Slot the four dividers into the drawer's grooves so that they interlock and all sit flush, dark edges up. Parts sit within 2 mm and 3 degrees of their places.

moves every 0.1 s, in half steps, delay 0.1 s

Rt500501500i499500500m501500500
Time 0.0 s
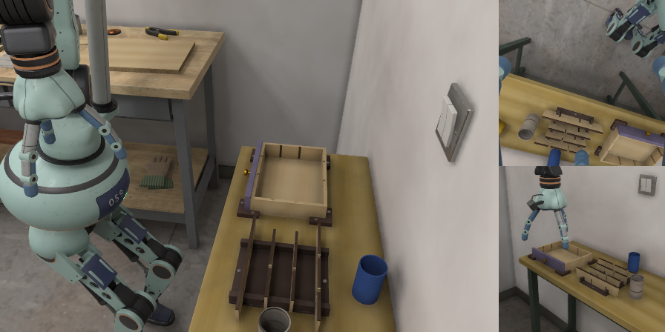C537 R429593383500600499530501595142t500418647i571541647m429541647e407511466

R508504500t500512500i490494500m510494500
R523508502500504500500
R548518500500520500500t500511499i491495499m509495499
R575530500500540500500t500507499i491495499m509495499
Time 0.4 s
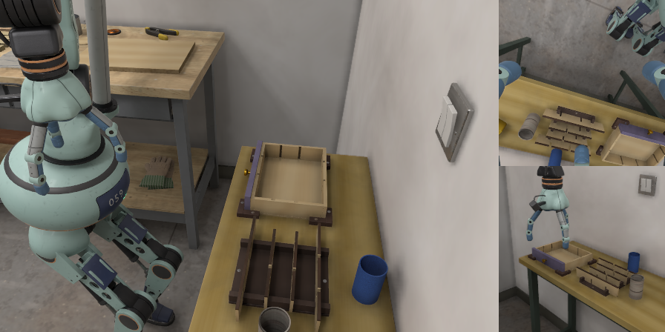C537 R434595384500600499536501593124t500430647i561535647m439535647e407511464

R589538502500566500500t500506500i490495500m510495500
R587536503500588500500t500505500i490494500m510494500
R582534504500602500500t500506500i489494500m511494500
R578532503500606500500t500507500i490494500m510494500
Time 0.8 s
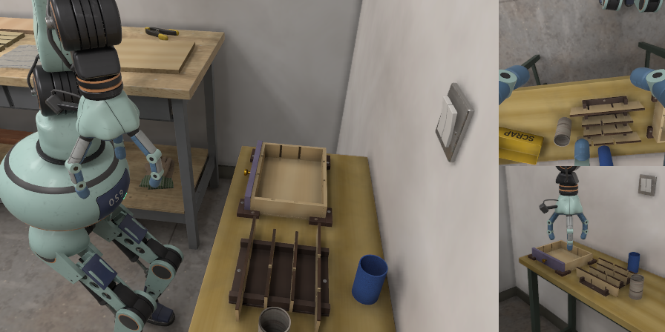C537 R452602384499600499582501557102t500437647i549529647m451529647e412513456

R578530503500608500500t500508500i490494500m510494500
R577530502499606499500t500508500i490494500m510494500
R574530502499604499500t500508500i490494500m510494500
R574530502500606497500t500509500i490494500m510494500
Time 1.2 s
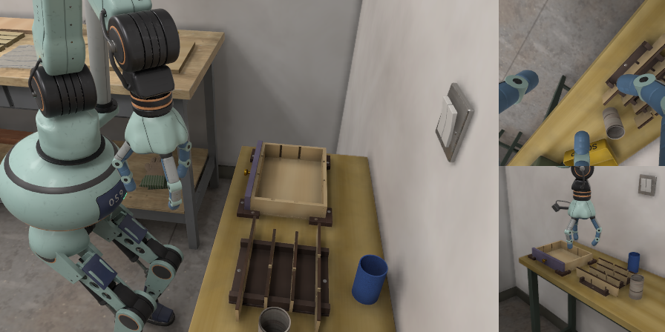C537 R469609385499600500598501481077t500447646i538522647m462522647e419516448

R575532503500608497500t500509500i490494500m510494500
R575532503500606500500t500512500i490494500m510494500
R574530502500604500500t500512500i494497500m506497500
R575530500499606499500t500512500i496497500m505497500
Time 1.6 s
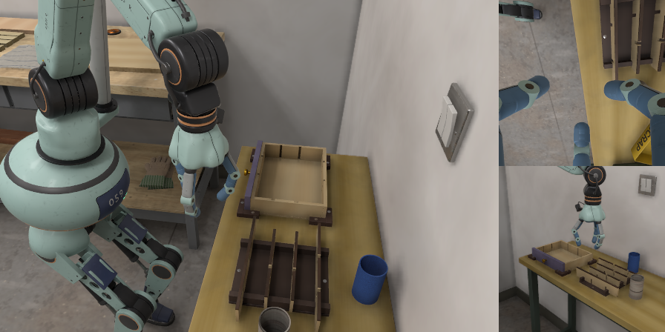C537 R486616385499600501555501416052t500460647i527516647m473515647e429522442

R574530502499606499500t500512500i497498500m503498500
R574532502499606499500t500503499i495497498m505497498
R574534502499606499500t500511496i482490493m518490493
R574534502500606500500t500504499i495497498m505497498
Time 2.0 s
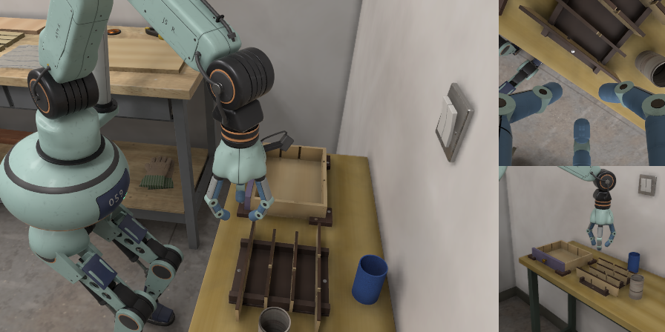C537 R502623386500600500479500402035t500470645i520512645m480512645e439529437

R574536502500606500500t500512497i488493495m512493495
R571538502499606499500t500499503i509505504m491505504
R570542503497606500500t500498502
R571544502497608500500
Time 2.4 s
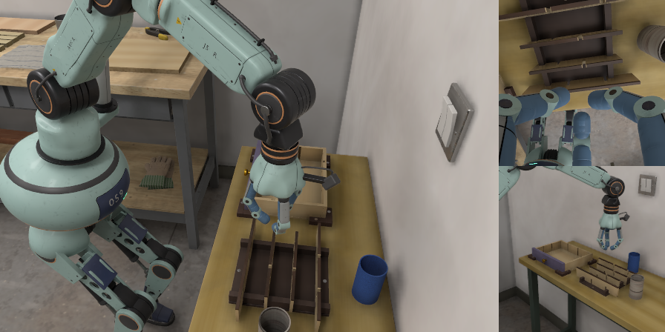C537 R518631386499600500416500446029t500475646i519511645m481511645e451540433

R574554502499600499500
R577568502499590499500
R565576502500564500500
R548574500500534500500
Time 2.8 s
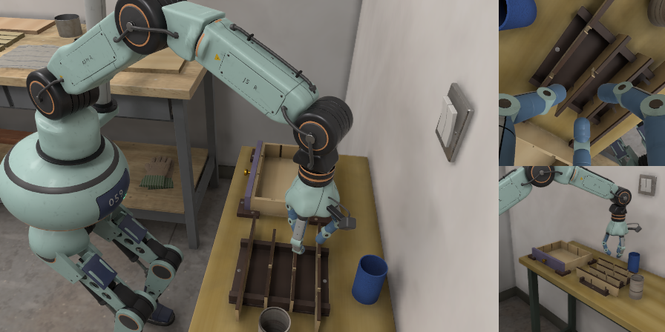C537 R533645387499600500400499508037t500473646i523513647m477513647e463557429

R528558501500512497500
R513538501
R503520500499500499500
hold
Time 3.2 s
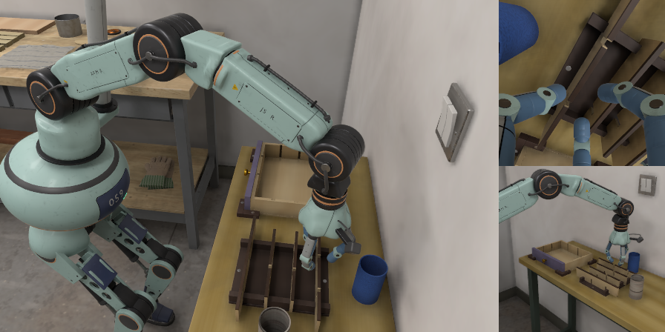C537 R537654387500600500401500513037t500473646i523513647m477513647e466563428

hold
hold
R499500499t500501500i499499500m501499500
R501510499t500505500i495498500m505497500
R503520497
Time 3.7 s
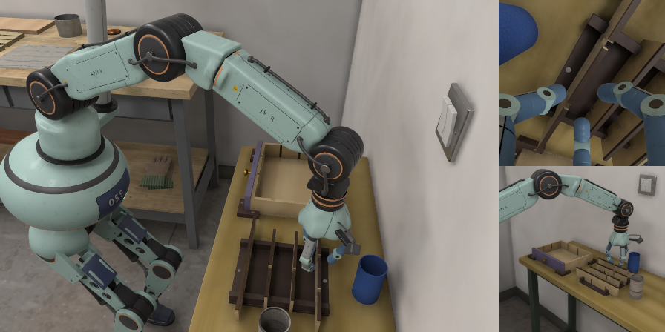C537 R537654387500600500401500513036t500474646i523513647m477513647e466564428

R503532497t500505500i495498500m505497500
R503540497t500505500i495497500m505497500
R501534499t500505500i496497500m505497500
R500522500t500505500i496497500m505497500
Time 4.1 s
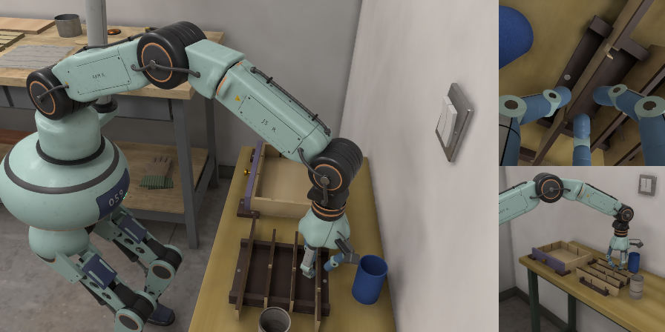C537 R538662386500600500401500513023t500481646i517510647m483510647e468568427

R499510501t500505500i495497500m505497500
Rt500505500i495497500m505497500
Rt500505500i495497500m505497500
Rt500505500i495497500m505497500
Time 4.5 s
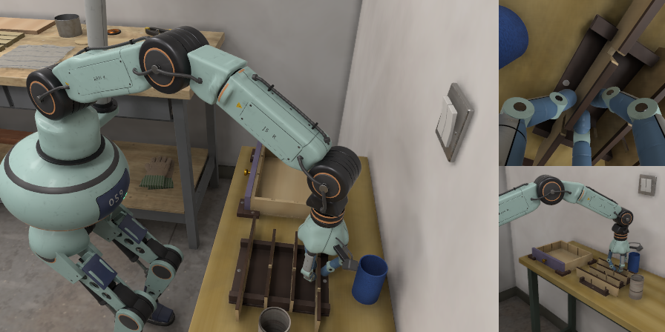C537 R538664386500600500401500513011t500486647i512507647m489507647e468568427

Rt500499500i495497500m501500500
Rt500499499i494496499m500500499
Ri494496499
Rt500514494i487492491m515491491
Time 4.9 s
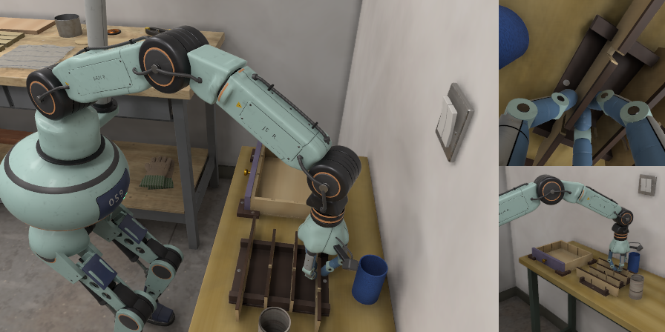C537 R538664386500600500401500513007t500485647i507505648m491506647e468568427

Rt500524488i476485480m527484481
Rt500530481i470481469m534480470
Rm531481471
hold
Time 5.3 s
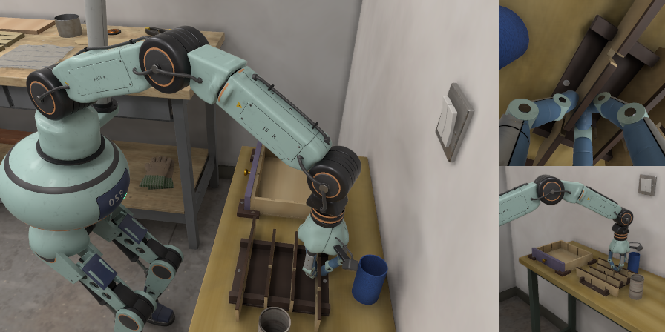C537 R538664386500600500401500513000t500489646i505504646m495504645e468568427

R500498500
R500484500
R500464500
R499438507
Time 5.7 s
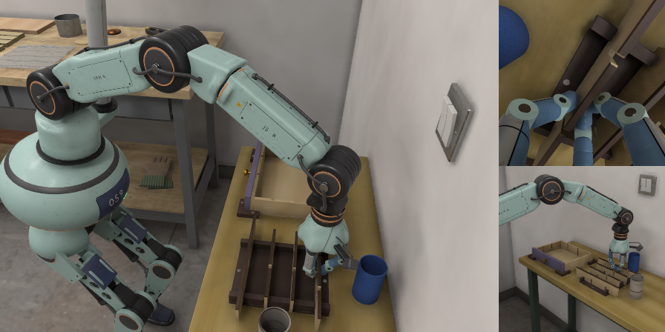C537 R538661386500600500401500513000t500489646i505504646m495505645e468567427

R495420520500496500500
R489428552500476500500
R483452582501452501500
R482474592501424501500
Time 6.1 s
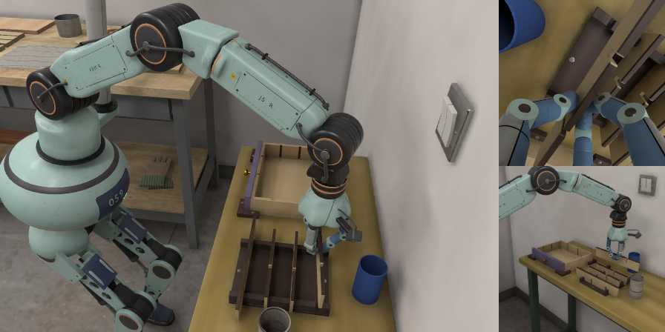C537 R536647394500600500400500501000t500489646i505504646m495505645e463553434

R483490584503402500500
R484498577503394500500
R484500577503392500500
R483500579503392500500
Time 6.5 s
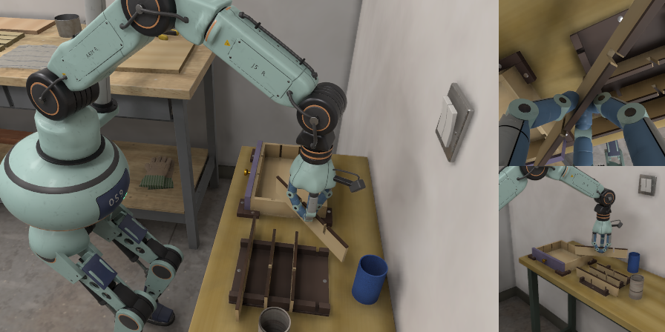C537 R533645412500600500425500434000t500489646i505504646m495505645e459544443

R483500576503394500500
R484500574501394501500
R486498576500394500500
R486500579503392500500
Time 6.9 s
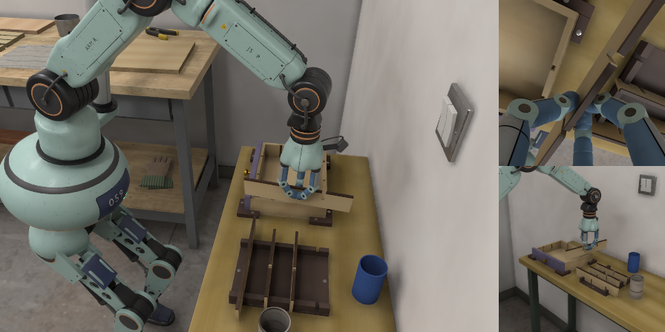C537 R529645429499600500496500400000t500489646i505504646m495505645e456538450

R486500576503392500500
R484500577501390501500
R484498577501392501500
R482500583501392501500
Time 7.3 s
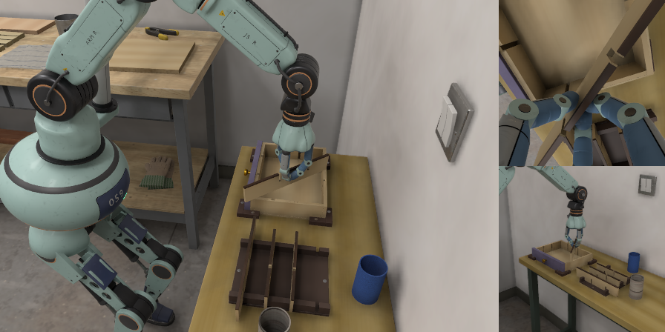C537 R526645446499600500570501428000t500489646i505504646m495505645e454535457

R482504586501400501500
R483512582501430501500
R487520571501460501500
R491522546500482500500
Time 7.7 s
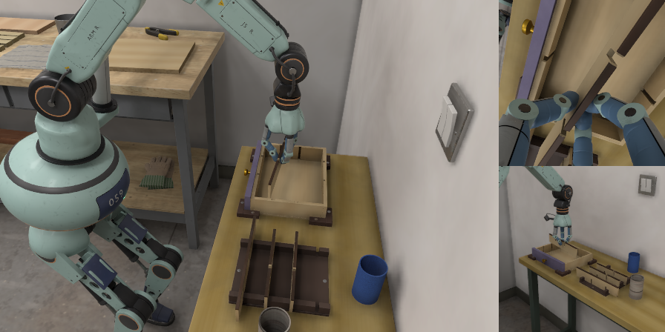C537 R522646464498600499598502482000t500489646i505504646m495505645e453533464

R494522522
R497514506
hold
R500500500
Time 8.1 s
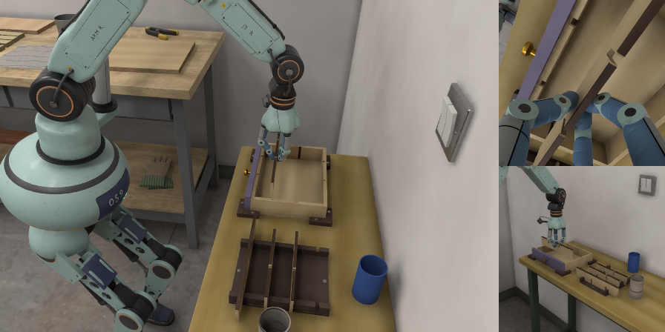C537 R521650468498600498599501487000t500489646i505504646m495505645e454534465

hold
hold
R504504501
R509508502500502500500
R509510502
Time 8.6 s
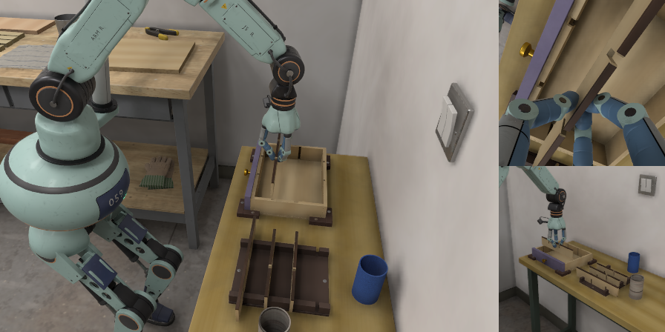C537 R522651469498600499599502487000t500489646i505504646m495505645e455535465

R507510501
R503510500
R500510500
R499512499
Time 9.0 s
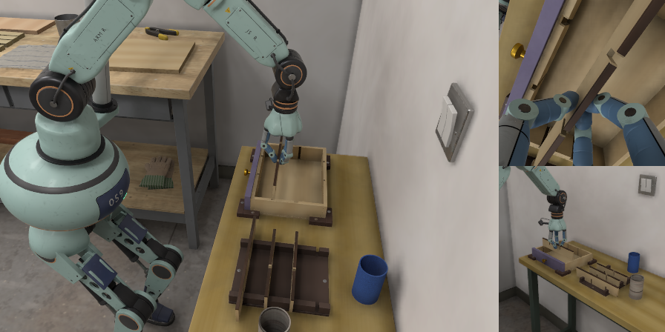C537 R523653469498600499599502486000t500489646i505504646m495505645e456536465

R500514500
R500510500
hold
hold
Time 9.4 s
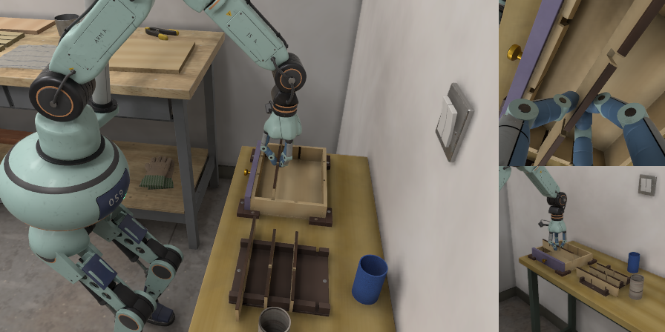C537 R523655469498600499599501486000t500489646i505505646m495505645e457537465

R500504500t500521487i476485479m524485480
R500506500t500508496i491494494m509494494
R500504500t500499500i501500500m499500500
R500500500t500497500i502501500m497501500
R500490500t500495500i504502500m496502500
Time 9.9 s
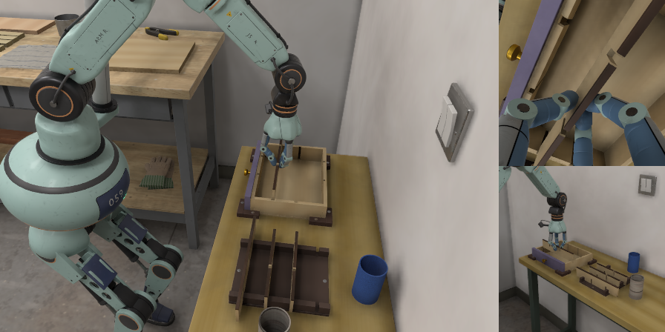C537 R523655469498600499599502486005t500486647i507506647m493506646e457537465

R499476501t500483499i516508499m485508500
R494460503501500501500t500472499i530516498m472514500
R488454505503500506500t500466500i535519500m466518501
R475468510503498511500t500463501i536520501m464520501
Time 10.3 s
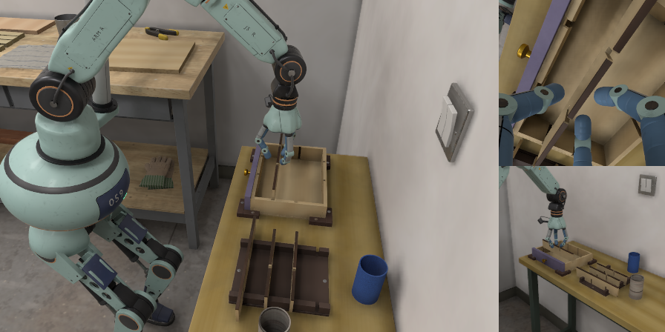C537 R521648469497600500599503486057t500460646i530518646m470518646e454534465

R463484515503498511500t500472500i528516500m471516500
R467496513502498507500i518510500
R478500510502500504500
hold
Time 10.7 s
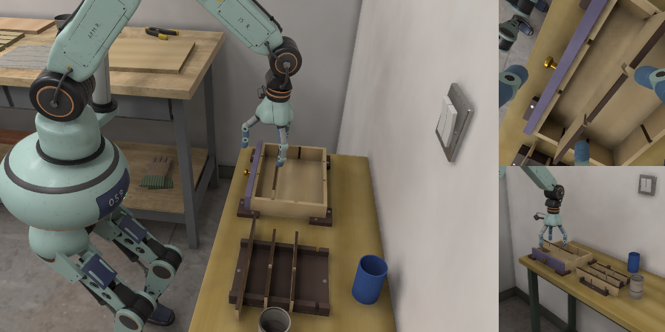C537 R515646472491600501599509487117t500433646i558534647m443533647e451531466

R499502501
hold
hold
R499508501
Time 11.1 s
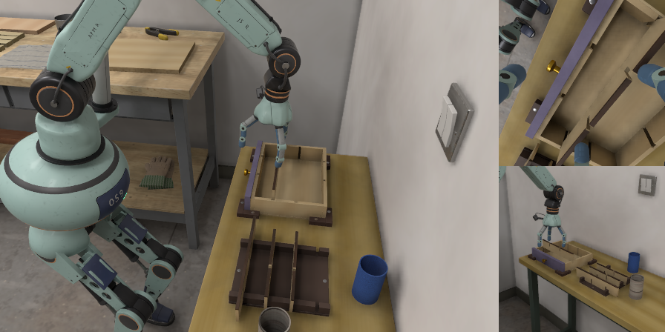C537 R514646472491600502599510487119t500433646i558534647m442533647e451531466

R499514501
R500516500
R500518500
R500522500
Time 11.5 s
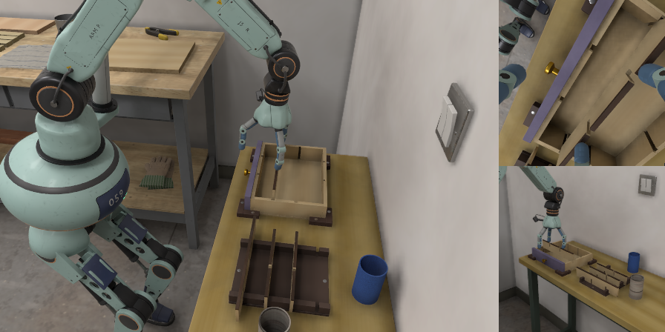C537 R514649472491600502599509487119t500433646i559535647m442534646e452532466

R499524501i500499500
R499526501m499501500
R500526500
R499526499
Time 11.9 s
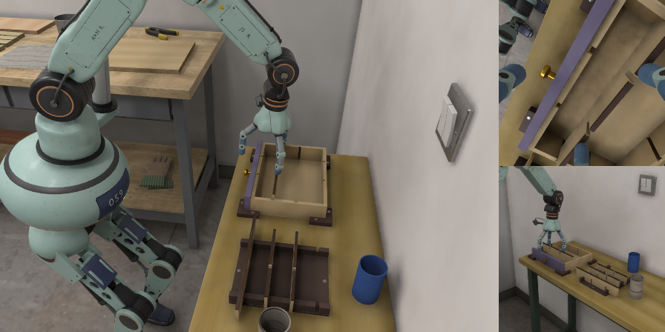C537 R514653473491600501599509487119t500432646i559534647m441534646e455534466

R499526499
R500526500
R500526500m499501501
R500518500
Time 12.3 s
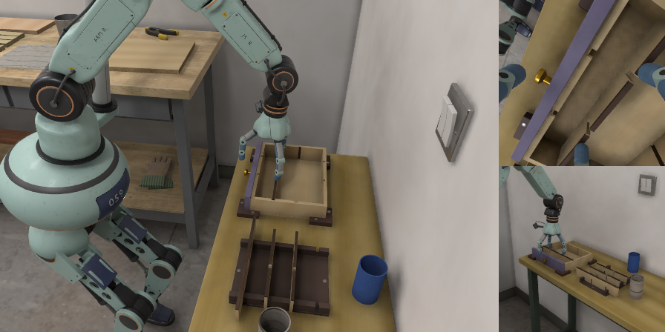C537 R514658473491600501599509487120t500432646i560534646m440534646e457536466

Rm500501501
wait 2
Rm501500500
Rm502500501
hold
Rt500501501i498499501
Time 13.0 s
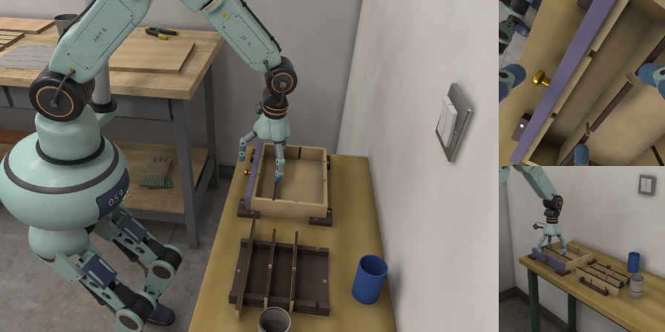C537 R514658472492600501599508487120t500432646i559534646m440534647e456536466

R499504499t500512500i489494500m511494500
R499490499
R500474479i489494500
R500462449t500504500i489494500m510494500
R501468418500500500500t500503500i489494500m511494500
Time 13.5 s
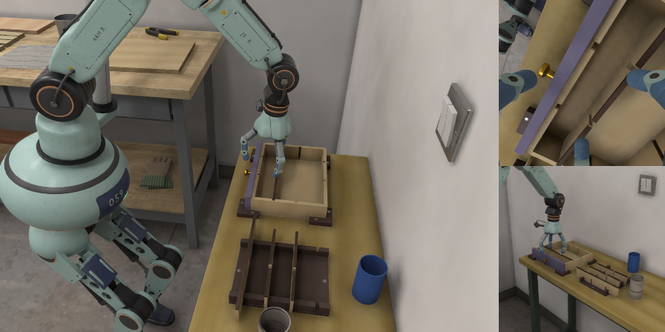C537 R514653467491600501599509487095t500444646i547527646m451528646e454534464

R502482397500500497500t500504500i489494500m511494500
R501494388498500496500t500506500i489494500m510494500
R500498384498500496500t500508500i490494500m510494500
R501500382500500494500t500511500i490494500m510494500
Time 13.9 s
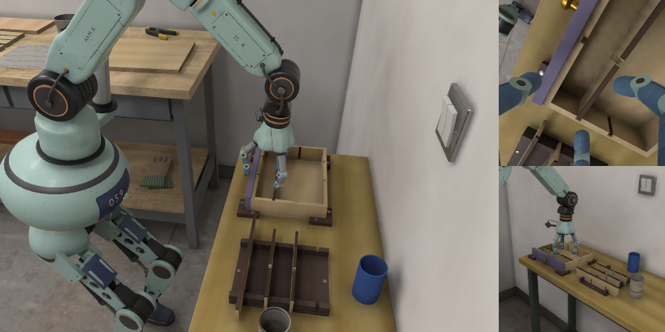C537 R514650444493600501599507487071t500450646i535520647m464521647e452533455

R502502381498500493500t500512500i490494500m510494500
R501502385497500494500t500512500i495497500m510494500
R501500382498500496500t500512500i496498500m504497500
R501500385498500496500t500512500i497498500m504498500
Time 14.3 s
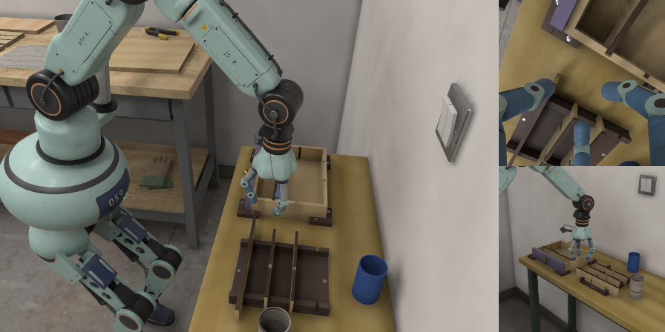C537 R515650418497600501599503487047t500465646i526515646m475515647e452536444

R501504388498500496500t500503499i493496498m506497498
R502508402498500496500t500511496i481489492m519489492
R500514419t500504499i495497498m505497498
R502518448t500511497i490495496m510494496
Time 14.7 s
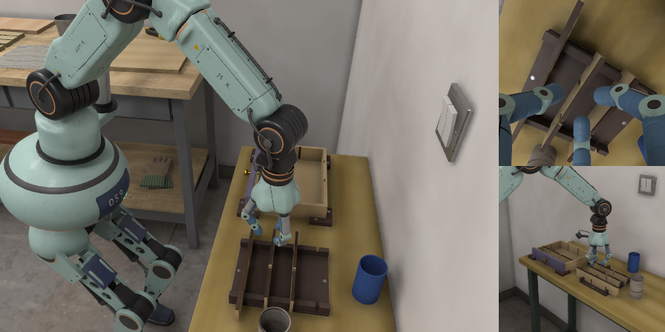C537 R515652396500600501599500487021t500476644i514508642m486508642e454542434

R500520473t500497502i510506504m490506504
R501514490t500496502i509505504
hold
hold
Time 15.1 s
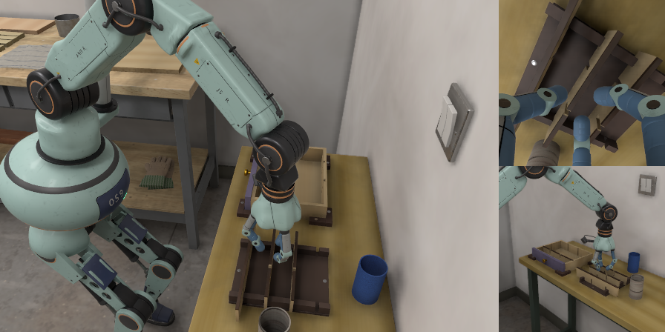C537 R515655393500600501599500487035t500473646i522513646m478513646e455544432

hold
R500510503t500504500i496498500m503498500
R502520504
R502530504
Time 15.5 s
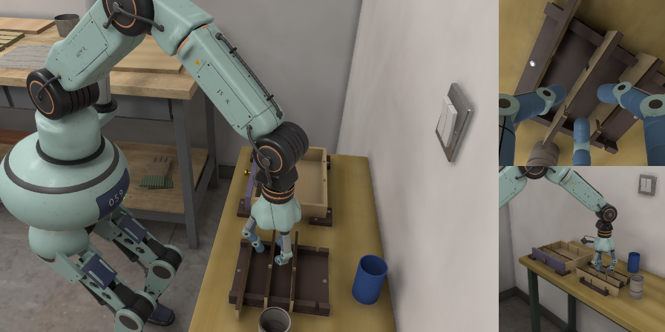C537 R515657393500600500599500487032t500476646i521512647m479512646e456545432

R501536501t500504500i496498500m503498500
R500532500t500504500i496498500m503498500
R500522500i496498500m503498500
Rt500504500i496497500m504498500
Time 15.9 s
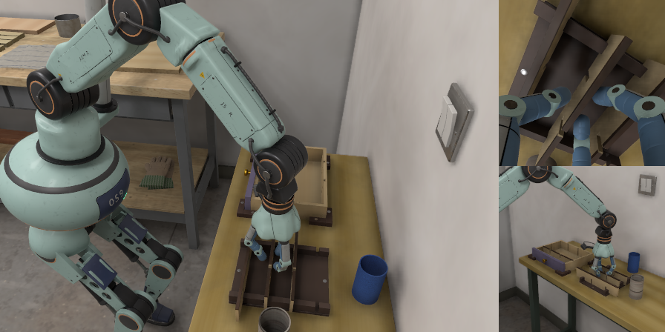C537 R516664393500600500599500487024t500480646i517510647m482510646e458548431

Rt500504500i496497500
Ri496497500m504498500
Rt500504500i496498500m504498500
Rt500504500i496498500
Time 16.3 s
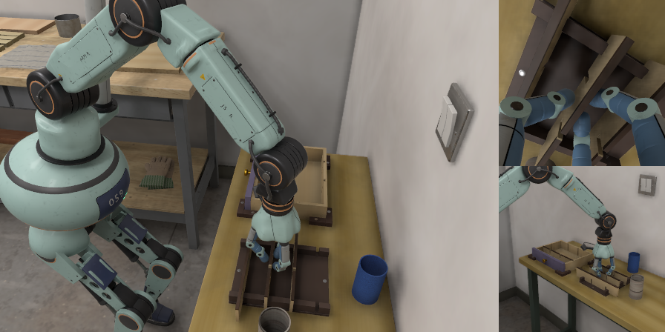C537 R516664393500600500599500487015t500484646i512507647m486508646e458549431

Ri495498500m504498500
Rt500504500i495497500m504498500
Rt500499500i495497499m504498500
Ri495496499m504497500
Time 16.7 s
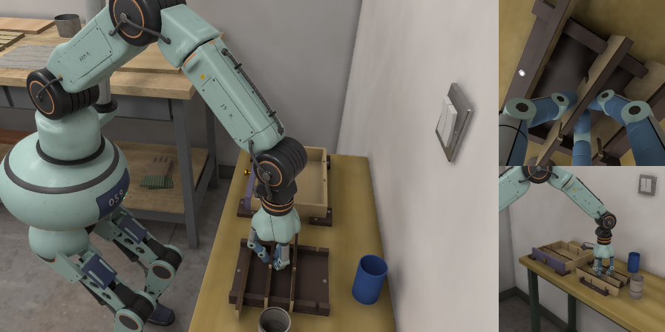C537 R516664393500600500599500487008t500487647i508506647m490507647e458548431

Rt500501500i498498499m500499500
Rt500513494i487491491m512492492
Rt500523487i476485479m523486481
R500498500t500529481i469481469m531482472
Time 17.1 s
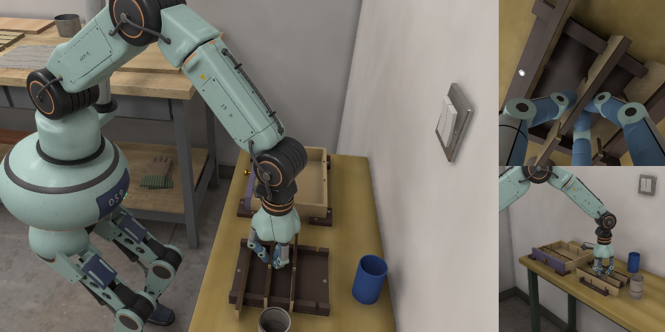C537 R516664393500600500599500487002t500487646i504504646m493504645e458549431

R500486500t500527482i471481471m529483473
R500468500m528483474
R500442506i471481472
R504422517500498500500
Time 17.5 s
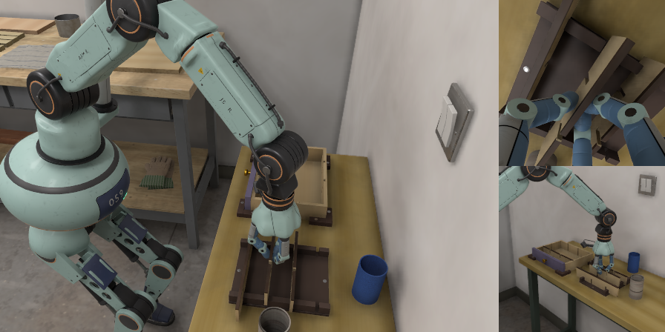C537 R516657394500600500599500487000t500489646i504504645m494504644e455545432

R509428546500488500500
R512444576499472501500
R517470601500444503500
R520488612500418503500
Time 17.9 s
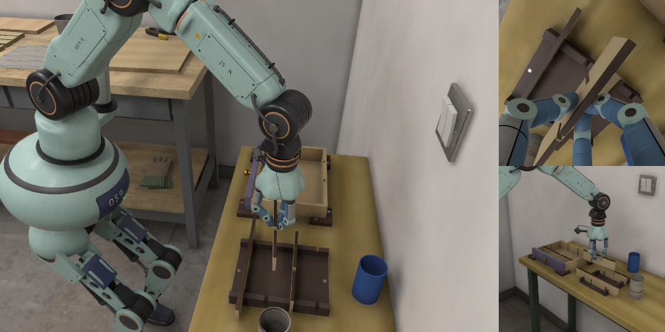C537 R518645409499600500599501510000t500489646i504504645m494504644e452537441

R520498618500406503500
R519500617500404503500
R519500617500404503500
R517500618500404503500
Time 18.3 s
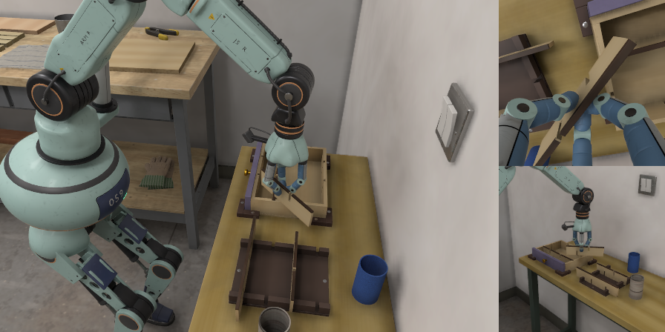C537 R522644434498600498568503573000t500489646i504504645m494504644e453534452

R519502617500408503500
R518508611500418500500
R513518590500446500500
R511524569500472500500
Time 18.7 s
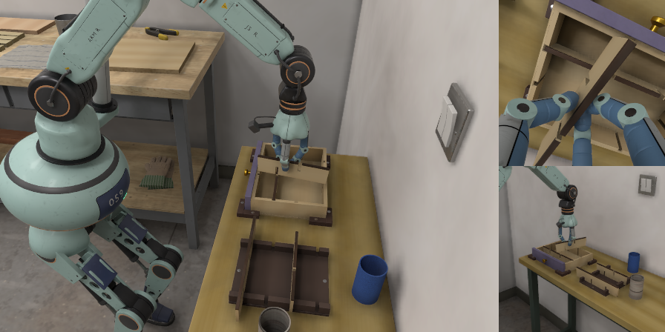C537 R526646457499600495517505598000t500489646i504504645m494504644e455535462

R508526539
R504522517
R500512503
R500504500501500499500
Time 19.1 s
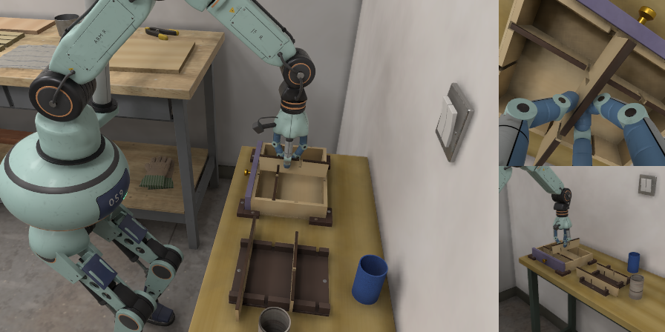C537 R527651463499600495513505599000t500489646i504504645m494504644e458537464

hold
hold
R497502497503498500500
R496506496504496498500
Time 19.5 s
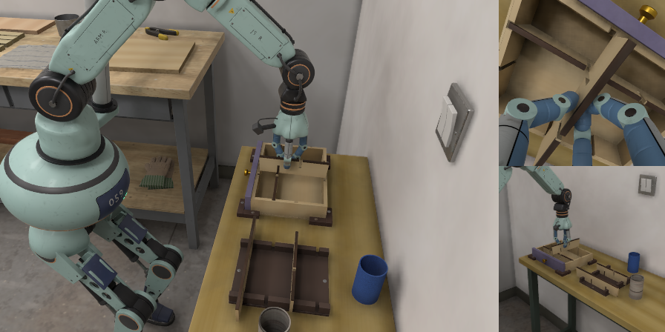C537 R527651463499600496512504599000t500489646i504504645m494504644e457537464

R496508496504496498500
R499508499
R500508500
R500510500
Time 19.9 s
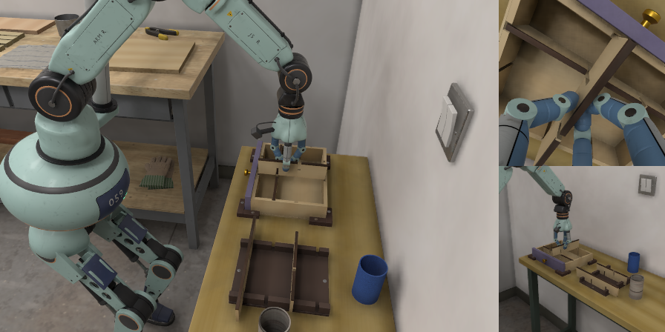C537 R526653462500600498510502599000t500489646i504504645m494504644e458537463

R500512500
R500512500
R500508500
hold
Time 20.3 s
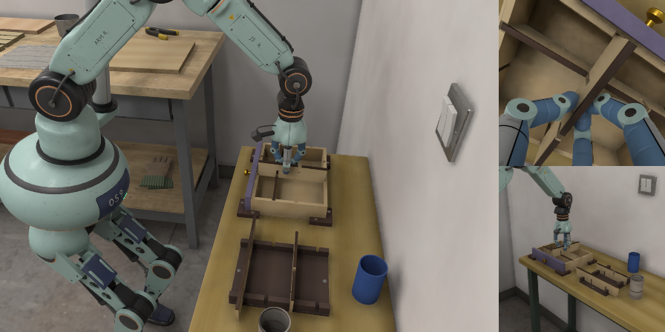C537 R527655462500600498510502599000t500489645i504504645m494504644e459538463

hold
R500504500t500520488i477485480m522487482
Rt500507497i491494495m508495495
Rt500499500i501500500m499500500
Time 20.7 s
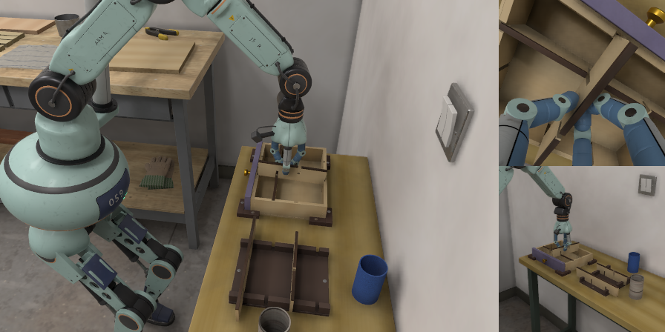C537 R527655462500600498510502599001t500488646i504505645m493505645e459538463

R499498501t500497500i503501500m498501500
R499486501t500496500i504502500m496502500
R499474499t500483499i518509500m486508500
R500460494497500500500t500469499i531516500m475514501
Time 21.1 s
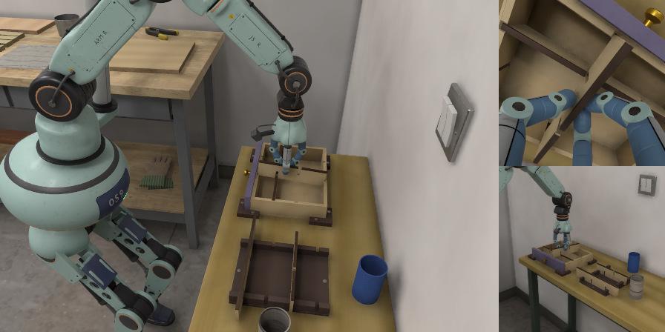C537 R526653462500600498510502599013t500481646i509508646m488507645e457537463

R499452489492502500500t500465501i537519501m467519502
R496462475489504501500t500462500i537520500m463521501
R492480461489504501500t500474500i528516500m470517500
R494496462493502502500
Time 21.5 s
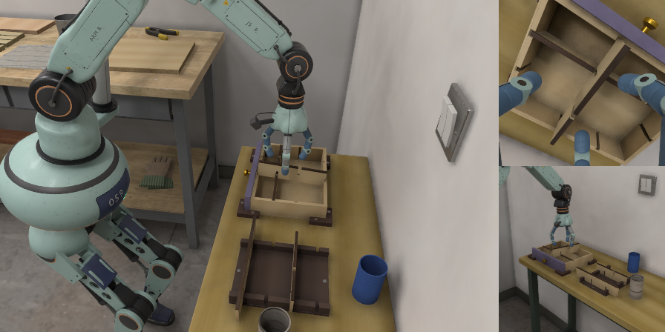C537 R525645457500600491513509599103t500438647i551530647m450529648e454534463

R496502475496500502500
hold
Ri501500500
R500502500
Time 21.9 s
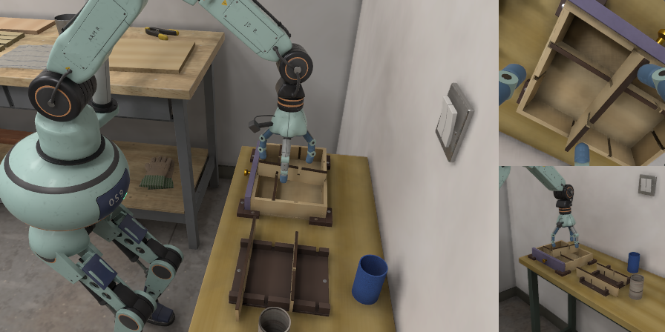C537 R525645453499599490512510599119t500432646i558534647m441534647e454534462

hold
hold
hold
R500506500
R499514499
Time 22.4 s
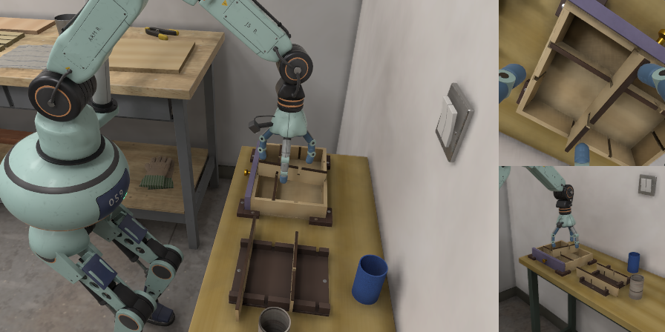C537 R525646453499599489512511599119t500432646i559534647m441534647e454534462

R499518499
R499516499
R497516500
R497516500
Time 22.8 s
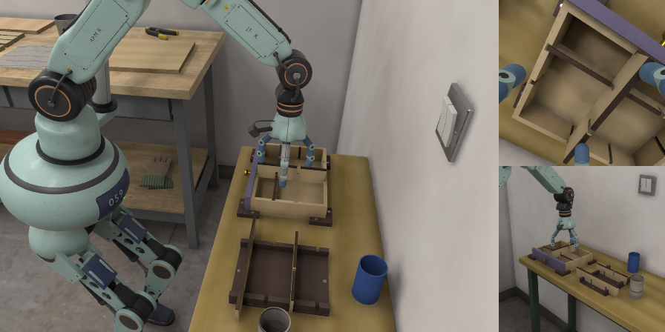C537 R524649453499599490512510599120t500432646i560534646m441534646e455535461

hold
hold
hold
R501506501
R501510501
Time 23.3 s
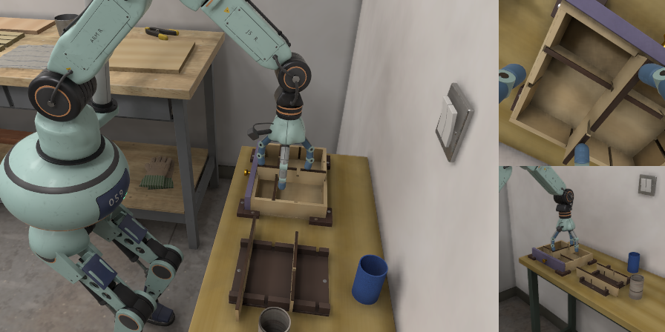C537 R524650453499599490513510599120t500432646i559534646m441534646e456536461

R501516501m501499500
R500522500
R500526500
R500528500
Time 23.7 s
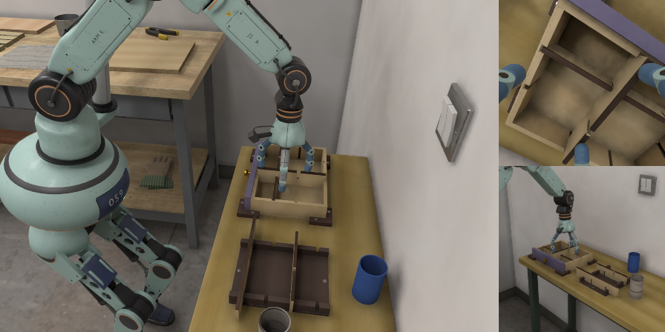C537 R524653453499599490512510599120t500432646i559534646m441534646e457537461

R500526500i499500501
R500524500
R499518499m500500501
Rm500500501
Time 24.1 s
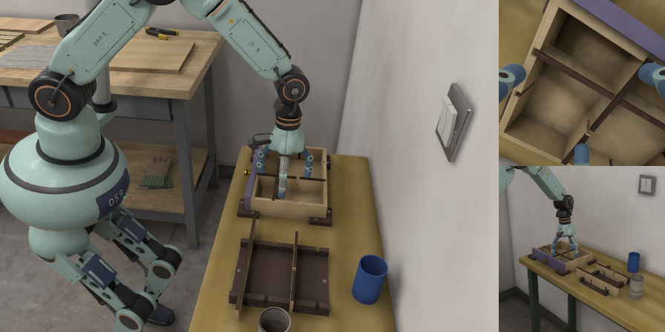C537 R524657454499600490512510599120t500432646i560534647m441534646e459539461

Ri498499500
hold
R501508499t500506500i495497500m506497500
R501498499t500512500i489493500m511494500
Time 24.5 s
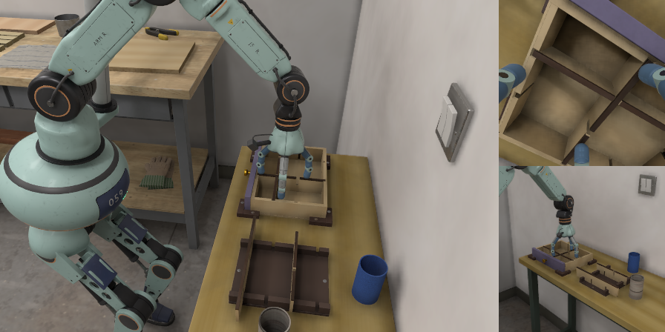C537 R524658453500600491512509599120t500432646i559534646m441534647e459539461

R501484493497502500500
R503468467499512501500t500508500i489494500m511494500
R504462439500526500500i489494500m511494500
R507474415503554500500t500503500i489494500m511494500
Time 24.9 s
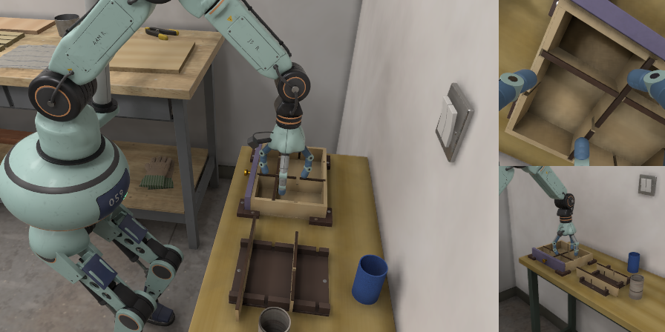C537 R525653449499600490519510598094t500445646i547527646m453527646e457537458

R508488399504580498500t500505500i489494500m511494500
R507496393506594497500t500508500i490494500m510494500
R506500395504596496500t500509500i490494500m510494500
R506500395503594497500t500512500i490494500m510494500
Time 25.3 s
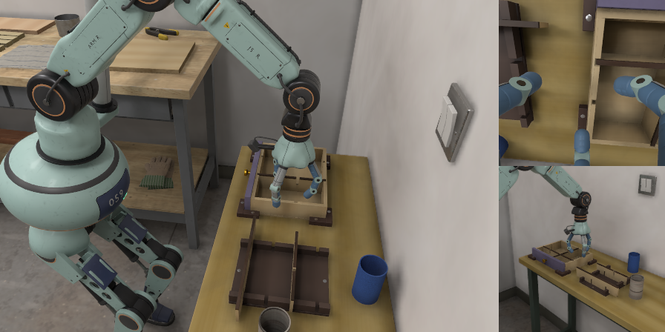C537 R526650427496600496571505570070t500451646i535520646m465520647e458541448

R506500395501594496500t500512500i490494500m510494500
R506502395500592494500t500512500i496498500m504497500
R506504401500582494500t500512500i496498500m504497500
R504512415500558494500t500502500i496498499m504498499
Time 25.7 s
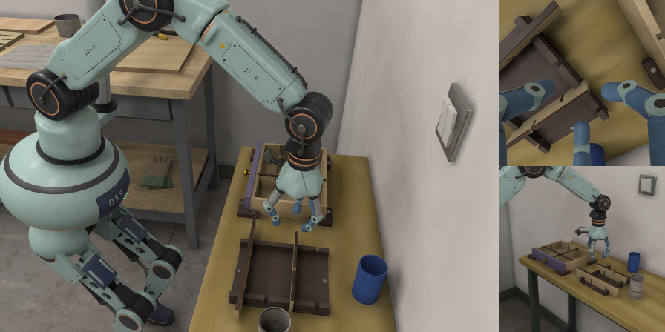C537 R527651404498600500600502508047t500465646i526515646m474515647e460548436

R504518436500528497500t500510497i484490494m517491494
R502518462499512499500t500503499i497498499m504498499
R500516482t500513496i489493495m512493495
R500510494t500500502i507504503m492504503
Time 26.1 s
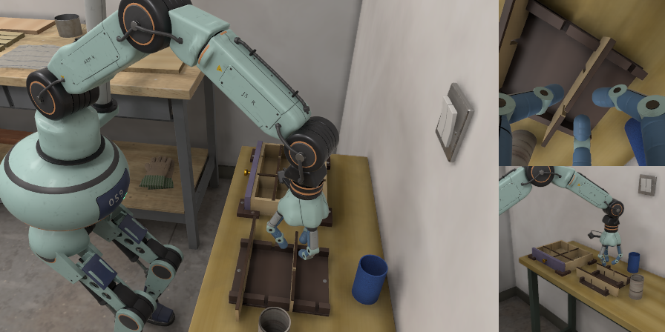C537 R528654392500600500599500487027t500473645i517510644m484510644e461553431

R500504497m493504503
hold
hold
R500510500t500505500i497498500m504498500
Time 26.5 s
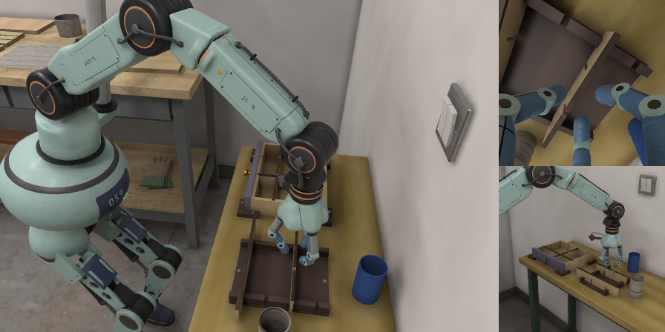C537 R528655392500600500599500487036t500474647i522513646m478513647e461553431

R500520500i496498500
R500530500t500505500
R500536500t500505500i496498500m504498500
R500532500t500505500i496498500m504498500
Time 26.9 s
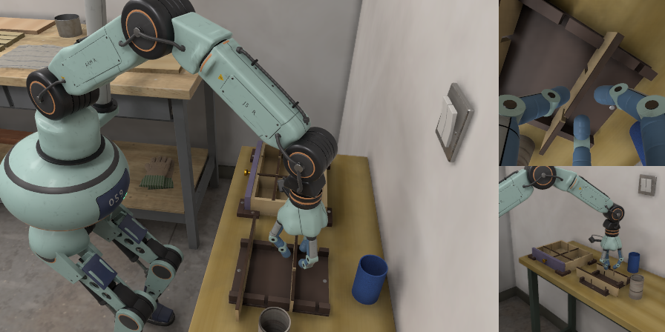C537 R528660392500600500599500487027t500479647i519511646m482511646e463556430

R500520500t500505500m504498500
R499510501t500505500i496498500m504497500
Rt500505500i496498500m504497500
Rt500505500i496498500m504497500
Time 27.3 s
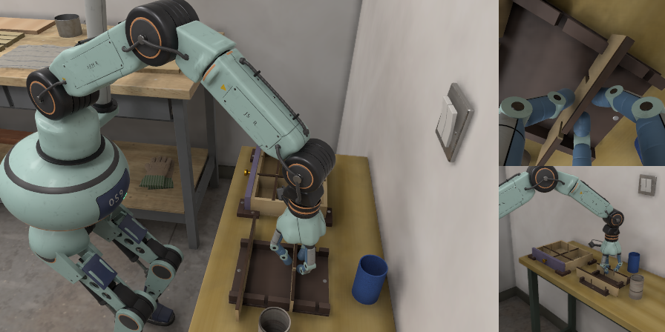C537 R528664392500600500599500487016t500485647i515509646m486508647e463557430

Rt500505500i496498500m504498500
Rt500500499i496497500m501500500
Rt500499499i496497500
Ri496497500
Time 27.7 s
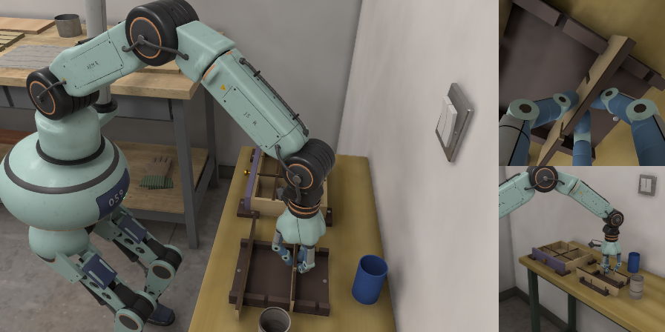C537 R528664392500600500599500487010t500487647i511507647m489507647e463557430

Rt500506498i495496497m507495497
Rt500517491i483489487m520488487
Rt500526484i473483476m530482476
Rt500528482i473482475m527482475
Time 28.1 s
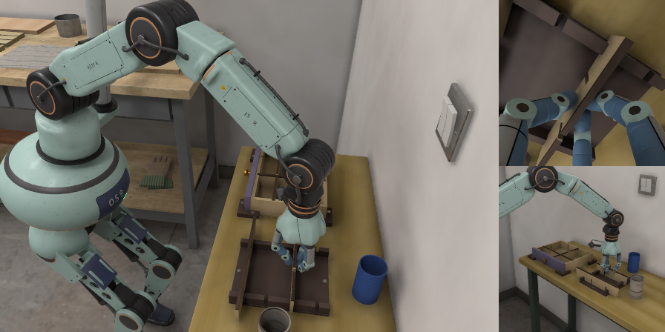C537 R528664392500600500599500487002t500488646i506505645m494505645e463557430

Rt500527482i473483475m527483475
R500496500t500526483
R501484499
R501466501
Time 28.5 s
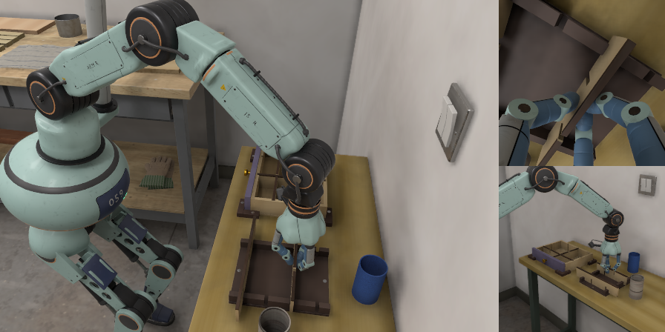C537 R528663392500600500599500487001t500490645i505505644m495505644e463556430

R500438508
R501418523500496500500
R500428559501486501500
R502452593501474501500
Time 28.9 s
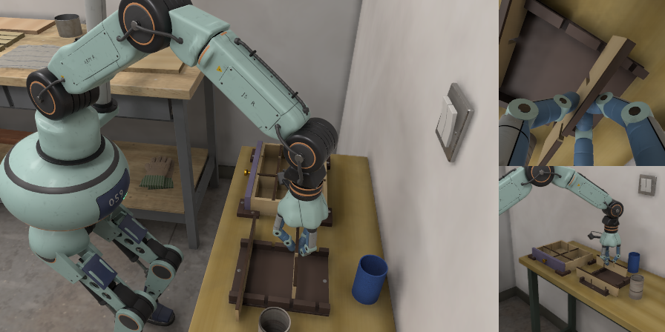C537 R528649395500600500599500489001t500490645i505505644m495506644e459547435

R502476615499452501500
R501492625499432501500
R501500625501424501500
R501500625501424501500
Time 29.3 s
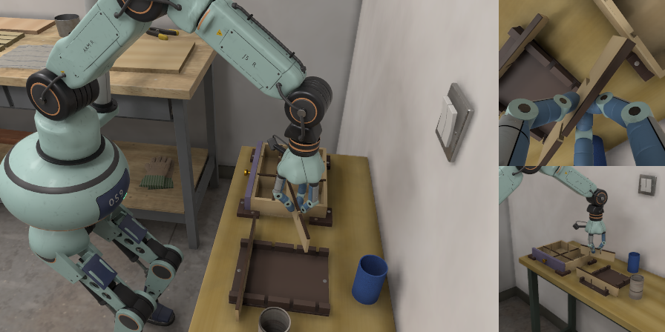C537 R528645420500600499596501529001t500490645i505505644m495506644e457539447

R501500627500422500500
R501500625500422500500
R501500625500422500500
R501500625499422501500
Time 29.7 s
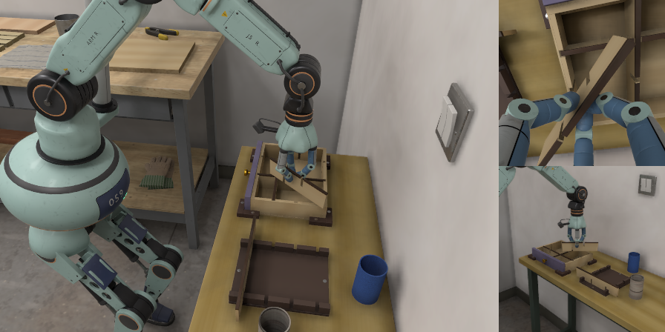C537 R529645448500600498563501577001t500490645i505505644m495506644e455536459

R502500626500428500500
R502504620500438500500
R499514599500460500500
R500524578501480501500
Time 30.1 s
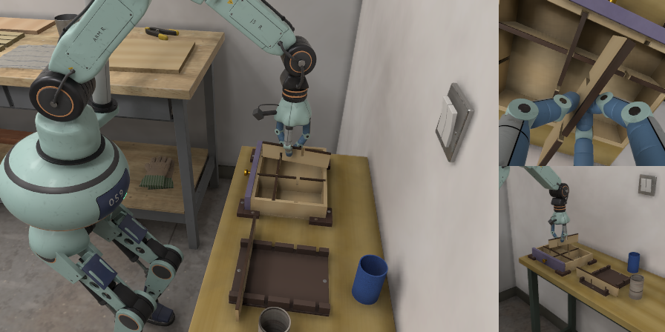C537 R529646474501600497518503598001t500490645i505505644m495506644e456536469

R500528545501494501500
R501524520
R500514506
hold
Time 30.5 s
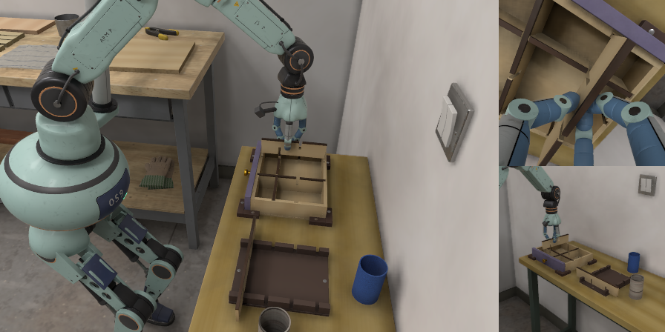C537 R529651483501600497513503599001t500490645i505505644m495506644e459538472

R500500500
hold
R500500500501500499500
R501502499
R501504499503502497500
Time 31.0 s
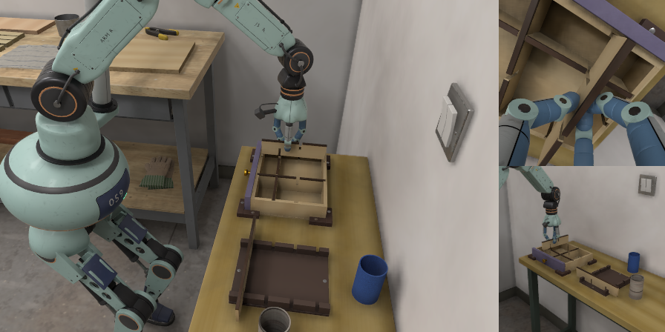C537 R529651483501600498513502599001t500490645i505505644m495506644e459538472

R501506499
R500506500
R500510500
R500512500
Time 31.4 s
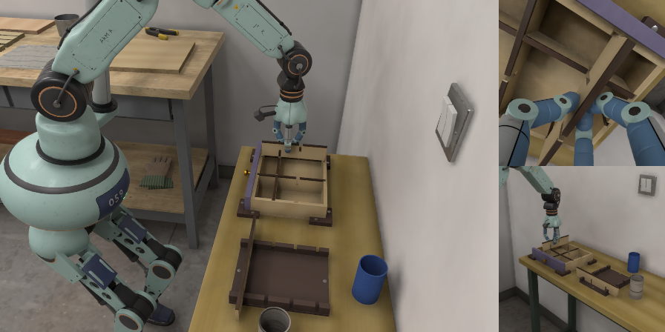C537 R529653483502600499514501599001t500490645i505505644m495506644e459539472

R500512500
R500512500
hold
hold
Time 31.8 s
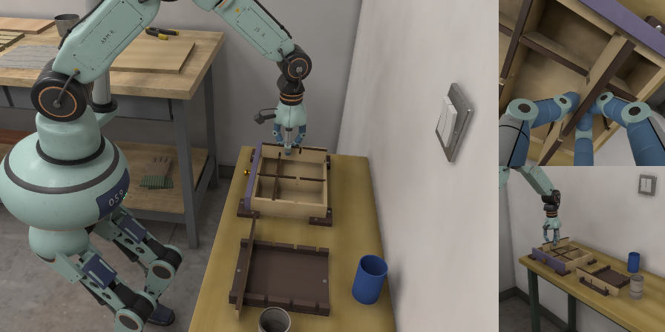C537 R529655483502600499514501599001t500490645i505506644m495506644e460540472

hold
R499504501t500515492i484489488m516489488
R499506501t500501499i498499499m502499499
Rt500498500i502501500m499501500
R500500500t500496500i503502500m497502500
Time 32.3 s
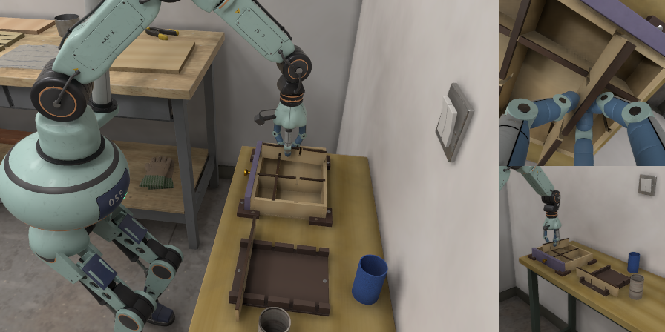C537 R529655483502600499514501599004t500488646i507507645m494507645e460540472

R500488500t500491500i508504500m491504500
R499474499t500478500i519510501m480510501
R498460496496500502500t500471501i530515502m468516502
R498450490492500503500t500466501i536519502m464519502
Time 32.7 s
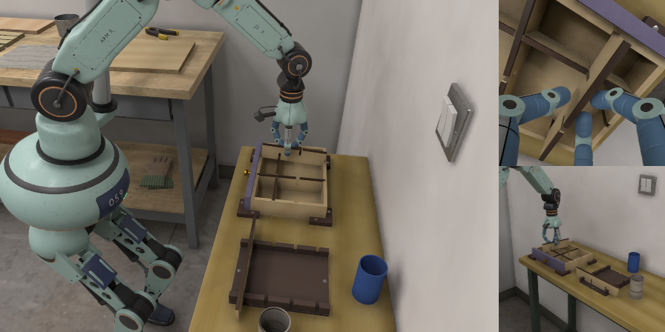C537 R529650483502600498514502599041t500468646i523515646m477515646e458538472

R497462476489498503500t500464500i536519501m464519501
R494482462488498505500
R494494465
R495500476496500502500
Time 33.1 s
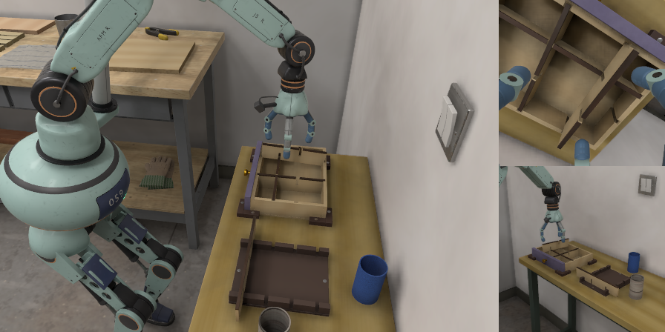C537 R528645476499600491513509599116t500433647i557533647m443533647e456536471

R497502489
hold
hold
hold
R500508500
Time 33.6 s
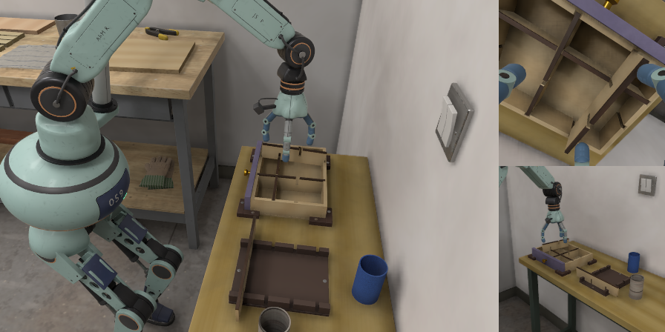C537 R528645475499599490513511599119t500432646i558534647m442534647e456536470

R499518499
R499524499
R497522500
R497518500i499500500
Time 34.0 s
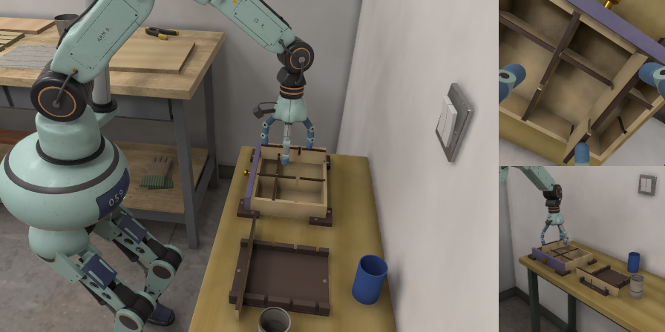C537 R527649475499599490513510599120t500432646i559534647m441534647e457537470

hold
hold
hold
R500506500
R503512500
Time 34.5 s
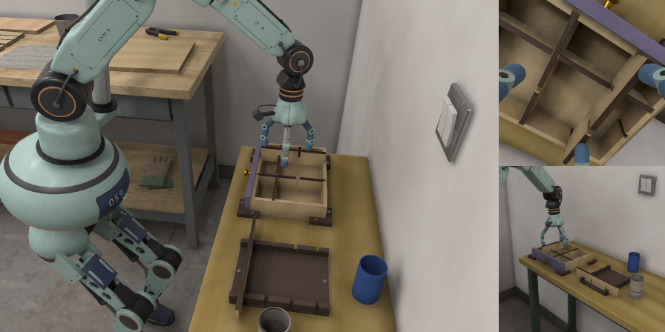C537 R527650475499600490513510599120t500432646i559534646m441534647e458537470

R503520500m500500499
R500526500
R499530501i499499501
R499530501
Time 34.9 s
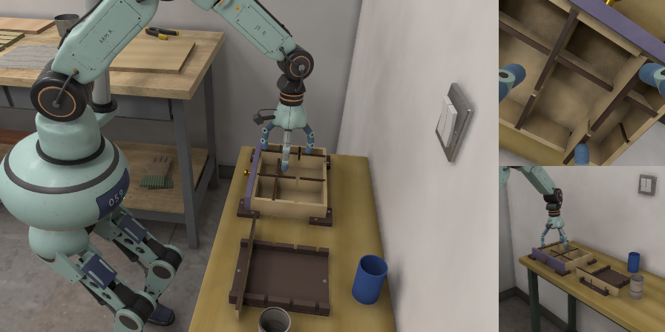C537 R527654475499600490513510599121t500432646i560534646m441534646e460539470

R500530500m501500501
R499530499i498500501
R500520500
hold
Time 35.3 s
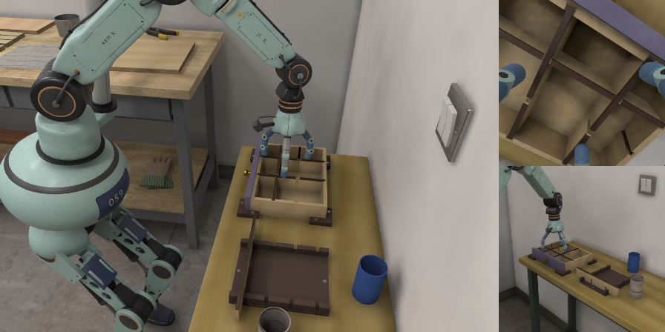C537 R527658475499600491513509599121t500432646i560534646m441534646e461541470

hold
R499498499t500512500i488494500m512493500
R495482490497502500500i489494500
R490466464497520500500i490494500
R483462439500544500500t500505500i490494500m511494500
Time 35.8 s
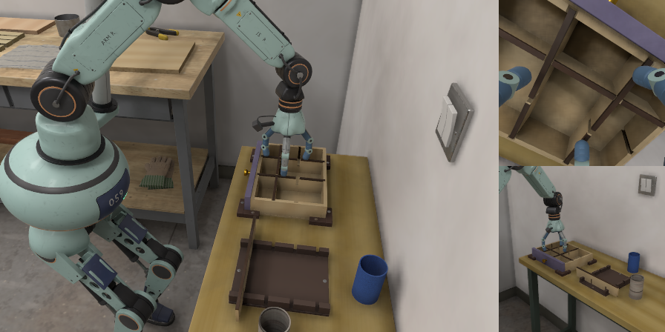C537 R527655473499600490515510598099t500442646i551529647m451529646e459538469

R479474430500570500500t500503500i489494500m511494500
R480490433500592500500t500504500i490494500m511494500
R483498439501606499500t500507500i490494500m510494500
R483500441501606499500t500509500i489494500m510494500
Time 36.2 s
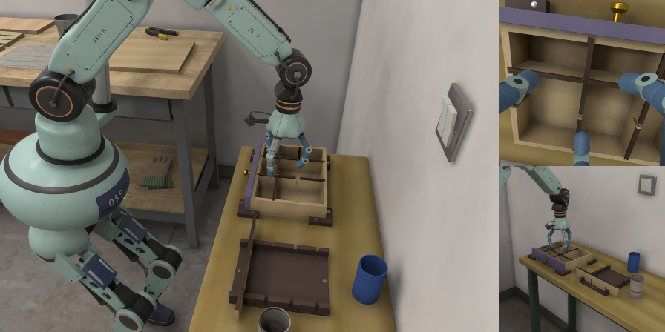C537 R522651458495600493567509574079t500447646i540523647m462522646e456536462

R483500444500606500500t500511500i489494500m510494500
R483500444500608500500t500512500i489494500m510494500
R484500446500606497500t500512500i494497500m504498500
R483500444500606497500t500512500i495497500m504498500
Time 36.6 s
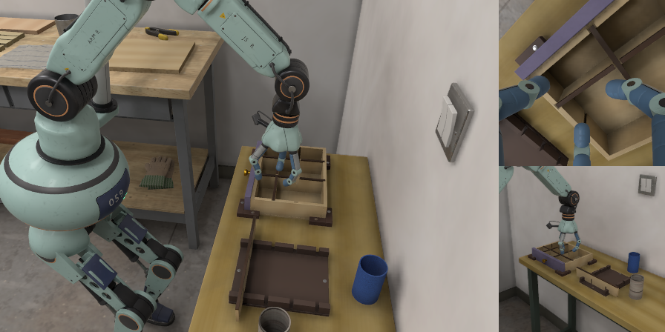C537 R518651446493600500600507504053t500460647i528516647m473516646e454535455

R483498444499606499500i499500500m501500500
R483500444497606500500t500506498i489494496m511494497
R483500444496608499500t500504500i498499500m502499500
R483500444497606497500t500507498i491494497m508495497
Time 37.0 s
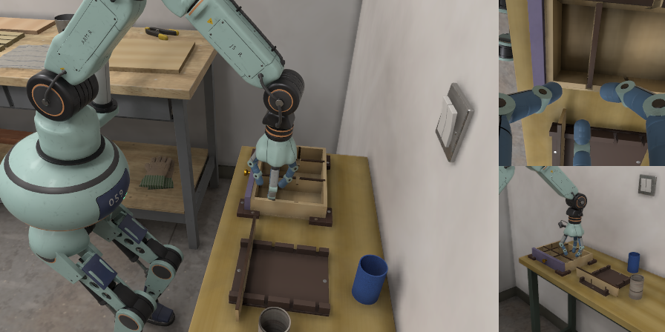C537 R515651434495600504572506431037t500470646i521513645m479513645e452534450

R483500444499608499500t500515495i484490492m515491492
R484500446497606500500t500501500i499499500m501499500
R483500447496606502500t500496502i508505503m493504503
R483500447496606502500
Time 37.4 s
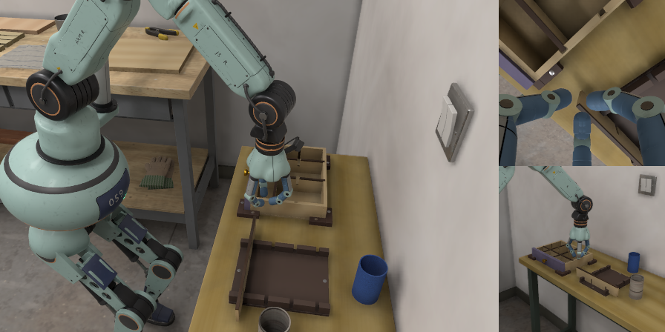C537 R511651422500600504499504400018t500479644i513507642m486508642e449533445

R483500444496606502500
R483500444496606502500
R483500447496608502500
R483500444497606503500
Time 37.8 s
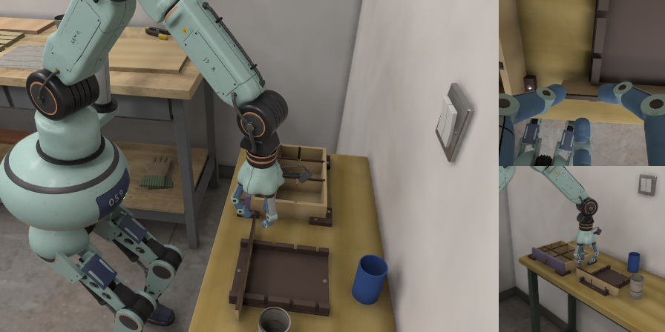C537 R508651410501600502428502431038t500473646i523514646m477513646e447533441

R481500437497606503500
R479504430499602501500
R478510429499574501500
R478516432499544501500
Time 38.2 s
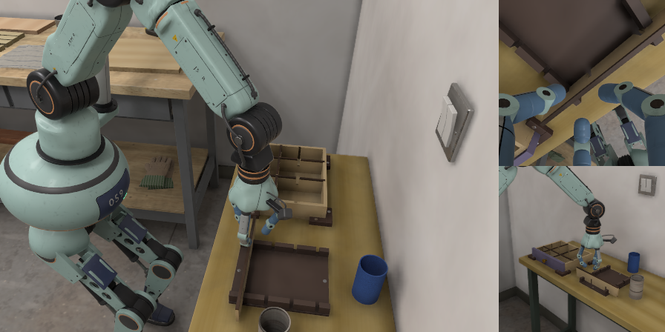C537 R503651396501600500400501499038t500473646i524514646m477514646e447536435

R485520454499520501500
R493518478
R497512492
R500504497
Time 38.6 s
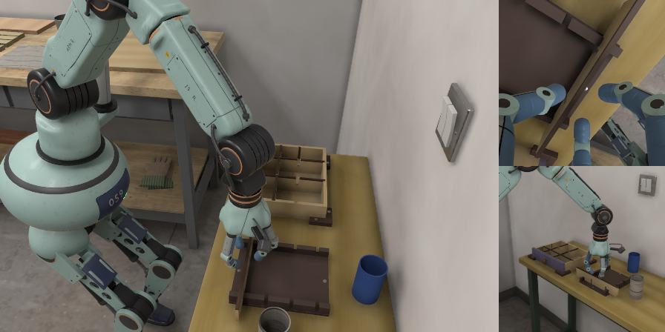C537 R500655387500600500401500513038t500473646i524514646m477514646e448539431

hold
hold
R500508500t500504500i496498500m503498500
R500518500
R500530500t500504500i496498500m503498500
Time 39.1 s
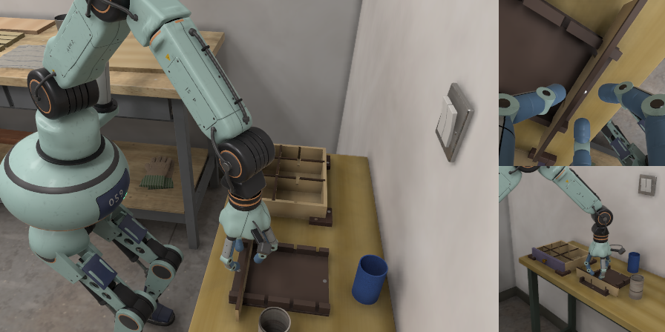C537 R500656387500600500401500513035t500475646i522513647m478513646e448539430

R499538501t500504500i496497500m504498500
R499532501t500504500i496497500
R500520500t500504500i496497500m504498500
R500510500t500504500i496498500m504498500
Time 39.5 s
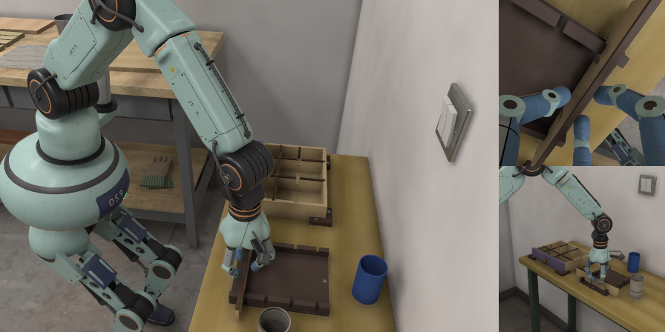C537 R500663387500600500401500513025t500480646i518510647m482511646e451543429

Rt500504500i496498500m504498500
Rt500504500i496498500m504498500
Rt500504500i496498500m504498500
Rt500504500i496498500m504497500
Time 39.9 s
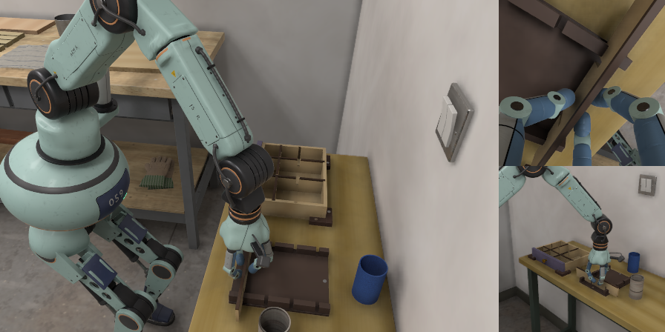C537 R500664387500600500401500513015t500485646i513508647m486509646e451543428

Rt500504500i495497500m504497500
Rt500504500i495497500m504497500
Rt500499500i495497500m500499500
Ri494496499m499500500
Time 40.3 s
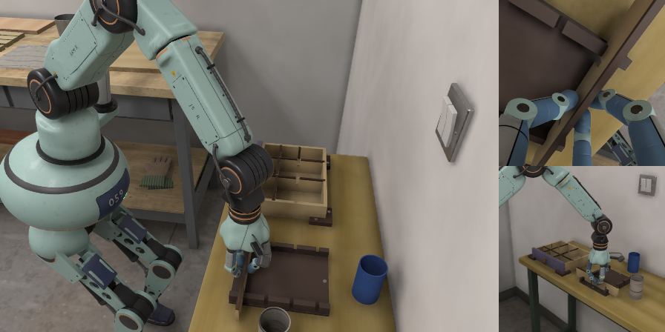C537 R500664387500600500401500513008t500487647i509506648m490506647e451543429

Rt500506498i493495496m506496497
Rt500518491i481488485m520489487
Rt500527484i472483474m530483476
R500498500t500529481i471481471m531482472
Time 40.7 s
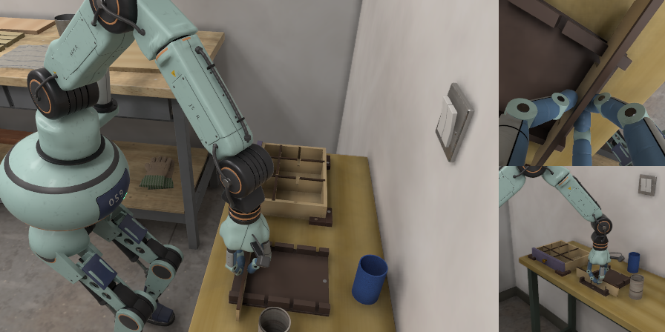C537 R500664387500600500401500513002t500488647i504505646m493505645e451543428

R500486500
R500468500
R502444504t500527482
R506424514500498500500
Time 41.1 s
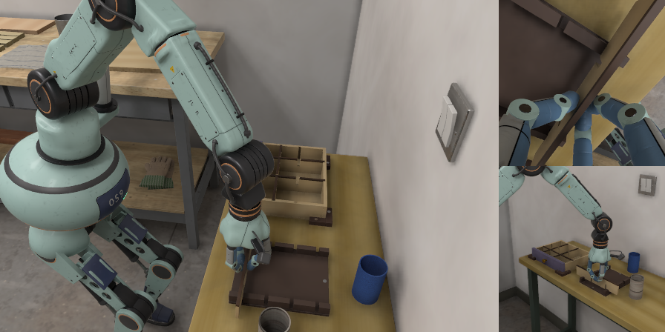C537 R500659387500600500401500513001t500489646i504505645m494505645e448539430

R519426541500486500500
R529444566500470500500
R535470580503442500500
R535488583503416500500
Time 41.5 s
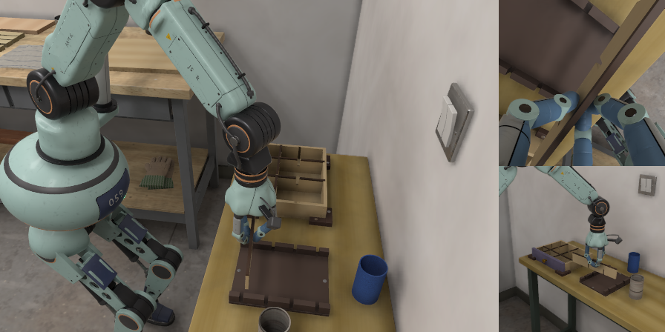C537 R505645398500600499400500496001t500489646i504505645m494505645e446533439

R535498577501406499500
R535500575501400499500
R532500572503400500500
R532500572503400500500
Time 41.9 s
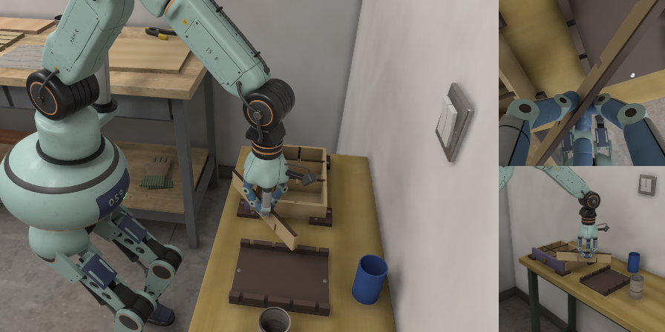C537 R513644415500600500428500431001t500489646i504505645m494505645e448532445

R532500572504400498500
R532500572504398498500
R532500572503398500500
R532500575503400500500
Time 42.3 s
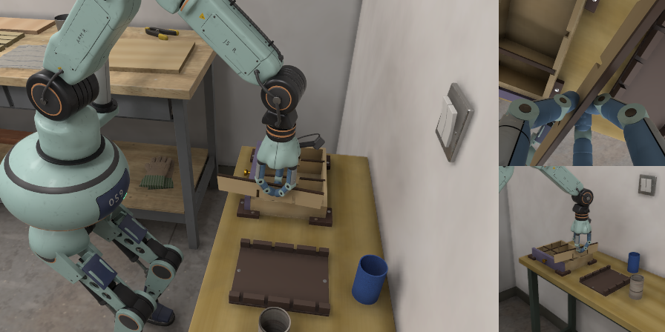C537 R520644431499600502496502400001t500489646i504505645m494505645e451534451

R534500573503400500500
R532500572503400500500
R532500572503400500500
R532500575503400500500
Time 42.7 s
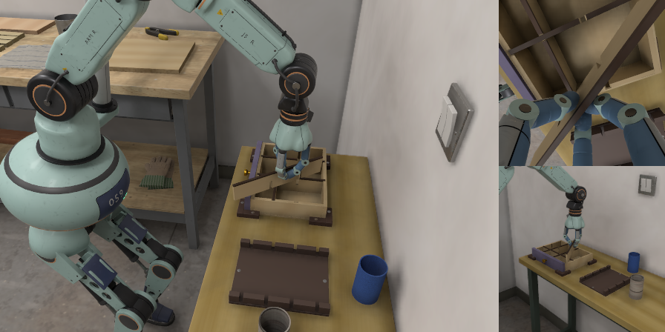C537 R527644447498600502565503424001t500489646i504505645m494505645e456536457

R535504580501404501500
R538506583500416500500
R534516573500444500500
R526524558503474500500
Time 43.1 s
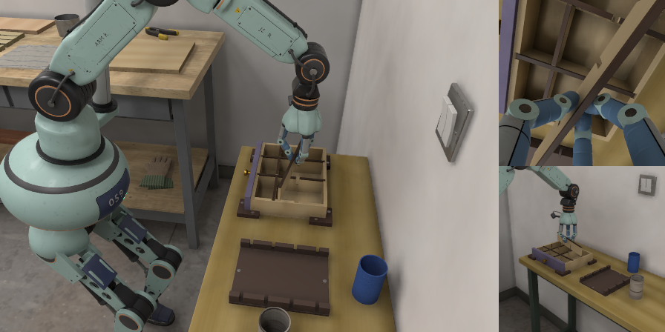C537 R534645464496600499598503480001t500489646i504505645m494505645e462541464

R515526535503492500500
R506522514500498500500
R502512504
hold
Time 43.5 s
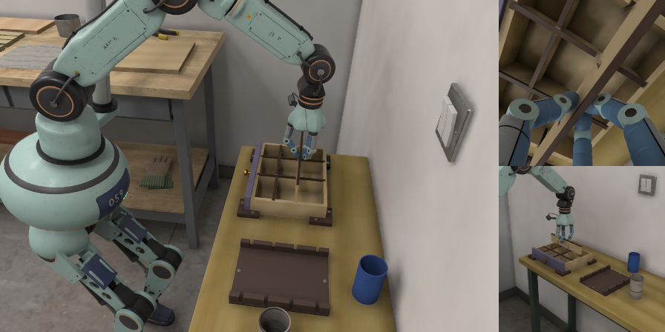C537 R537651471496600500599504488001t500489646i504505645m494505645e465545467

hold
hold
R499502499500500497500
R497506500500498494500
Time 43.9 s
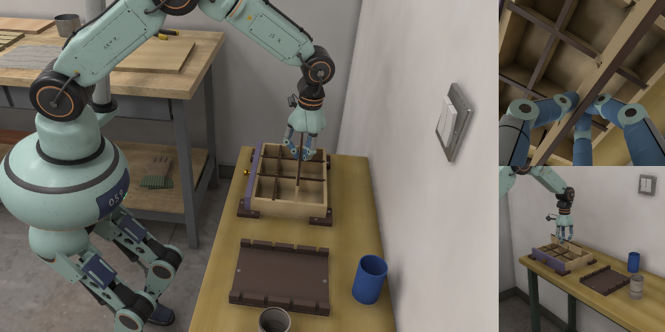C537 R537651471497600500599503488001t500489646i504505645m494505645e464544467

R497506500
R499508499
R501510499
R500510500
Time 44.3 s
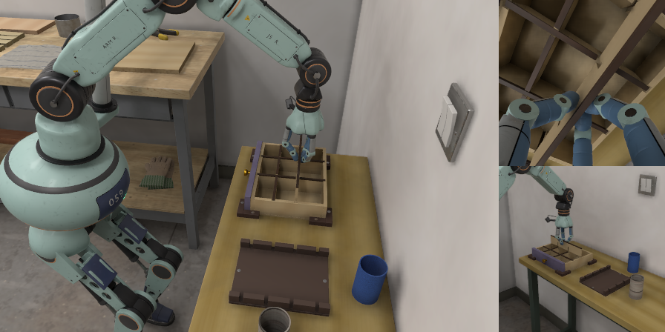C537 R537653471498600500599502489001t500489646i504505645m494505645e464544467

R500512500
R500512500
R500508500
hold
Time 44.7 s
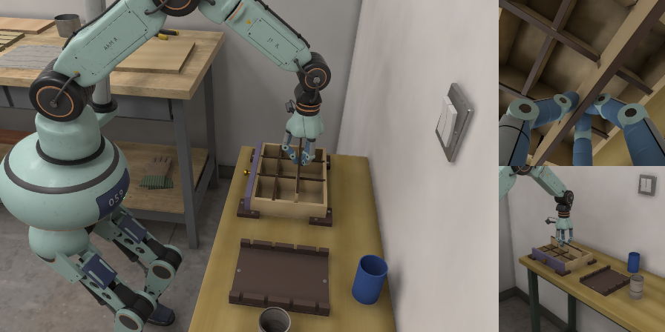C537 R537655471498600500599501489001t500489646i504505645m494505645e465545467

hold
hold
R500502500t500514492i484489488m516490489
Rt500499500i499500500m501500500
Rt500498500i502501500m498501500
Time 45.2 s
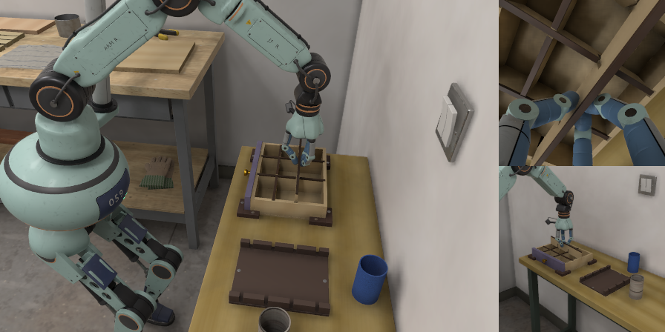C537 R537655471498600500599501489002t500488647i504505646m493505645e465545466

R500498500t500496500i503502500m497502500
R500488500t500491500i511506500m491505500
R499474501t500478499i522511500m481510501
R496460502500500503500t500470499i533516500m471516501
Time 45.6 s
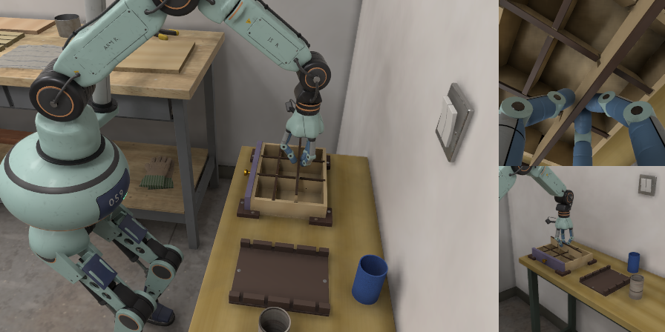C537 R537652471498600499599501488022t500477647i514510646m485510646e464544467

R489454503502500507500t500467500i536519500m465519501
R475464507502502510500t500465500i535519500m465519500
R464482510503502511500
R465496509m486508499
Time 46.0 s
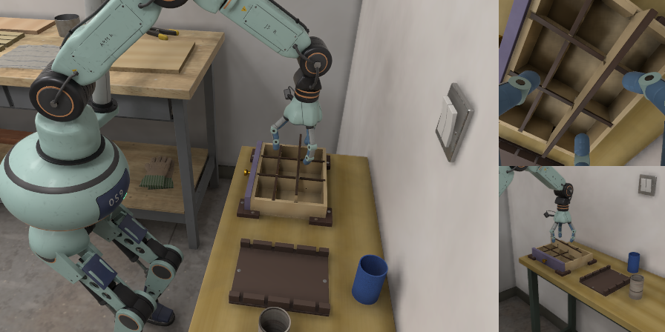C537 R532645472492600501599508488109t500436647i554531647m447531647e461540467

R476502505502500504500
R489502503i502501500
hold
hold
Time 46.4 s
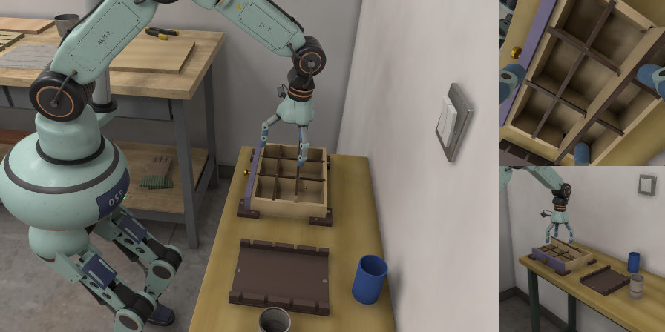C537 R528645473491600502599509488120t500432646i559534646m441534647e459539467

hold
R497508500
R497516500
R501524501
R503524503
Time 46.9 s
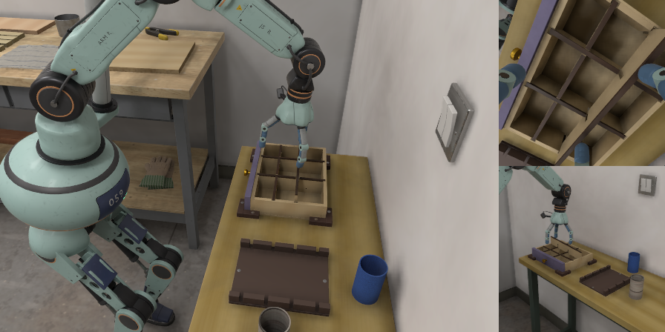C537 R528647473491600502599509488120t500432646i559534646m441534647e460540467

R501520501
hold
hold
hold
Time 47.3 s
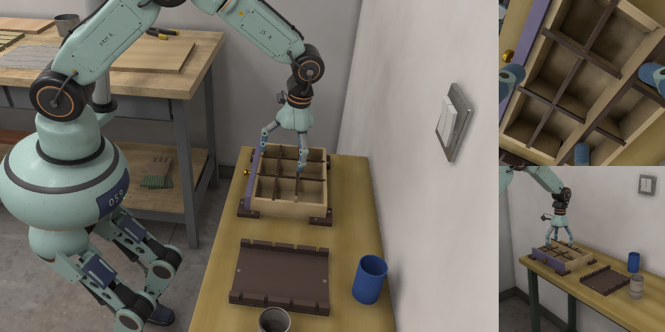C537 R528650473491600502599509488120t500432646i560534646m441534647e461541467

R500510500
R500516497
R500518497
R500516497i498500501
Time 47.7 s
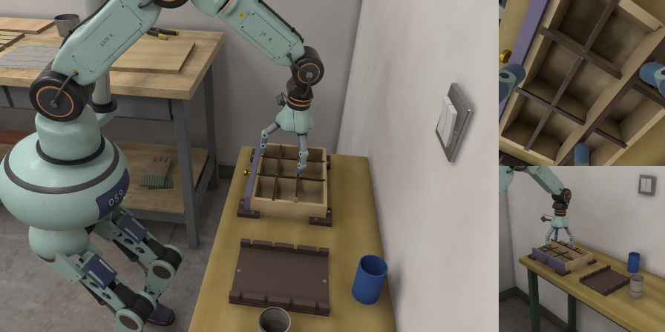C537 R528652473491600502599509488121t500432646i561535646m441534646e462541467

R499514499i497500501
R499512499
R499508499
Ri498499500
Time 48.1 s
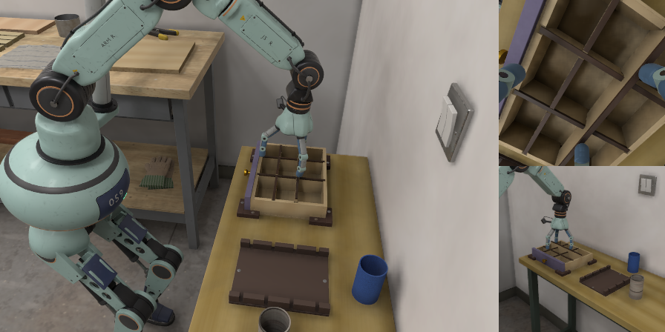C537 R528654473491600502599509488121t500432646i559535647m441534646e463542467

R501502499
hold
R500502500
R501510501
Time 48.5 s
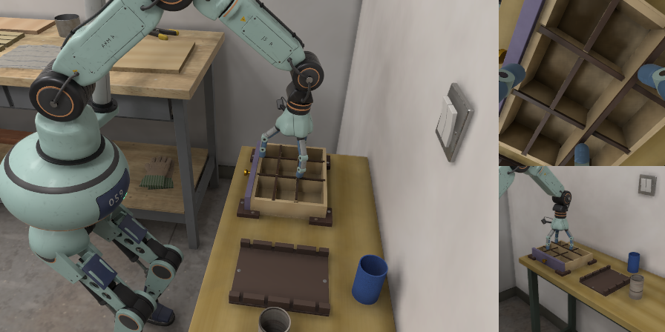C537 R528654472491600502599509488120t500432646i558534646m441534646e463543467

R500520503i500499500
R500524503
R500524500499500501500
R500516500
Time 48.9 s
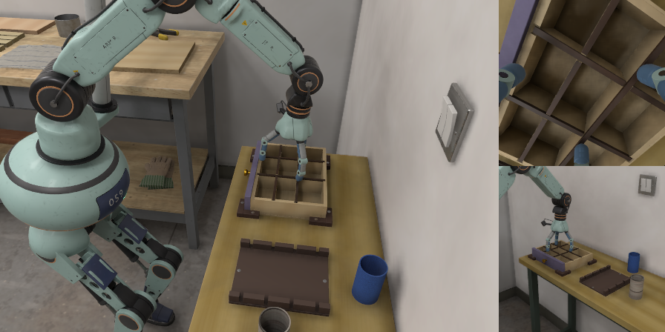C537 R529658473491600501599509487120t500432646i558533646m440534646e464544467

Ri501501501m501500501
hold
hold
R499500501t500489500i512508500m491506500
R497484500500500503500t500488501i516511499m486509500
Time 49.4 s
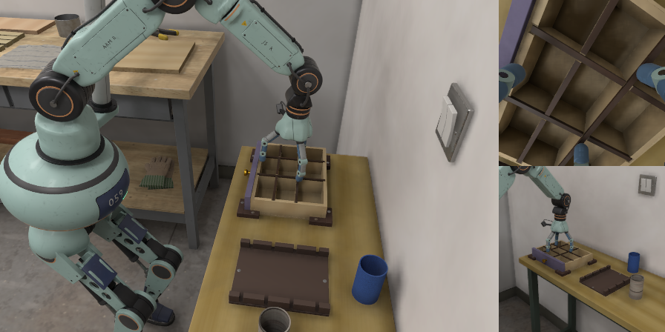C537 R529657473492600501599508487120t500432646i559533647m441534647e464544467

R494454500500500500500i514509498m486509498
R487426502500500494500t500495500i504502500m495503500
R475412504500500492500i498498500m501499500
R466412505498500490500i497498501
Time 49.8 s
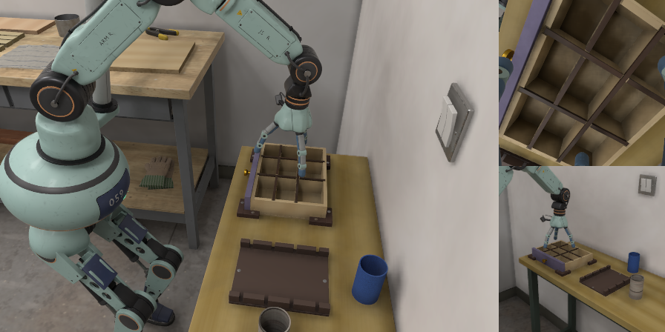C537 R527646473494600501599506487142t500419647i574543646m427543646e455535467

R465424503498500493500
R469442504500500494500
R479464503
R487476502
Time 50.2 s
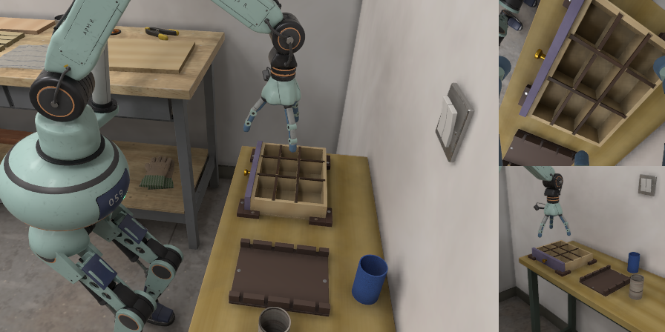C537 R520631474500600500599500487142t500418647i571541646m429541646e444526466

hold
hold
R500500500
hold
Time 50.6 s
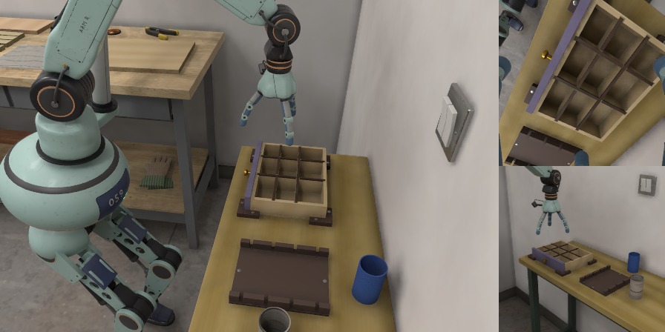C537 R519629474500600500599500487142t500418647i571541647m429541646e443525466

hold
hold
hold
hold
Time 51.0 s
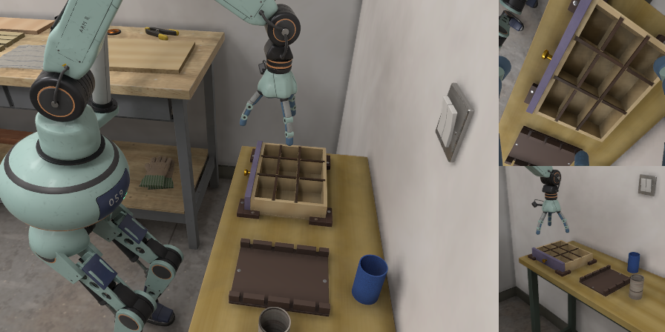C537 R518629474500600500599500487142t500418647i571541647m429541646e443525466

hold
hold
hold
hold
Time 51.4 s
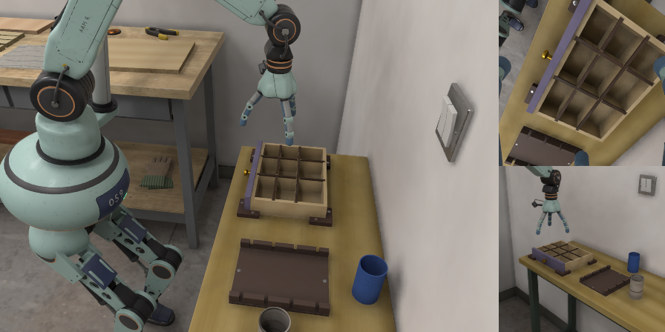C537 R518629474500600500599500487142t500418647i571541647m429541646e443525466

done
